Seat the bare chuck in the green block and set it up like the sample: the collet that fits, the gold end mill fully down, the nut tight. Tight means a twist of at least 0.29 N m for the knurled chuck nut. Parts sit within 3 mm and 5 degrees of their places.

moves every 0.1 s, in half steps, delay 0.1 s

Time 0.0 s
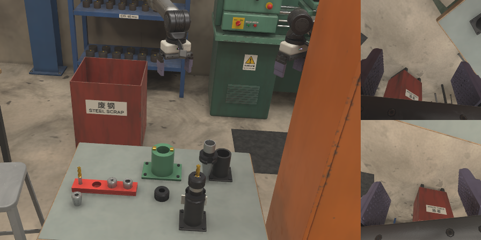C531 R507643570500600498409499459094e487589650 L608637569499600500421499439094e690595570

hold
B500498501
B500492505
B500483511
B500473517
B500465522
B499457526
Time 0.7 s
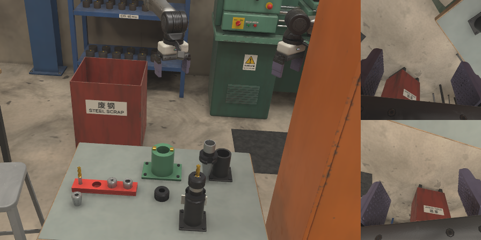C531 R504643567500600498410499457094e481589647 L605637569499600500422499437094e686595572

B498450530
B497443535
B495438538
B493434541
B491430543
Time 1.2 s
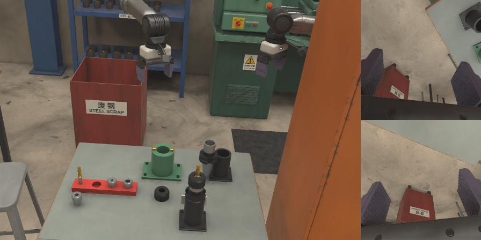C531 R489643555501600498415499447094e457589631 L589637568499600500430499429094e670595580

B488428544
B485427545
B483428545
B481429545
B480432543
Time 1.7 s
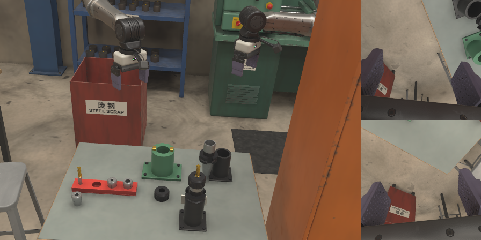C531 R469643541501600498425499434094e427589611 L566637569499600500442499419094e644595594

B479436541
B478442538
B479448535
B480454531
B482461526
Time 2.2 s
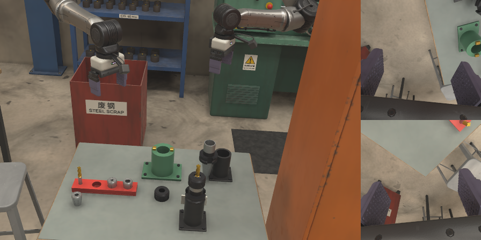C531 R454643530501600498435499424094e402589593 L546637572499600500454499411094e620595607

B485469521
B488477516
B492485512
B496492506
hold
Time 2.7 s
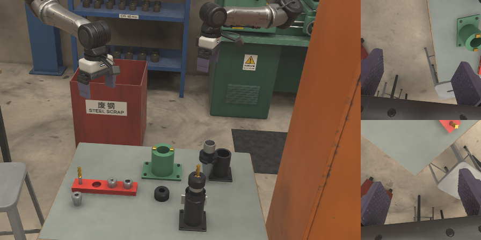C531 R447643525501600498440499420094e391589585 L536637574499600500461499408094e607595615

hold
hold
hold
hold
hold
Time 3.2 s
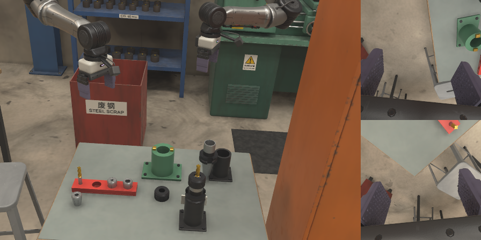C531 R447643525501600498441499420094e390589585 L536637574499600500461499408094e607595615

R500504500 L500504500
R500512500e500514500 L500512500e500514500
R500526500e500526500 L500526500e500526500
R500538500e500538500 L500538500e500538500
R500546500e500544500 L500546500e500542500
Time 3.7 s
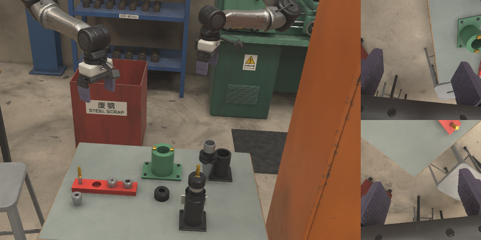C531 R447647525501600498441499420094e390591585 L536641574499600500461499408094e606598615

R500556500e502550502 L500556500e498550502
R500554500e502548502 L500552500e500548502
R500546500e500544500 L500546500e500544500
R500542500e500544500 L500542500e502542500
R500542500e500544500 L500544500e500544500
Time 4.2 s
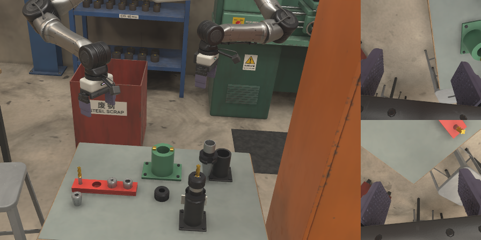C531 R447660525501600498441499420094e391603585 L536653573499600500461499408094e606609615

R500542502e500542500 L500542500e500544500
R500542500e500542500 L500542500e500544500
R500544500e500544500 L500542500e500542500
R500544500e500544500 L500544500e500542500
R500544500e500542500 L500544500e500542500
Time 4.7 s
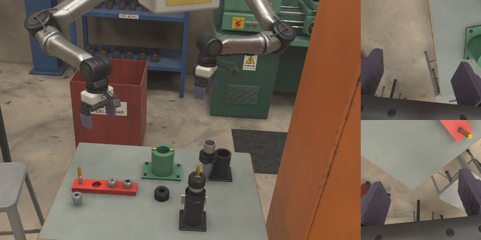C531 R447671525501600498441499420094e391614585 L536665574499600500461499408094e606621615

R500540500e500542500 L500542500e500542500
R500538500e500542500 L500538500e500542500
R500542500e500542500 L500540500e500542500
R500542500e500542500 L500542500e500542500
R500542500e500542498 L500542500e500542500
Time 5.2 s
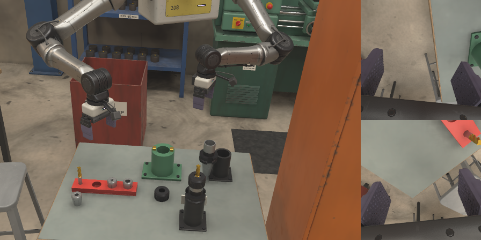C531 R447682525501600498441499420094e391625585 L536675573499600500461499408094e606631615

R500534500e498540498 L500536500e502540498
R500524500e498532498 L500524500e502532498
R500512498e498516498 L500512500e502518498
hold
hold
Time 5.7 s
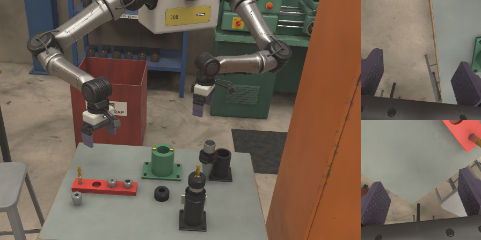C531 R447688525501600498441499420094e390634585 L536682574499600500461499408094e606640615

hold
hold
R528498500497498496470
R560494496497498492500
R592490495494496489500 L502500500
R611488494494496487500
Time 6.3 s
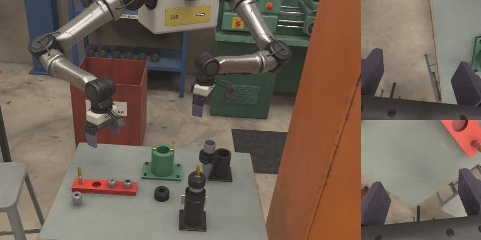C531 R452687525504600497441500419094e393636583 L535682574499600500461499408094e606640615

R618488493492494487500
R618488493492494487500
R618488493492494485500e579552475
R618486493492494485500e583548477
R620486493492494485500e585542474
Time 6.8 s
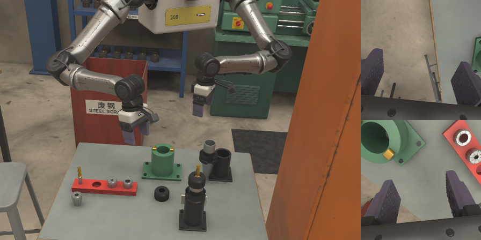C531 R482684523515598491445501416064e410649576 L536682573499600500461499408094e606640615

R618486493492496487500e585534474
R616488494492496487500e587530476
R618486493492494485500e588524480
R618486493492494485500e588520482
R616486494492494485500e588516482
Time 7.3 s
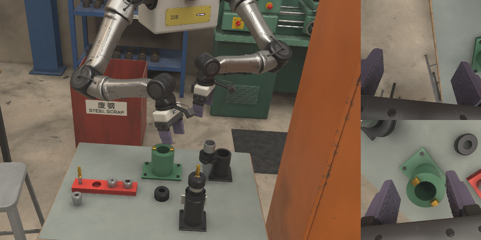C531 R512681521528595485449501414064e432658570 L536682574499600500461499408094e606640615

R609488495492496487500e583512485
R598488494492496489500e575506490
R576490496492498491500
R552494498495498493500
R526498500
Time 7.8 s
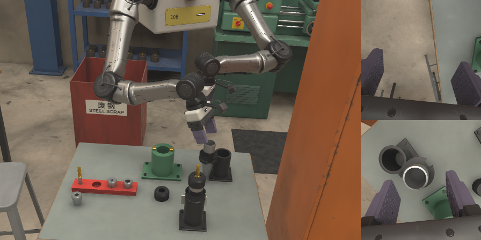C531 R539677520538590480453500412064e453660566 L536682573499600500461499408094e606640615

hold
hold
hold
R498522500
R500542500
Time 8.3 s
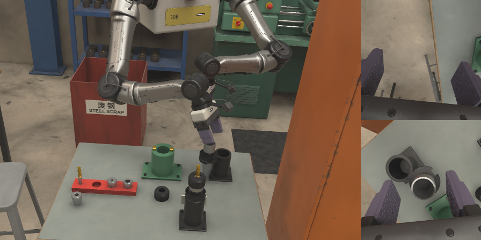C531 R542677520540589479453500411064e455660566 L536682574499600500461499408094e606640615

R498554500
R500548500
R500542500
R500536500
R500522500
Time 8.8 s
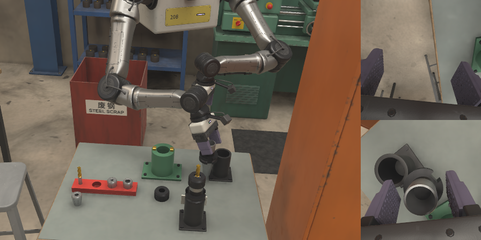C531 R542689520540589479453500411064e454663569 L536682574499600500461499408094e606640615

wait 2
R500500500500500500460
R500500500500500500460
R500500500500500500460
hold
R500500500500500500460
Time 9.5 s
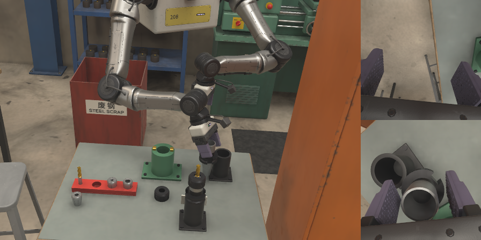C531 R542691520540589479453500412060e454664570 L536682574499600500461499408094e606640615

R500500500500500500460
R500500500500500500460
R500500500500500500490
R500496500500500500490
R498472500500500500490
R496444501500496502500
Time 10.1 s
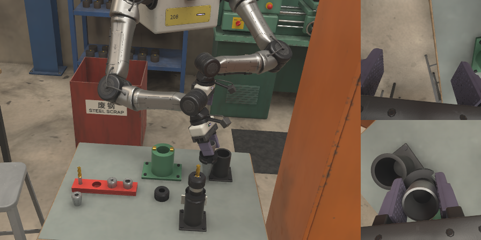C531 R542691520540589479453500411039e454664570 L536682574499600500461499408094e606640615

R494418499499480504500e497474470
R487416496499462508500
R478412501499450508500
R470418505499444508500
R462426506499442508500
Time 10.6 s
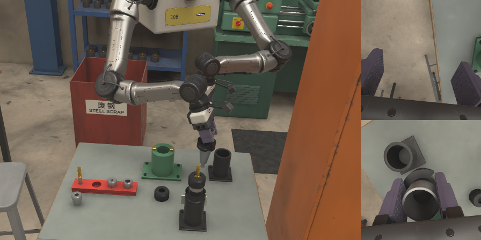C531 R539677521538592489474499403039e452657563 L536682574499600500461499408094e606640615

R458438505501442506500
R453446508503442504500
R447452509502442502500e463472484
R439460510502442500500
R435466510504440497500
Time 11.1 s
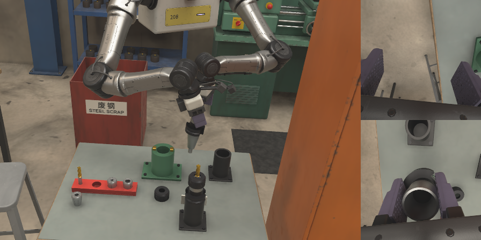C531 R528664524534594509525501403039e444647556 L536682574499600500461499408094e606640615

R431472511503440495500
R429476509503442493500e436458494
R429482509505446491500e435458498
R431486509505452491500e444468503
R444490507505462493500e454472501
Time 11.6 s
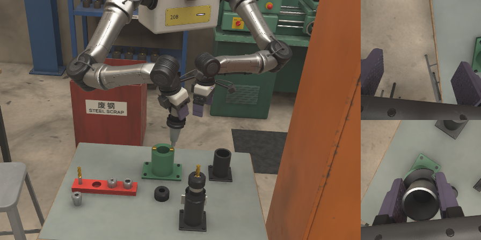C531 R511660528528591529568502427039e430640555 L536682574499600500461499408094e607640615

R460490504503474495500e461468498
R480490499502486498500e477474496
Re489486498
hold
hold
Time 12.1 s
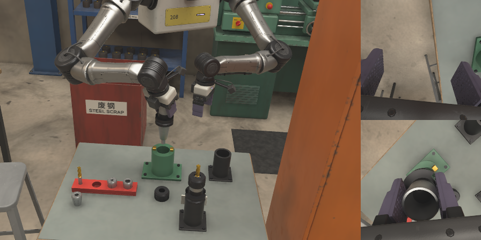C531 R502660529525590537582501443039e423635555 L536682574499600500461499408094e606640615

R497492496
hold
R497490494
hold
hold
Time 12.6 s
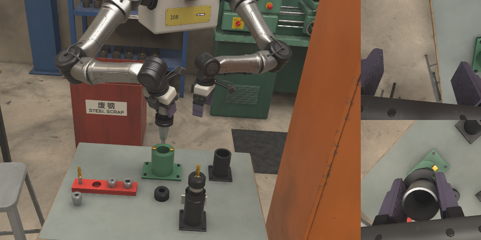C531 R502660529525590537582501443039e423635555 L536682574499600500461500408094e606640615

R499492496
hold
hold
R499514496
R500536498498500498500
R500554500
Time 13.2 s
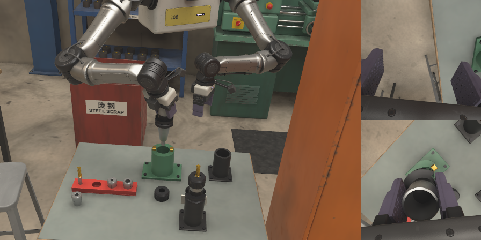C531 R502662529525590536582500443039e423635555 L536682574499600500461499408094e606640615

R500556500
R499556496
R499554496
R497550496
R498542498
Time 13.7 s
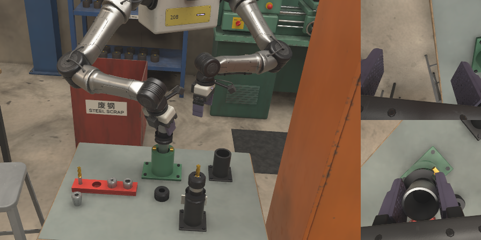C531 R502679529526590536582500443039e423640558 L536682574499600500461500408094e606640615

R497528496
R499518496
R499514494
R499512496
hold
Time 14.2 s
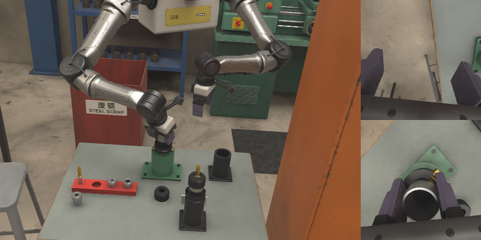C531 R502687529526590536582500442039e424643560 L536682574499600500461500408094e606640615

R499496496
hold
hold
R500502498498500500518
hold
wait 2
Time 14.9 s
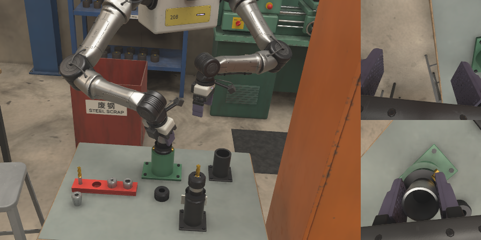C531 R502688529526590536582500442040e424644560 L536682574499600500461499408094e606640615

hold
hold
R498486502
R500460500
R495436495500502500500
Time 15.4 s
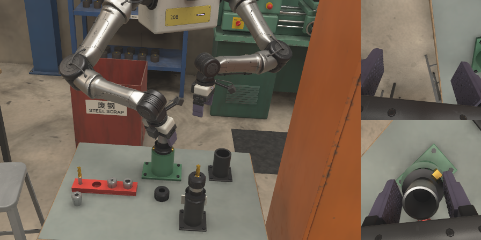C531 R502686529526590535582499443057e424643560 L536682574499600500461499408094e606640615

R486426490500508502500
R464438475497524507500
R436468454494548513500
R415496437493566517500
R408512432492574515500
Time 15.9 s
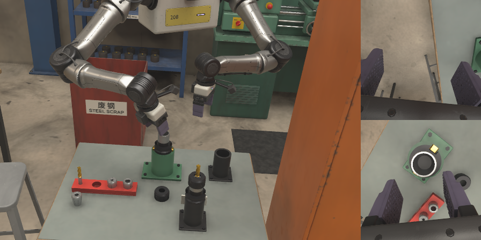C531 R493673522527593526566502425057e417636559 L536682574499600500461499408094e607640615

R410522431492574511500
R410530431491574508500e454488530
R412538433491574506500
R413544435490574502500
R415550435489574498500
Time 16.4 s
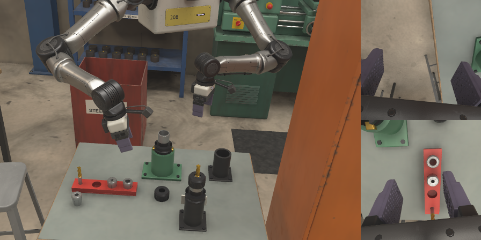C531 R470680505529596501505499400057e404631565 L536682574499600500461499408094e607640615

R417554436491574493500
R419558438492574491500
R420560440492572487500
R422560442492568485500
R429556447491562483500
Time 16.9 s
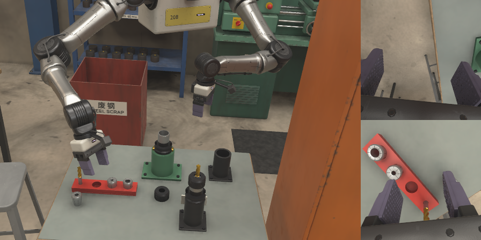C531 R449694488528593476443496418057e400633571 L536682574499600500461499408094e607640615

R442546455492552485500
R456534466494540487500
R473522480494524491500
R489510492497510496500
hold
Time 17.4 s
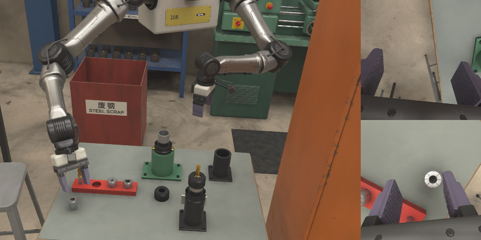C531 R436703479527588461418500443057e402638573 L536682574499600500461499408094e607640615

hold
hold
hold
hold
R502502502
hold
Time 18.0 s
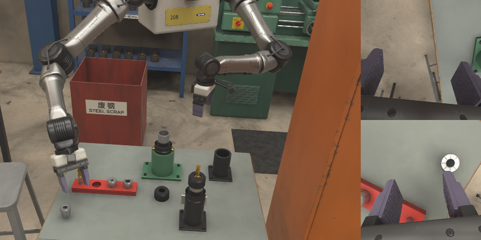C531 R436703479527588461418500443057e403639573 L536682574499600500461499408094e606640615

R502502502
hold
hold
R493498481
R484498460500502500500
R479498445
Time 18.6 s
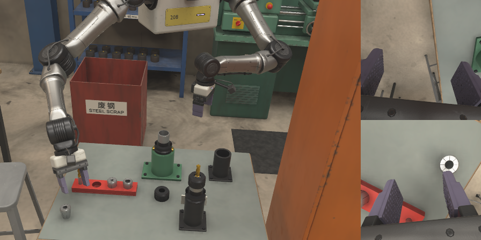C531 R436703477527588461418500443057e403639572 L536682574499600500461499408094e606640615

R479498443
R482498452
R486498466
R491500483
hold
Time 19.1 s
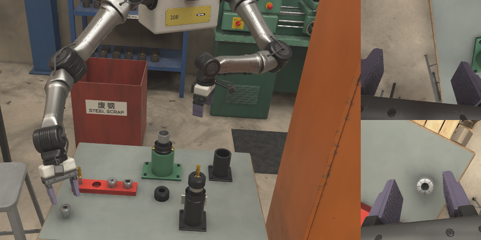C531 R431703466527588461417500444057e415639563 L536682573499600500461499408094e606640615

hold
R500500500
R500502498
R500514498
R500530500
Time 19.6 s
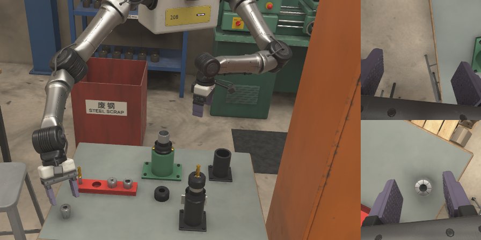C531 R431703465527588461417500444057e416639562 L536682574499600500461499408094e606640615

R500536500
R500536500
R498530498
R500526500
R500514500
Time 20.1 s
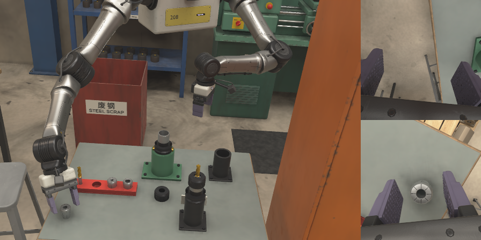C531 R431712465527588461417500444057e422642560 L536682574499600500461499408094e606640615

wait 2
R500500500500500500460
R500500500500500500460
R500500500500500500460
hold
R500500500500500500460
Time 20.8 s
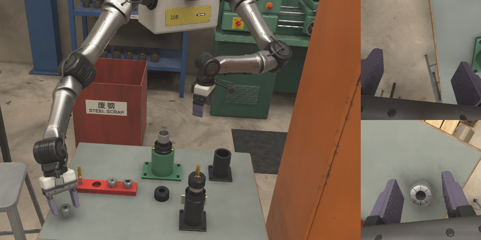C531 R431713465527588461417500444050e423642559 L536682574499600500461499408094e606640615

R500500500500500500460
R500500500500500500464
hold
R500496500
R502472502
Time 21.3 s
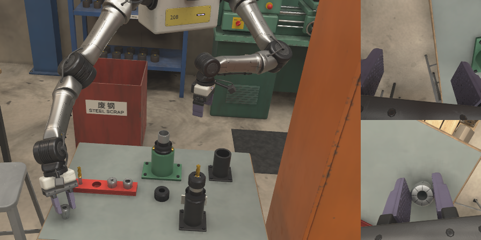C531 R431713465527588461417500444032e423642559 L536682574499600500461499408094e606640615

R507444505
R521420517500502500500e430482533
R540410532500504500500e425478538
R554408544500506500500
R558408547502506500500
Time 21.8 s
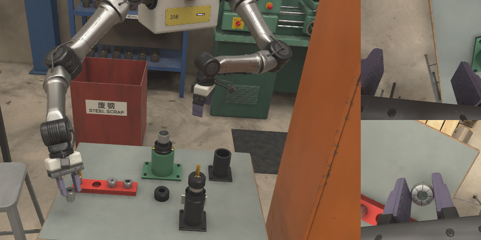C531 R437697470525588460416499446031e411639566 L536682574499600500461499408094e606640615

R558408545502506498500
R558406545500506498500
R561412551500506500500
R565416554500508500500
R570426558502508500500
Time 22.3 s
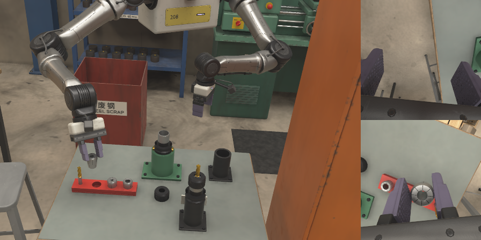C531 R452674483523588459413499451031e398629571 L536682574499600500461499408094e606640615

R577434561502506498500
R581448566500506498500
R586464569500508500500
R591482573500508500500
R593496572500506500500
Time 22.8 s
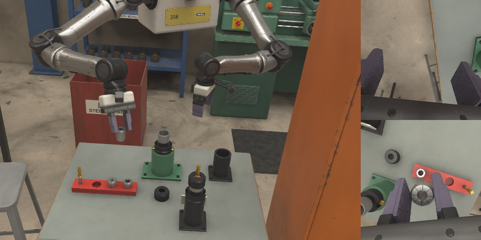C531 R472661500520588457410499457031e398627570 L536682574499600500461499408094e606640615

R591510575500506500500
R589518573500506500500
R582524570500506498500
R575526563500506498500
R558522547
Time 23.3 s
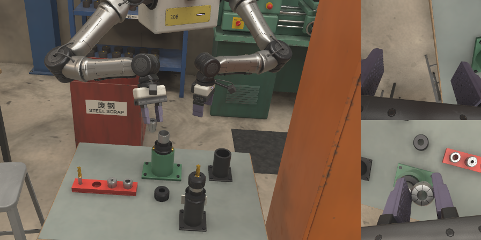C531 R494664518518588456408500462031e410640567 L536682574499600500461500408094e606640615

R542516534502502500500
R521510517502502500500
R507504507
hold
hold
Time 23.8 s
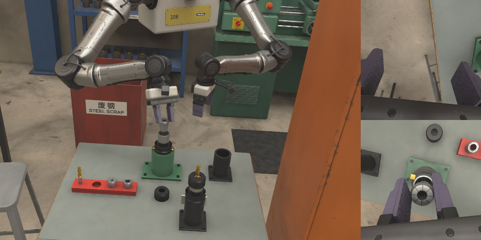C531 R501668524517588456407500464031e417647567 L536682574499600500461499408094e606640615

R502514500498500500500
R502530500
R502540500498500500500
R500538500
R498530500
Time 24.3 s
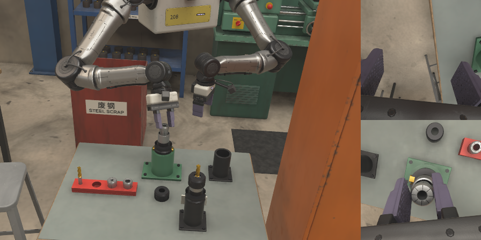C531 R502674524517588455407500464031e418649569 L536682574499600500461499408094e606640615

R498522500
R500510500
R500504500
hold
hold
R500502500500500500516
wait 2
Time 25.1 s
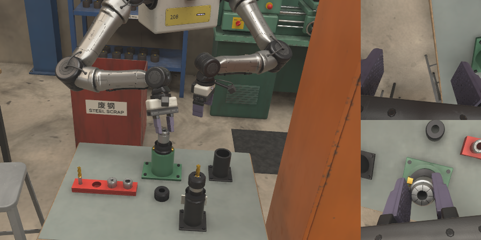C531 R502678524517588455407500464031e417650571 L536682574499600500461499408094e606640615

hold
hold
hold
R498486498
R496462499
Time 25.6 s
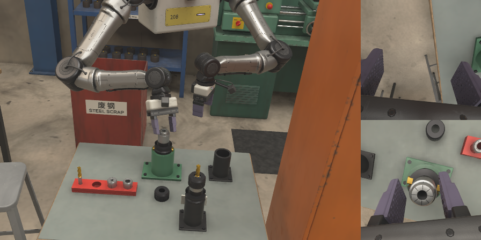C531 R502678524517588455407500464047e417650571 L536682574499600500461499408094e606640615

R476454490500506500500
R444468477504520501500
R414490467506530501500
R401504465506534501500
R397516464504534499500
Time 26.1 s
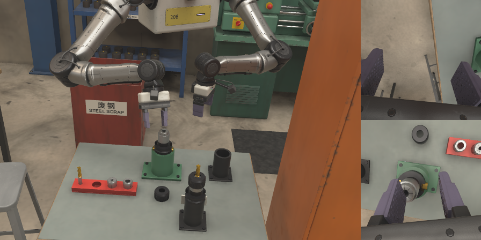C531 R492671520512589455403500475047e411645570 L536682573499600500461499408094e606640615

R399522463504534499500
R401528463502534500500
R405534465502534502500
R406540466502534502500
R408544466500534502500
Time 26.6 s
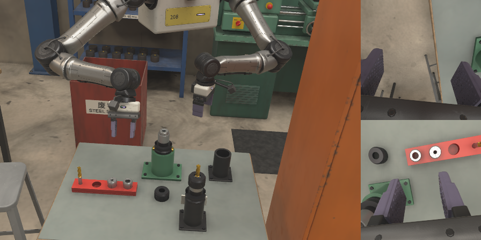C531 R466677511498590457400501505047e399637576 L536682574499600500461499408094e606640615

R409546466498534500500
R412548468498534500500
R414548471498532502500
R423544474498528502500
R438536478498522502500
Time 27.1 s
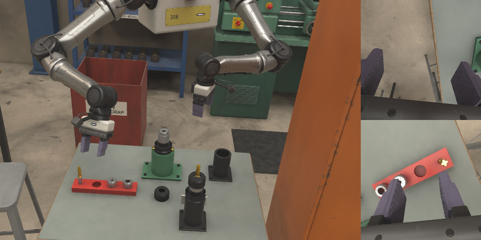C531 R443689502485590459406500535047e394636581 L536682574499600500461499408094e606640615

R455526483498518500500
R472516488498510500500
hold
hold
hold
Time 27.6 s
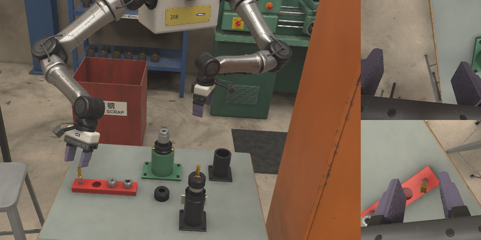C531 R432695498479590460411500546047e394637582 L536682574499600500461499408094e606640615

hold
R500520502500502500489
R501538504
R503548506
R501542504
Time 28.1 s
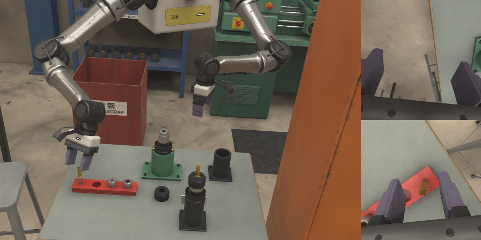C531 R432700499479590461412500547047e396639582 L536682574499600500461499408094e606640615

R500538500
R500532500
R500520500
hold
hold
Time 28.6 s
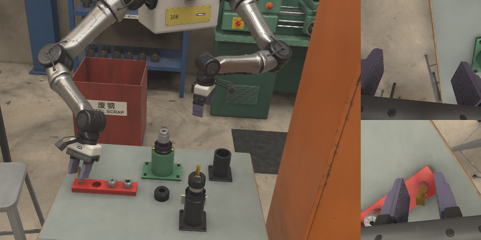C531 R433708499479590461412500547036e399644583 L536682574499600500461499408094e606640615

hold
R500500500500500500464
hold
hold
hold
hold
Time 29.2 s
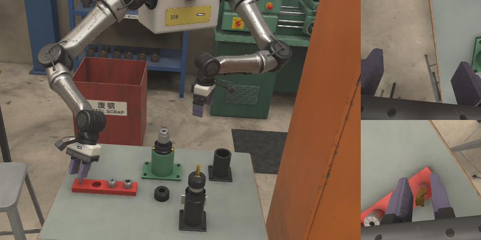C531 R432707499479590461412500547022e399644583 L536682574499600500461499408094e606640615

hold
hold
hold
R500496500
R500472500
R504444501
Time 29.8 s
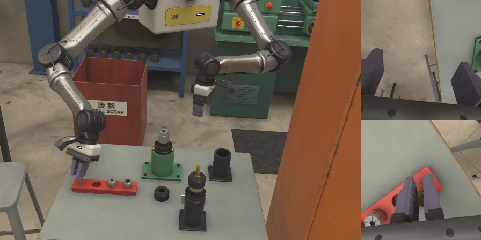C531 R432706499479590461412500547011e398643583 L536682574499600500461499408094e606640615

R523422506502492500500
R547418517504482499500
R569418525504474499500
R582424529504468499500
R590426530504466499500
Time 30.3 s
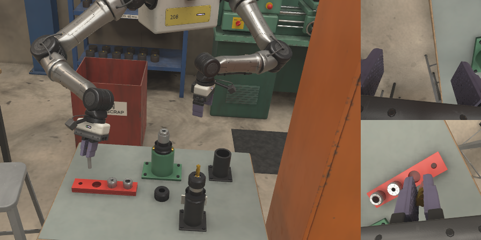C531 R443687503485590460406499535011e394636581 L536682574499600500461499408094e606640615

R592428530504466497500
R594430534504466497500
R595434535502464498500
R599442535500464500500
R603448534500464500500
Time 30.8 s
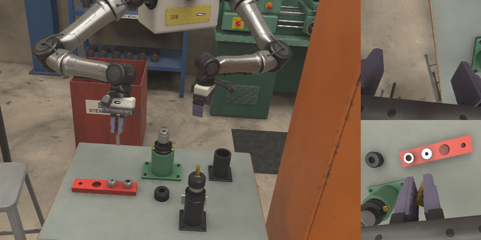C531 R466670512498591459400500505011e397634575 L536682574499600500461499408094e606640615

R607458538500464498500
R608466540498464498500
R603478538498466498500
R594488534498470498500
R573496527498476498500
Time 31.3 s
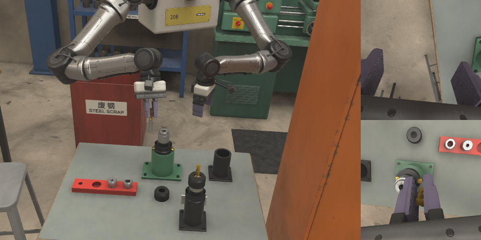C531 R493661521511590459403500474011e412641567 L536682574499600500461499408094e606640615

R552500520498482498500
R526500510
R509500503
R500500500500500500500
hold
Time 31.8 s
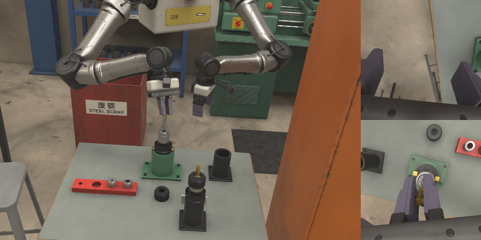C531 R502660525516590459407500464011e420645564 L536682574499600500461499408094e606640615

R500502500
R498508500
R498516502498500500500
R498518502
R498518500
R500522498
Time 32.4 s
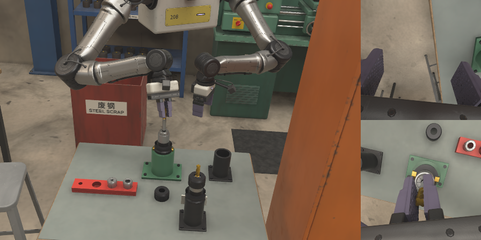C531 R502663525516589458407500464011e419645565 L536682574499600500461499408094e606640615

R500528500
R500534502
R498536500
R498534500
R500526500
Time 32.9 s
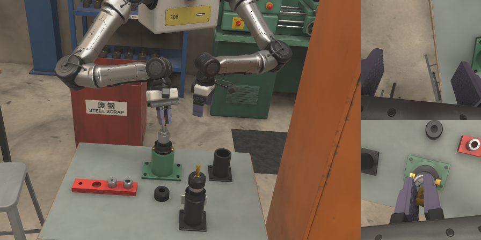C531 R501671525516589458407500464011e418648568 L536682574499600500461499408094e606640615

hold
R500506500
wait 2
R500506500500500500540
R500506500500500500540
R500506500500500500540
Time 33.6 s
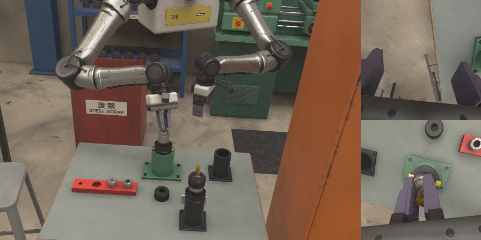C531 R501673525516589458407500464011e418648569 L536682573499600500461499408094e606640615

R500506500500500500540
R500500500500500500540
R500498500500500500540
R500498500500500500536
hold
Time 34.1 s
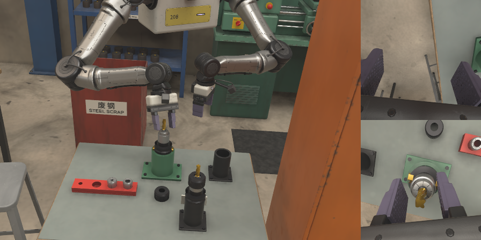C531 R501674525516589458407500464047e418649569 L536682574499600500461499408094e606640615

hold
hold
hold
hold
R500486500
R500460500
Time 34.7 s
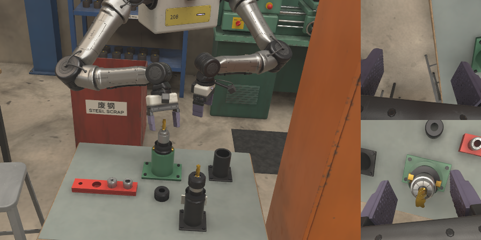C531 R501674525516589458407500464074e418648569 L536682574499600500461499408094e606640615

R500440488501494504500
R501434465504484510500
R502456437507468517500
R504490412510450525500
R503530404513436530500
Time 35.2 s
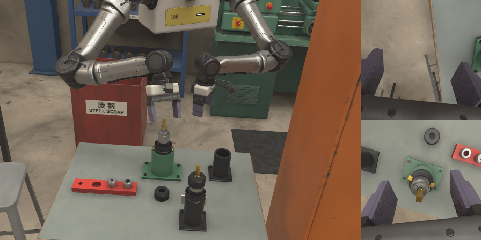C531 R502662518515591462412495454074e420642561 L536682574499600500461499408094e606640615

R502560411515428532500
R501584431515426530500
R500600451516426526500
R499610470518430521500
R497616482517436518500
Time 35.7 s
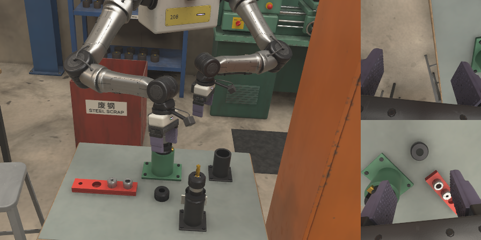C531 R502677498507598482457486411074e431637553 L536682573499600500461499408094e606640615

R498614490514442514500
R499608494514446510500
R499588496511456506500
R499564496509468505500
R498538498505480503500
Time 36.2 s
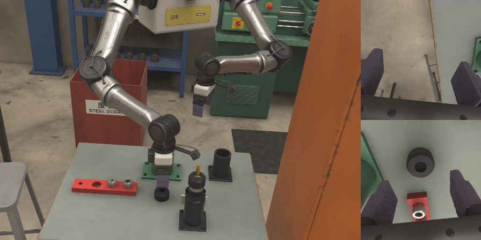C531 R502704495501600497507497400074e443641552 L536682574499600500461499408094e606640615

R500518498502490502500
hold
R500500500
hold
R498508500
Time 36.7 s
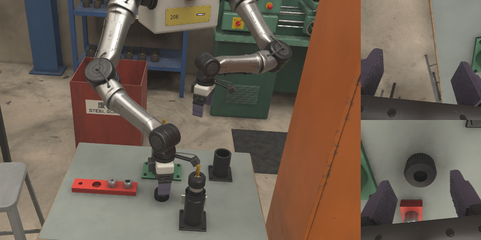C531 R502709495500600500516500401074e447642551 L536682574499600500461499408094e606640615

R500524502
R502536502
R500538502
R500534500
R500528500
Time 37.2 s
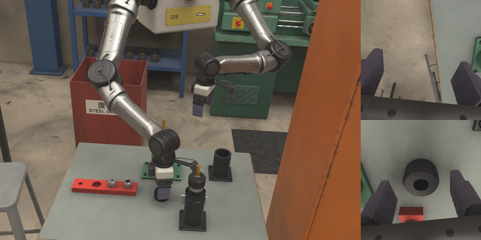C531 R502715495500600500516500401074e449644552 L536682574499600500461499408094e606640615

R500520500
hold
hold
hold
hold
R500500500500502500460
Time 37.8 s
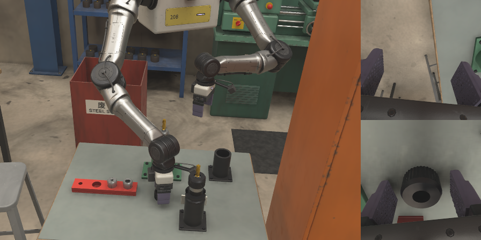C531 R502720495500600500516500401074e451646553 L536682574499600500461499408094e606640615

R500500500500502500460
R500500500500500500460
hold
R500500500500500500460
R500500500500500500460
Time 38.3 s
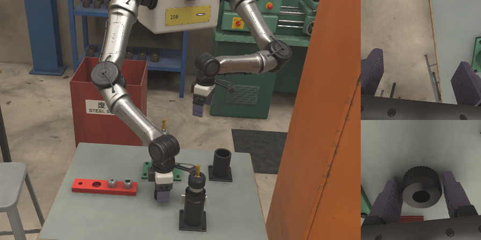C531 R502720495500600500516500401052e451646553 L536682574499600500461499408094e606640615

R500500500500500500460
R500500500500500500490
R500496500500500500490
R500472500500500500490e486498500
R500444502500494500500
R499420506500468500500
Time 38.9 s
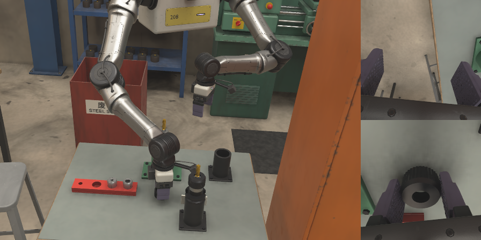C531 R502716495500600500516500401049e450645553 L536682574499600500461500408094e606640615

R498406512502436500500
R499396518502414500500
R500390522502406500500
R500386524502404500500
R500386524502402500500
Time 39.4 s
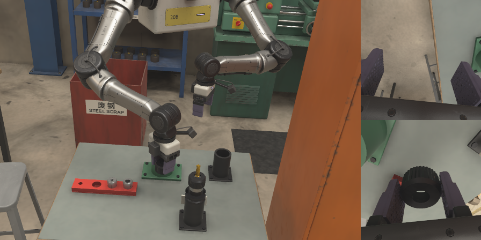C531 R501688500500600500577500436049e436633549 L536682574499600500461499408094e606640615

R500388524502402500500
R500390526502402500500
R499394531500402500500
R500400536500402500500
R498418551502402500500
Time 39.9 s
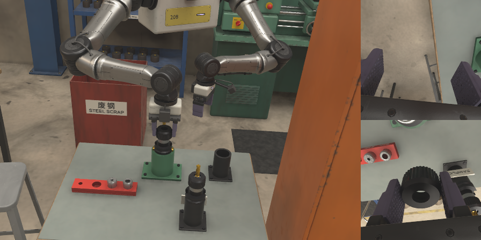C531 R501664507500600499600500508049e430622546 L536682574499600500461499408094e606640615

R498444565502404500500
R498486573500410500500
R500518573500418500500
R499534559502434500500
R500530540502454500500
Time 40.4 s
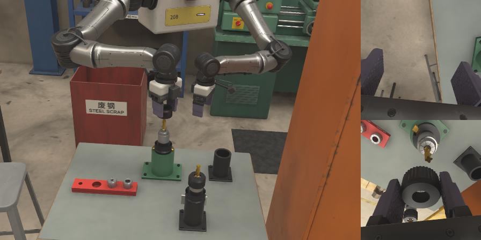C531 R501657523501600500565500576049e423617547 L536682574499600500461499408094e606640615

R499518520500476500500
hold
hold
hold
R500518498
R500538498
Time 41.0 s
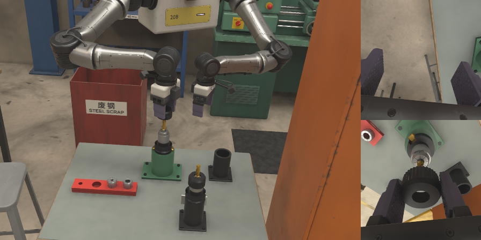C531 R501661527501600500553500585049e421618548 L536682574499600500461499408094e606640615

R500552500
R500552500500500498500
R500548500
R500540500
R500530500
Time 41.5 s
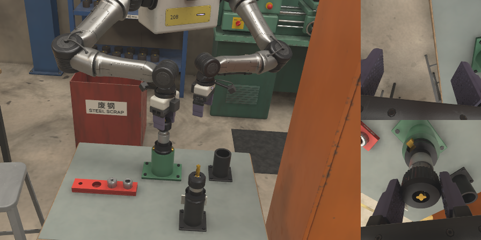C531 R501672527501600500553499585049e421622549 L536682574499600500461499408094e606640615

R500522500
R500520500
R500518500
R500510500
hold
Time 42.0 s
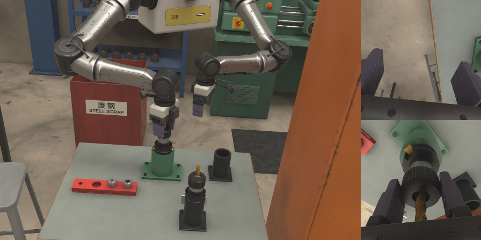C531 R501679527501600500553499585049e422625550 L536682574499600500461499408094e606640615

hold
R500502500500546500500e501516506
R500502500500592500500
R500502500500618500500
R500502500500620500500
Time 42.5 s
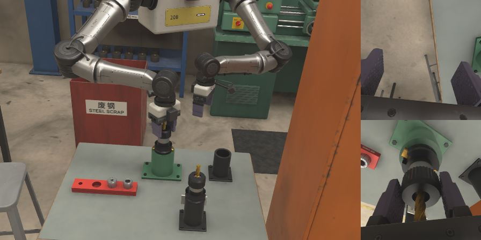C531 R501679527501600499582499557049e422627551 L536682574499600500461499408094e606640615

R500502500500618502500
R500502500500618502500
R500502500500620502500
R500502500500618502500
R500502500500618502500
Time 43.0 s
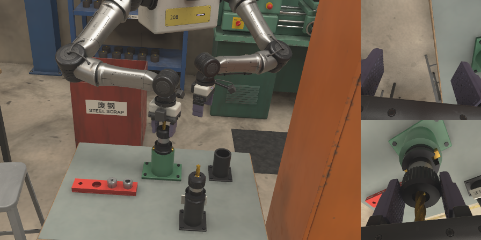C531 R501679527500600499590500457049e423632553 L536682574499600500461499408094e606640615

R500502500500618502500
R500502500500618502500
R500502500500618502500e510530515
R500502500500618502500
R500502500500618502500
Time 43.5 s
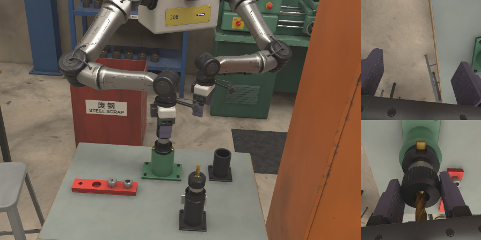C531 R501679527499600500508500400049e425638556 L536682574499600500461499408094e606640615

R500502500500618500500
R502502500500618500500
R502502500500618500500
R500502500500618500500e506514509
R500502500500618500500e500502502
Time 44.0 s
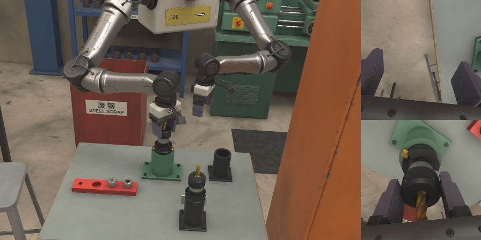C531 R501679527499600501418500443049e427645560 L536682574499600500461499408094e606640615

R500502500500616502500e500502500
R500500500500618502500e500502500
R500500498500618502500e502504502
R500500498500618502500e500500502
R500500498500618502500e503504504
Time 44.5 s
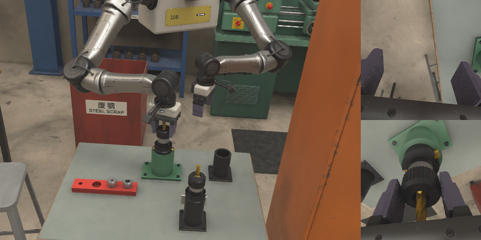C531 R501679527501600502409500542049e427646560 L536682574499600500461499408094e606640615

R500500498500618502500e500502502
R500500498500618502500e502504502
R500500498500618502500
R500500498500610502500
R500500498500572502500
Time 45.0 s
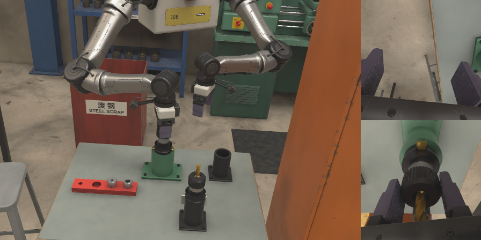C531 R501680527502600500490500600049e427647562 L536682574499600500461499408094e606640615

R500500500502530500500
hold
hold
R500500500500500502510
hold
R500500500502500500500
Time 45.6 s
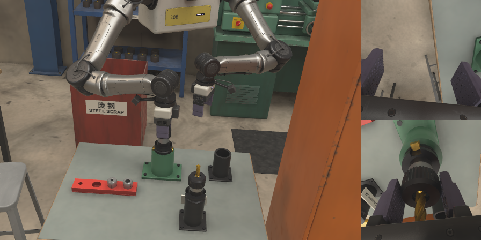C531 R501680527501600500512500599049e429650563 L536682574499600500461499408094e606640615

hold
hold
hold
R500500500500492500500
R500500500500456500500
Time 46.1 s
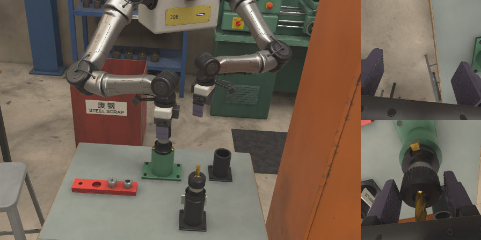C531 R501680527501600501512499599059e429650563 L536682574499600500461499408094e606640615

R500500498500416500500
R500500498500392500500
R500500500500388498500
R500500502500388498500
R500500502500388500500
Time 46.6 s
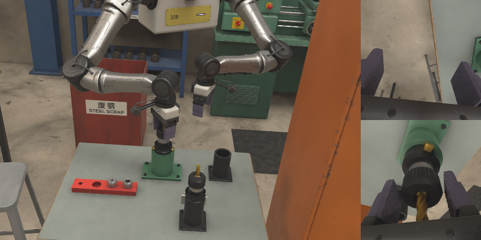C531 R501680527501600501438499579059e426644560 L536682574499600500461499408094e606640615

R500498500500388500500
R500500500502388500500
R500500500502388500500
R500500500500388500500
R500498500500388498500
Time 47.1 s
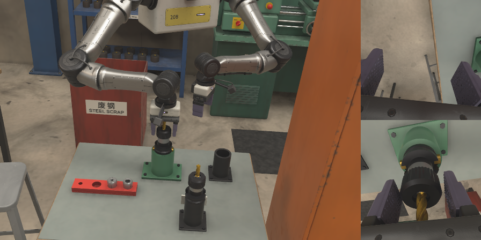C531 R501680527499600502400499491059e425637556 L536682574499600500461499408094e606640615

R500500500502390498500
R498500498502390500500
R500500500500388500500
R500500500500388498500
R500500500500388498500
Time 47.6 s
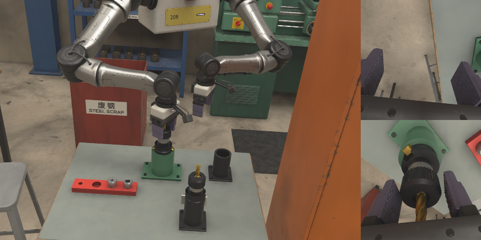C531 R501680527498600501453500411059e424632553 L536682574499600500461499408094e606640615

R498500500500388500500
R500498500500388500500
R500500500502388500500
R500500498502388500500
R500500498500388500500
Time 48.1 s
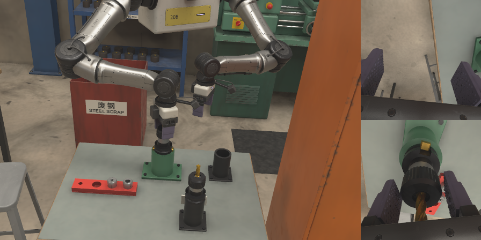C531 R501680527499600500549500413059e423627551 L536682574499600500461499408094e606640615

R500498500500388498500
R500500500502390500500
R500500500502388500500
R502500500500388500500
R502500500500394498500
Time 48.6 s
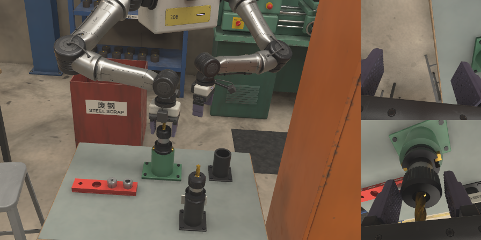C531 R501680527500600499600500493059e423623549 L536682574499600500461499408094e606640615

R500500500500432500500
R500500500500474500500
R500500500500496500500
hold
hold
R500500500500500500460
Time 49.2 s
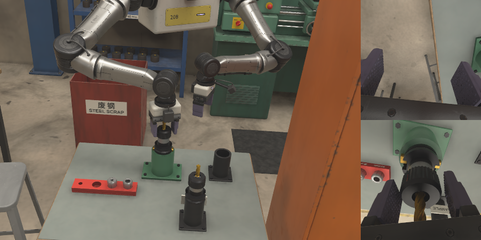C531 R501680527501600499594500533059e422622549 L536682574499600500461499408094e606640615

R500500500500500500460
R500500500500500500460
hold
R500500500500500500460
R500500500500500500490
R500500500500508500490
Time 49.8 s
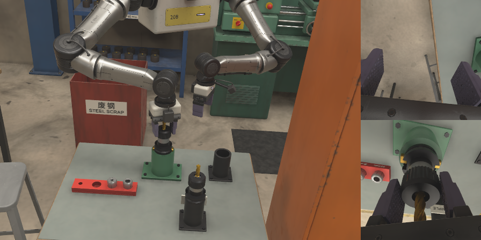C531 R501680527501600499594500533050e422622549 L536682574499600500461499408094e606640615

R500500500500544500490
R500500500500584500500
R500500500500608500500
R500500500500612500500
R500500500500612502500
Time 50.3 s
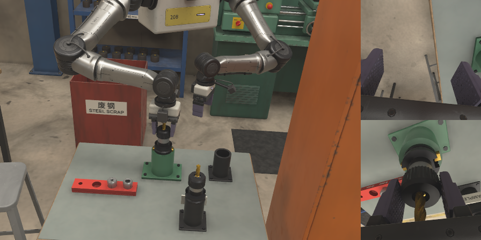C531 R501680527500600499597500474049e422623549 L536682574499600500461499408094e606640615

R500500500500612502500
R500500500500612502500
R500500500500612502500
R500500500500612502500
R500500500500612500500
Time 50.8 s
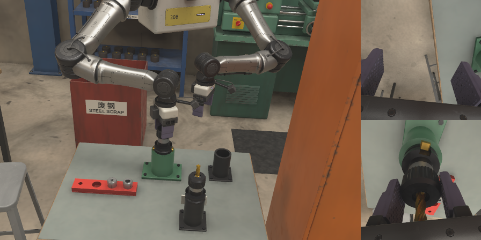C531 R501680527499600500531500405049e423628551 L536682574499600500461499408094e606640615

R500500500500612500500
R500500500500612500500
R500500500500612502500
R500500500500612502500
R500500500500612500500
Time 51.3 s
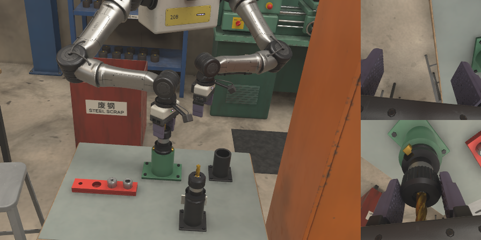C531 R501680527498600501438500422049e424632553 L536682574499600500461499408094e606640615

R500500500498612500500
R500500498498614500500
R500500498500612502500
R500500498500612502500
R500500498500612502500
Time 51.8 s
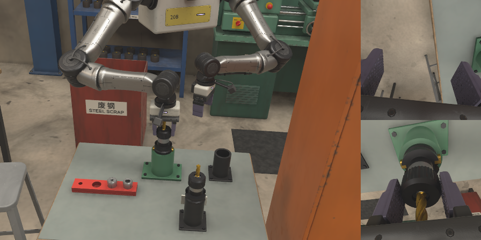C531 R501680527500600502400500509049e425638556 L536682574499600500461500408094e606640615

R500500498498612502500
R500500498498612502500
R500500498500612502500
R500500498500612502500
R500500498500612502500
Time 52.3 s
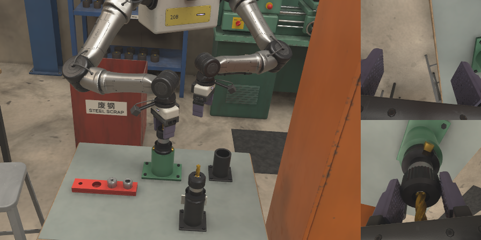C531 R501680527502600501454500589049e426645560 L536682574499600500461499408094e606640615

R500500498500606502500e510524515
R500500500502568500500
R500500500502528500500
hold
hold
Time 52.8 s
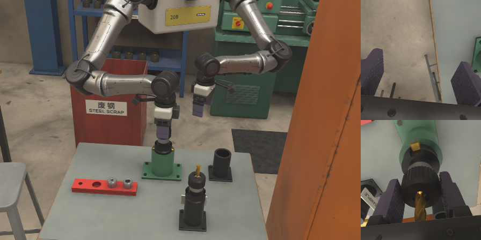C531 R501680527501600500512500599049e428649563 L536682574499600500461499408094e606640615

R498500500500500500510
hold
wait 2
R500500500
hold
R502500500500492500500
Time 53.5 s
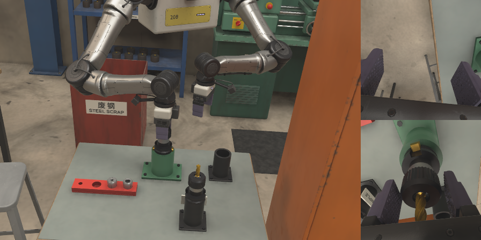C531 R501680527501600500513500599059e428649563 L536682574499600500461499408094e606640615

R500500500502456500500
R500500500502416500500
R500498500500392500500
R500500500500388500500
R500500500500388498500
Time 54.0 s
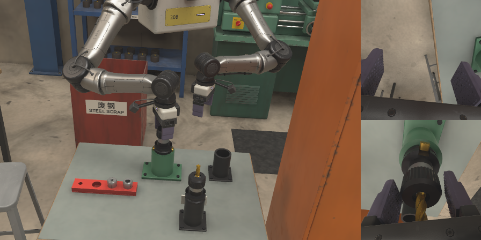C531 R501680527501600501455499589059e427645560 L536682574499600500461499408094e606640615

R500500500500388498500
R500498500500388500500
R500500500500388500500
R500500500500388500500
R498500500502388500500
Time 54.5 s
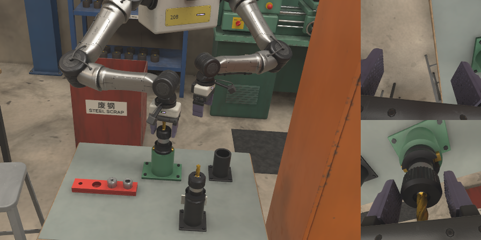C531 R501680527500600502401499511059e425638556 L536682574499600500461499408094e606640615

R500498500502388500500
R500500500500388500500
R500500500500388498500
R500500500502388498500
R500500500502388500500
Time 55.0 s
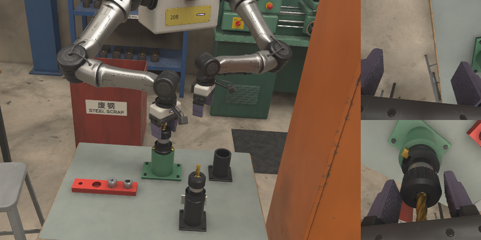C531 R501680527499600501437500423059e424633553 L536682574499600500461499408094e606640615

R500500498500388500500
R500500500500388500500
R498500500500388498500
R500500500502388498500
R500500500502390500500
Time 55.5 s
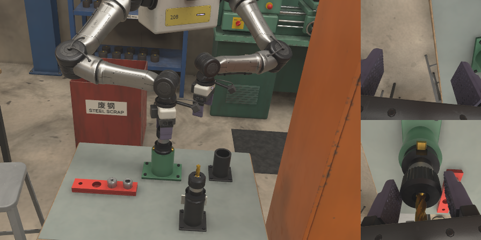C531 R501680527499600499531500405059e423628551 L536682574499600500461499408094e606640615

R500500500500388500500
R500498500500388500500
R500498498500388500500
R500500498500388500500
R500502500502390498500
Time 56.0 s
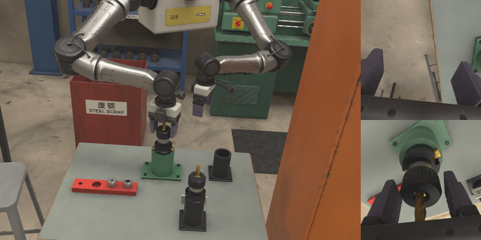C531 R501680527499600499597500474059e423624549 L536682574499600500461499408094e606640615

R502500502502396498500
R500500500500432500500
R500498500500472500500
R500500500
hold
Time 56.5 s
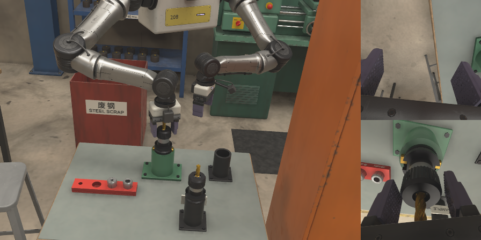C531 R501680527501600499594499533059e422621549 L536682574499600500461499408094e606640615

R500500500500500500460
R500500500500500500460
R500500500500500500460
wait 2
R500500500500500500460
R500500500500508500490
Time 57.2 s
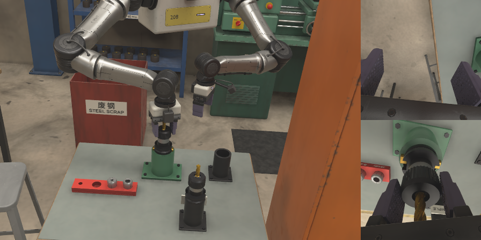C531 R501680527501600499594499533050e422621549 L536682574499600500461499408094e606640615

R500500500500544500490
R500500500500584502490
R500500500500608502500
R500500500498612502500
R500500500498612502500
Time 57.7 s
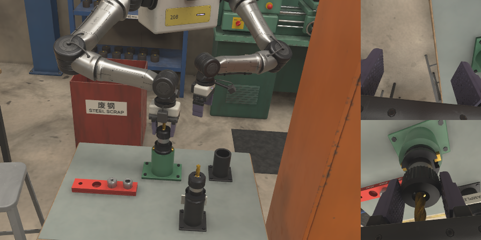C531 R501680527500600499597500474049e422623549 L536682574499600500461499408094e606640615

R500500500500612502500
R500500500500612502500
R500502500500612502500
R500502500500612500500
R500502500500612500500
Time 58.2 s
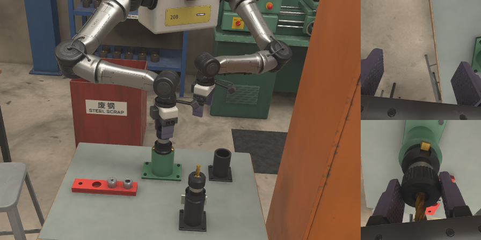C531 R501680527499600499532500405049e423628551 L536682574499600500461499408094e606640615

R500502500500612500500
R500502500500612500500
R500502500500612502500
R500502500500614502500
R500502500500612500500
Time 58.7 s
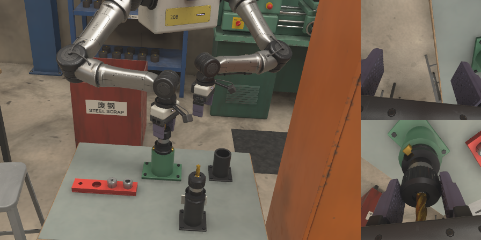C531 R501680527498600501438500422049e424632553 L536682574499600500461499408094e606640615

R500500500500612500500
R500500500500612500500
R500500498498612502500
R500500498500612502500
R500500498500612502500
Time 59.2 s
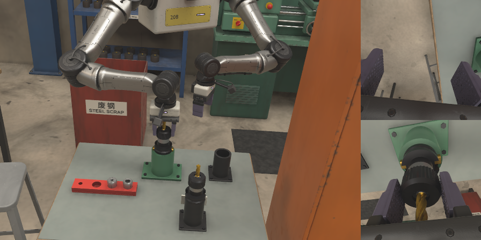C531 R501680527500600502400500510049e424638556 L536682574499600500461499408094e606640615

R500500498500612502500
R500500498498612502500
R500500498500612502500
R500500498500612502500
R500500498500612502500e510524515
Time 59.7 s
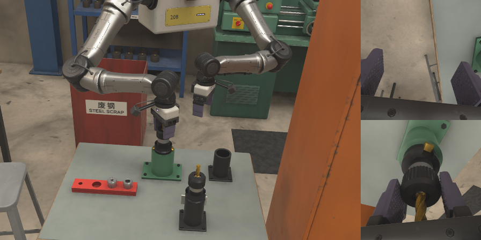C531 R501680527502600501454500589049e426644560 L536682574499600500461499408094e606640615

R500500500500606502500
R500500500500568502500
R500500500500528500500
hold
hold
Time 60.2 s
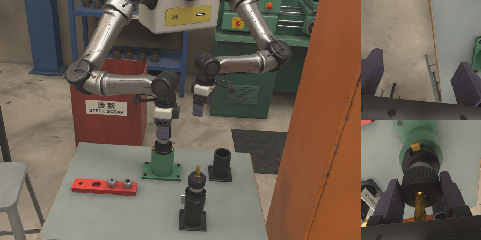C531 R501680527501600500512500599049e428649563 L536682574499600500461499408094e606640615

R500500500502500500510
hold
hold
hold
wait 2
R500500500500492500500
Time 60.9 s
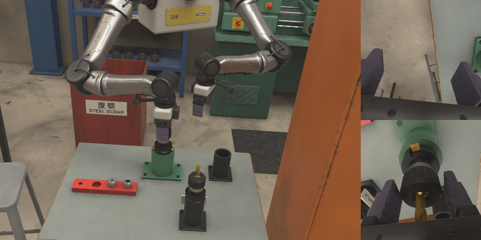C531 R501680527501600501513499599059e428649563 L536682574499600500461499408094e606640615

R500500500500456500500
R500500500500416500500
R500500500500392500500
R498500500500388500500
R498500500500388498500
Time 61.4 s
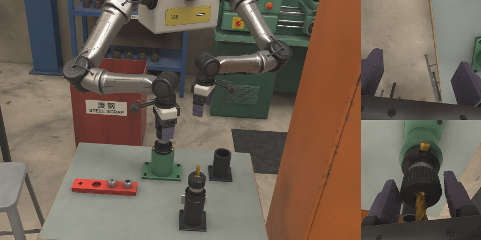C531 R501680527501600501455499589059e427645560 L536682574499600500461499408094e606640615

R500500500502388498500
R500500500502388500500
R500498500500388500500
R498500500500388500500
R500500500500388498500
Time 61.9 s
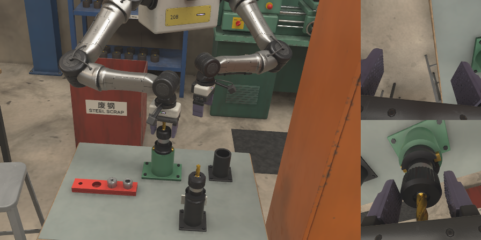C531 R501680527499600502401499510059e425638556 L536682574499600500461499408094e606640615

R500500500500390498500
R500500500500388500500
R500500500502388500500
R500500500502388500500
R500500500500388498500
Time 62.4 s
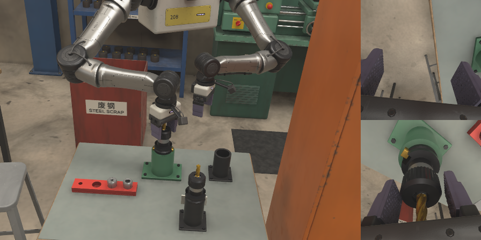C531 R501680527498600501437500422059e424633553 L536682574499600500461499408094e606640615

R500500500500388498500
R500498500500388500500
R500498498500388500500
R500500500500388500500
R500500500502388500500
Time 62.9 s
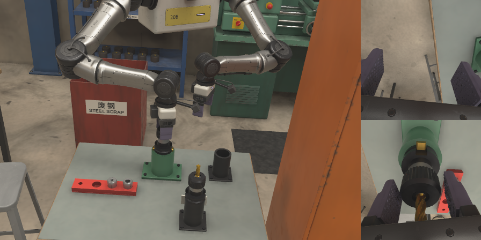C531 R501680527499600499531500405059e423628551 L536682574499600500461499408094e606640615

R500500500502388500500
R500500498500388500500
R500500500500388498500
R500500500500388500500
R500500500502390500500
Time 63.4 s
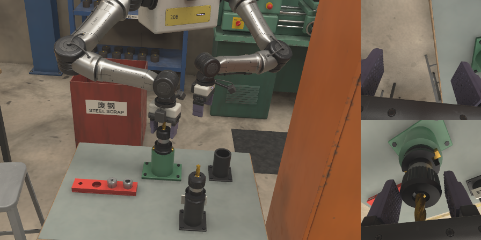C531 R501680527500600499597500474059e423624550 L536682574499600500461499408094e606640615

R502500500502396500500
R500500500500432500500
R500500500500472500500
hold
hold
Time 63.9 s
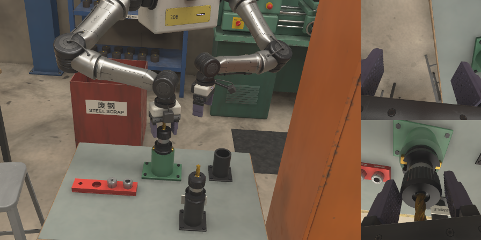C531 R501680527500600499594500533059e422621549 L536682574499600500461499408094e606640615

R500500500500500500460
R500500500500500500460
R500500500500500500460
hold
R500500500500500500460
R500500500500500500460
R500500500500508500490
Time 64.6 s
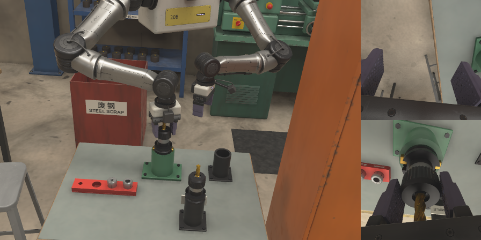C531 R501680527500600499594500533050e423621549 L536682574499600500461499408094e606640615

R500500500500544500490
R500500500500584500490
R500500500498608500500
R500500500498612500500
R500500500500612502500
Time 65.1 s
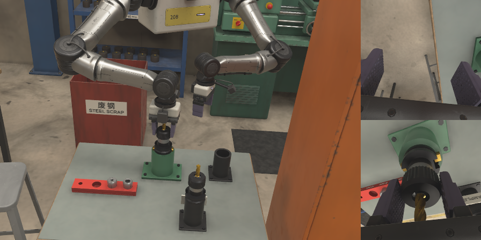C531 R501680527500600499597500475049e423623549 L536682574499600500461499408094e606640615

R500500500500612500500
R500500500500614500500
R500500500500612502500
R500500500500612502500
R500500500500612500500
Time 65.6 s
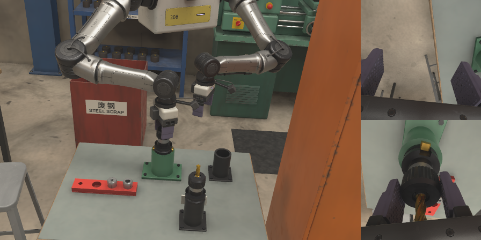C531 R501680527499600500522500402049e423628551 L536682574499600500461499408094e606640615

R500500500500612500500
R500500500500612500500
R500500500500612500500
R500500500500612502500
R500500500500612502500
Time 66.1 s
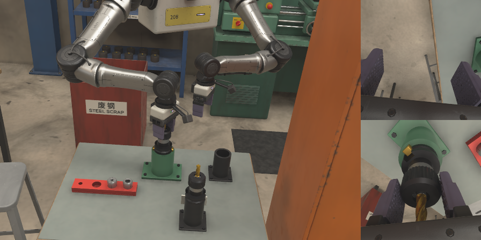C531 R501680527499600501438500422049e424632553 L536682574499600500461499408094e606640615

R500500500500612502500
R500500500498612502500
R500500498498612502500e503516508
R500500498498614502500
R500500498500612502500
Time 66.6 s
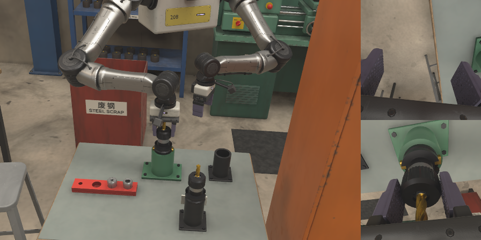C531 R501680527500600502400500509049e424637556 L536682574499600500461500408094e606640615

R500500498500612502500
R500500498500612502500
R500500498500612502500
R500500498500612502500
R500500498500612502500
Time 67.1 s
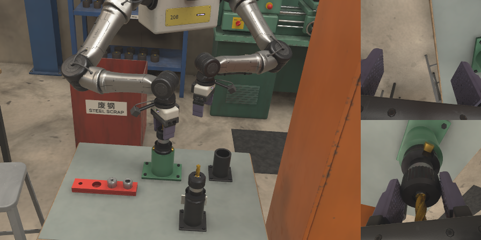C531 R501680527502600501454500589049e426643559 L536682574499600500461499408094e606640615

R500500498500606502500
R500500500500568502500
hold
R500500500502504500500
hold
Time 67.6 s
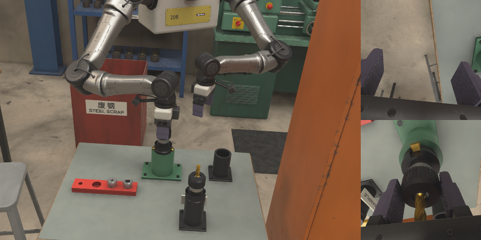C531 R501681527501600500512500599049e428649563 L536682574499600500461499408094e606640615

hold
R500500500502500500510
hold
hold
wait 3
R500500500500492500500
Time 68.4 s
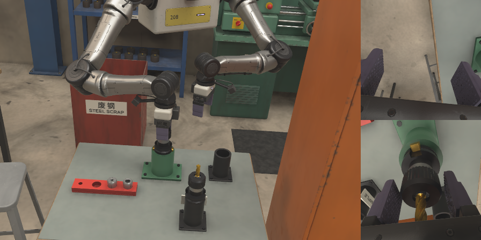C531 R501681527501600501512499599059e428649563 L536682574499600500461499408094e606640615

R500500500500456500500
R500500500500416500500
R498498500500394500500
R498500500500388500500
R500500500502388498500
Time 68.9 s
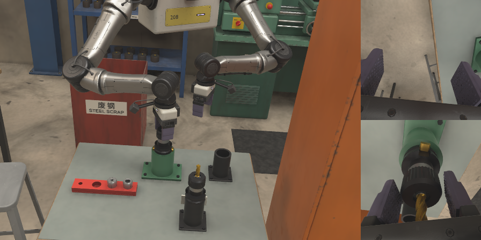C531 R501681527500600501446499584059e426643559 L536682574499600500461499408094e606640615

R500500500502388498500
R500498500500388500500
R500500500500388500500
R500500500500388500500
R500500500500388498500
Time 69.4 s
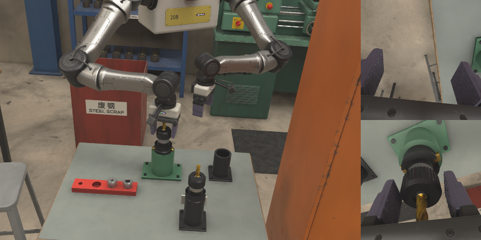C531 R501681527499600502401499511059e425638556 L536682574499600500461499408094e606640615

R498498500500388498500
R500498498502388500500
R500500500502388500500
R500500500500388500500
R500500500500388498500
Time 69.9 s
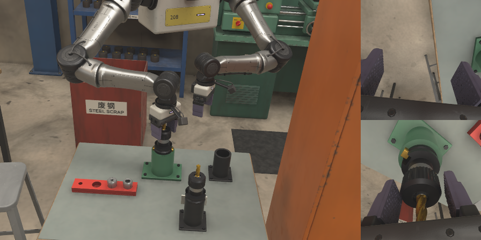C531 R501681527498600501437500422059e424633553 L536682573499600500461499408094e606640615

R500500500500388500500
R500500498500388500500
R500500500502390500500
R500500500502390500500
R500500500502388498500
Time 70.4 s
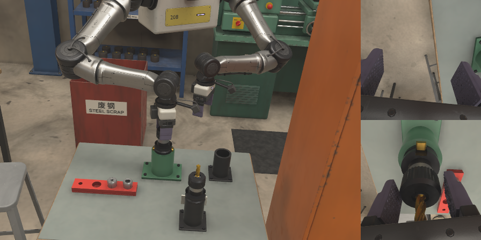C531 R501681527498600500530501405059e423628551 L536682574499600500461499408094e606640615

R500500500500388498500
R500500500500388500500
R500500500500388500500
R500500500500388500500
R500500500500388500500
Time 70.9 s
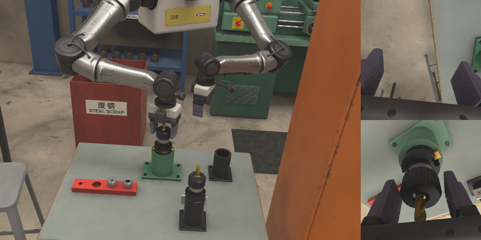C531 R501681527500600499599500483059e423623549 L536682574499600500461499408094e606640615

R500500500502394500500
R502498500502432500500
hold
R500500500500496500500
hold
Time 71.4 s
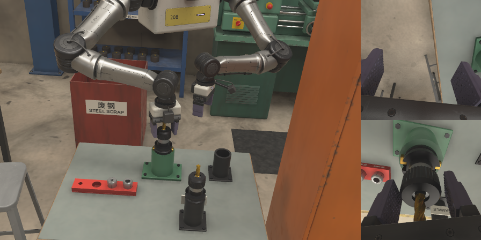C531 R501680527500600499594500533059e423621548 L536682574499600500461499408094e606640615

hold
R500500500500502500460
R500500500500500500460
R500500500500500500460
hold
R500500500500500500460
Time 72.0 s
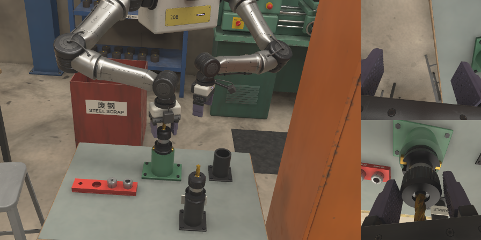C531 R501681527500600499594500533052e422621548 L536682574499600500461499408094e606640615

R500500500500500500490
R500500500500508500490
R500500500500544500490
R500500500500584500500
R500500500500606500500
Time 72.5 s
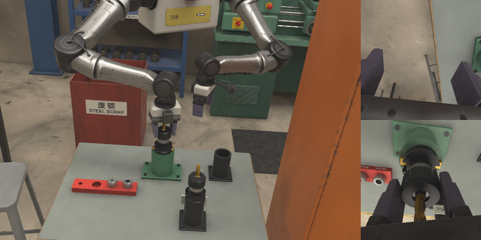C531 R501681527500600499598500521049e423622549 L536682574499600500461499408094e606640615

R500500500500612500500
R500500500500612502500
R500500500500612502500
R500500500500612502500
R500500500500612502500
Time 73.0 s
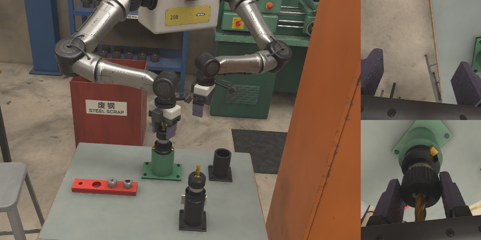C531 R501681527500600499573500432049e423626550 L536682574499600500461499408094e606640615

R500500500500612502500
R500500500500612502500
R500500500500612500500
R500500500500614500500
R500500500500614500500
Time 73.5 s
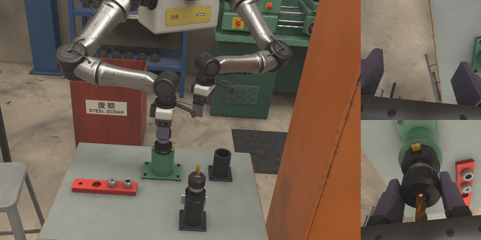C531 R501681527499600500483500401049e423630552 L536682574499600500461499408094e606640615

R500500500500612502500
R500500500500610502500
R500500500500612502500
R500500500498612502500e503514508
R500500498498612502500
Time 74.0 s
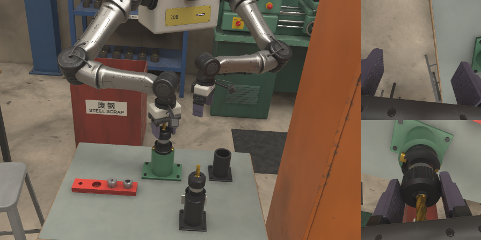C531 R501681527499600502408500461049e424635555 L536682574499600500461499408094e606640615

R500500498498612502500
R500500498500612502500
R500500498500612502500
R500500498500612502500
R500500498500614502500
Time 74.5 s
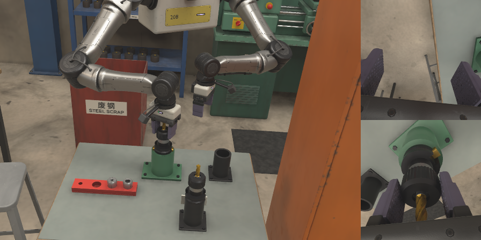C531 R501681527501600502422500563050e425642558 L536682574499600500461499408094e606640615

R502500500500616502500
R502500500500616500500
R502500500500608500500
R502500498500570502500
R500502498500532502500
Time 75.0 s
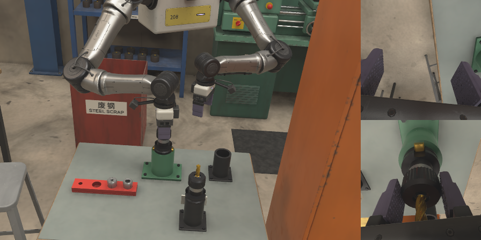C531 R501681527502600501499499600049e427647562 L536682574499600500461499408094e606640615

hold
hold
R500500498500500500522
hold
hold
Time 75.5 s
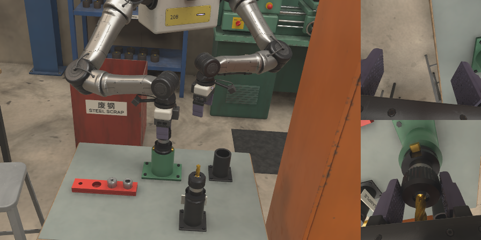C531 R501681527501600501512499599049e428648562 L536682574499600500461499408094e606640615

hold
hold
hold
R502496502
R502474500
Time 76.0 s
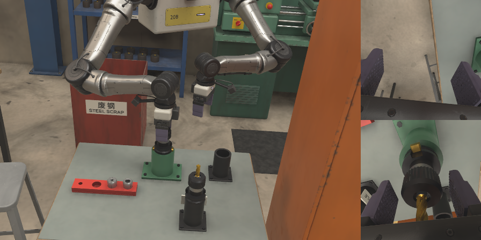C531 R501681527501600501512499599072e428648562 L536682574499600500461499408094e606640615

R502446500
R500426498493494497500
R500422498489488496500
R499428496481482495500
R500436498477478494500
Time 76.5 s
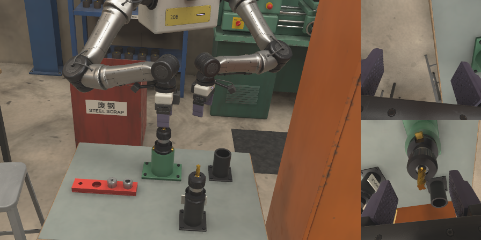C531 R501665527503600495507504600072e427644559 L536682574499600500461499408094e606640615

R499444506472474492500
R495452517471474495500
R490460524473476496500
R490466528477478496500
R492472524481484497500
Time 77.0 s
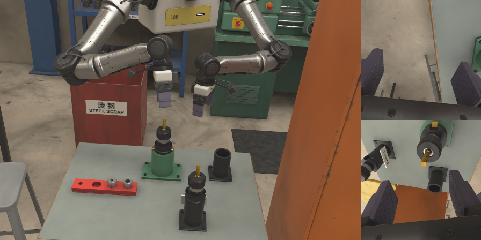C531 R500652530512596473486528595072e421638558 L536682574499600500461499408094e606640615

R495482517486488498500
R497490507
R498498502
hold
hold
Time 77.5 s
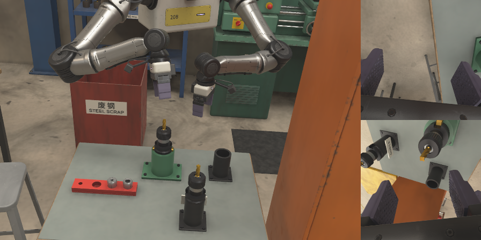C531 R498649533515593466480537591072e416636560 L536682574499600500461499408094e606640615

hold
hold
hold
hold
hold
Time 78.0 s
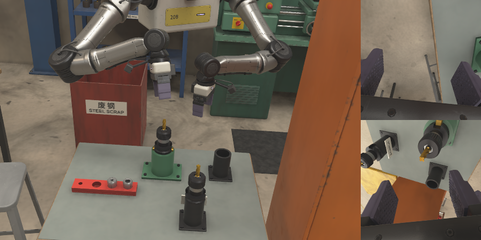C531 R498649533515593466480536591072e416636560 L536682574499600500461499408094e606640615

done
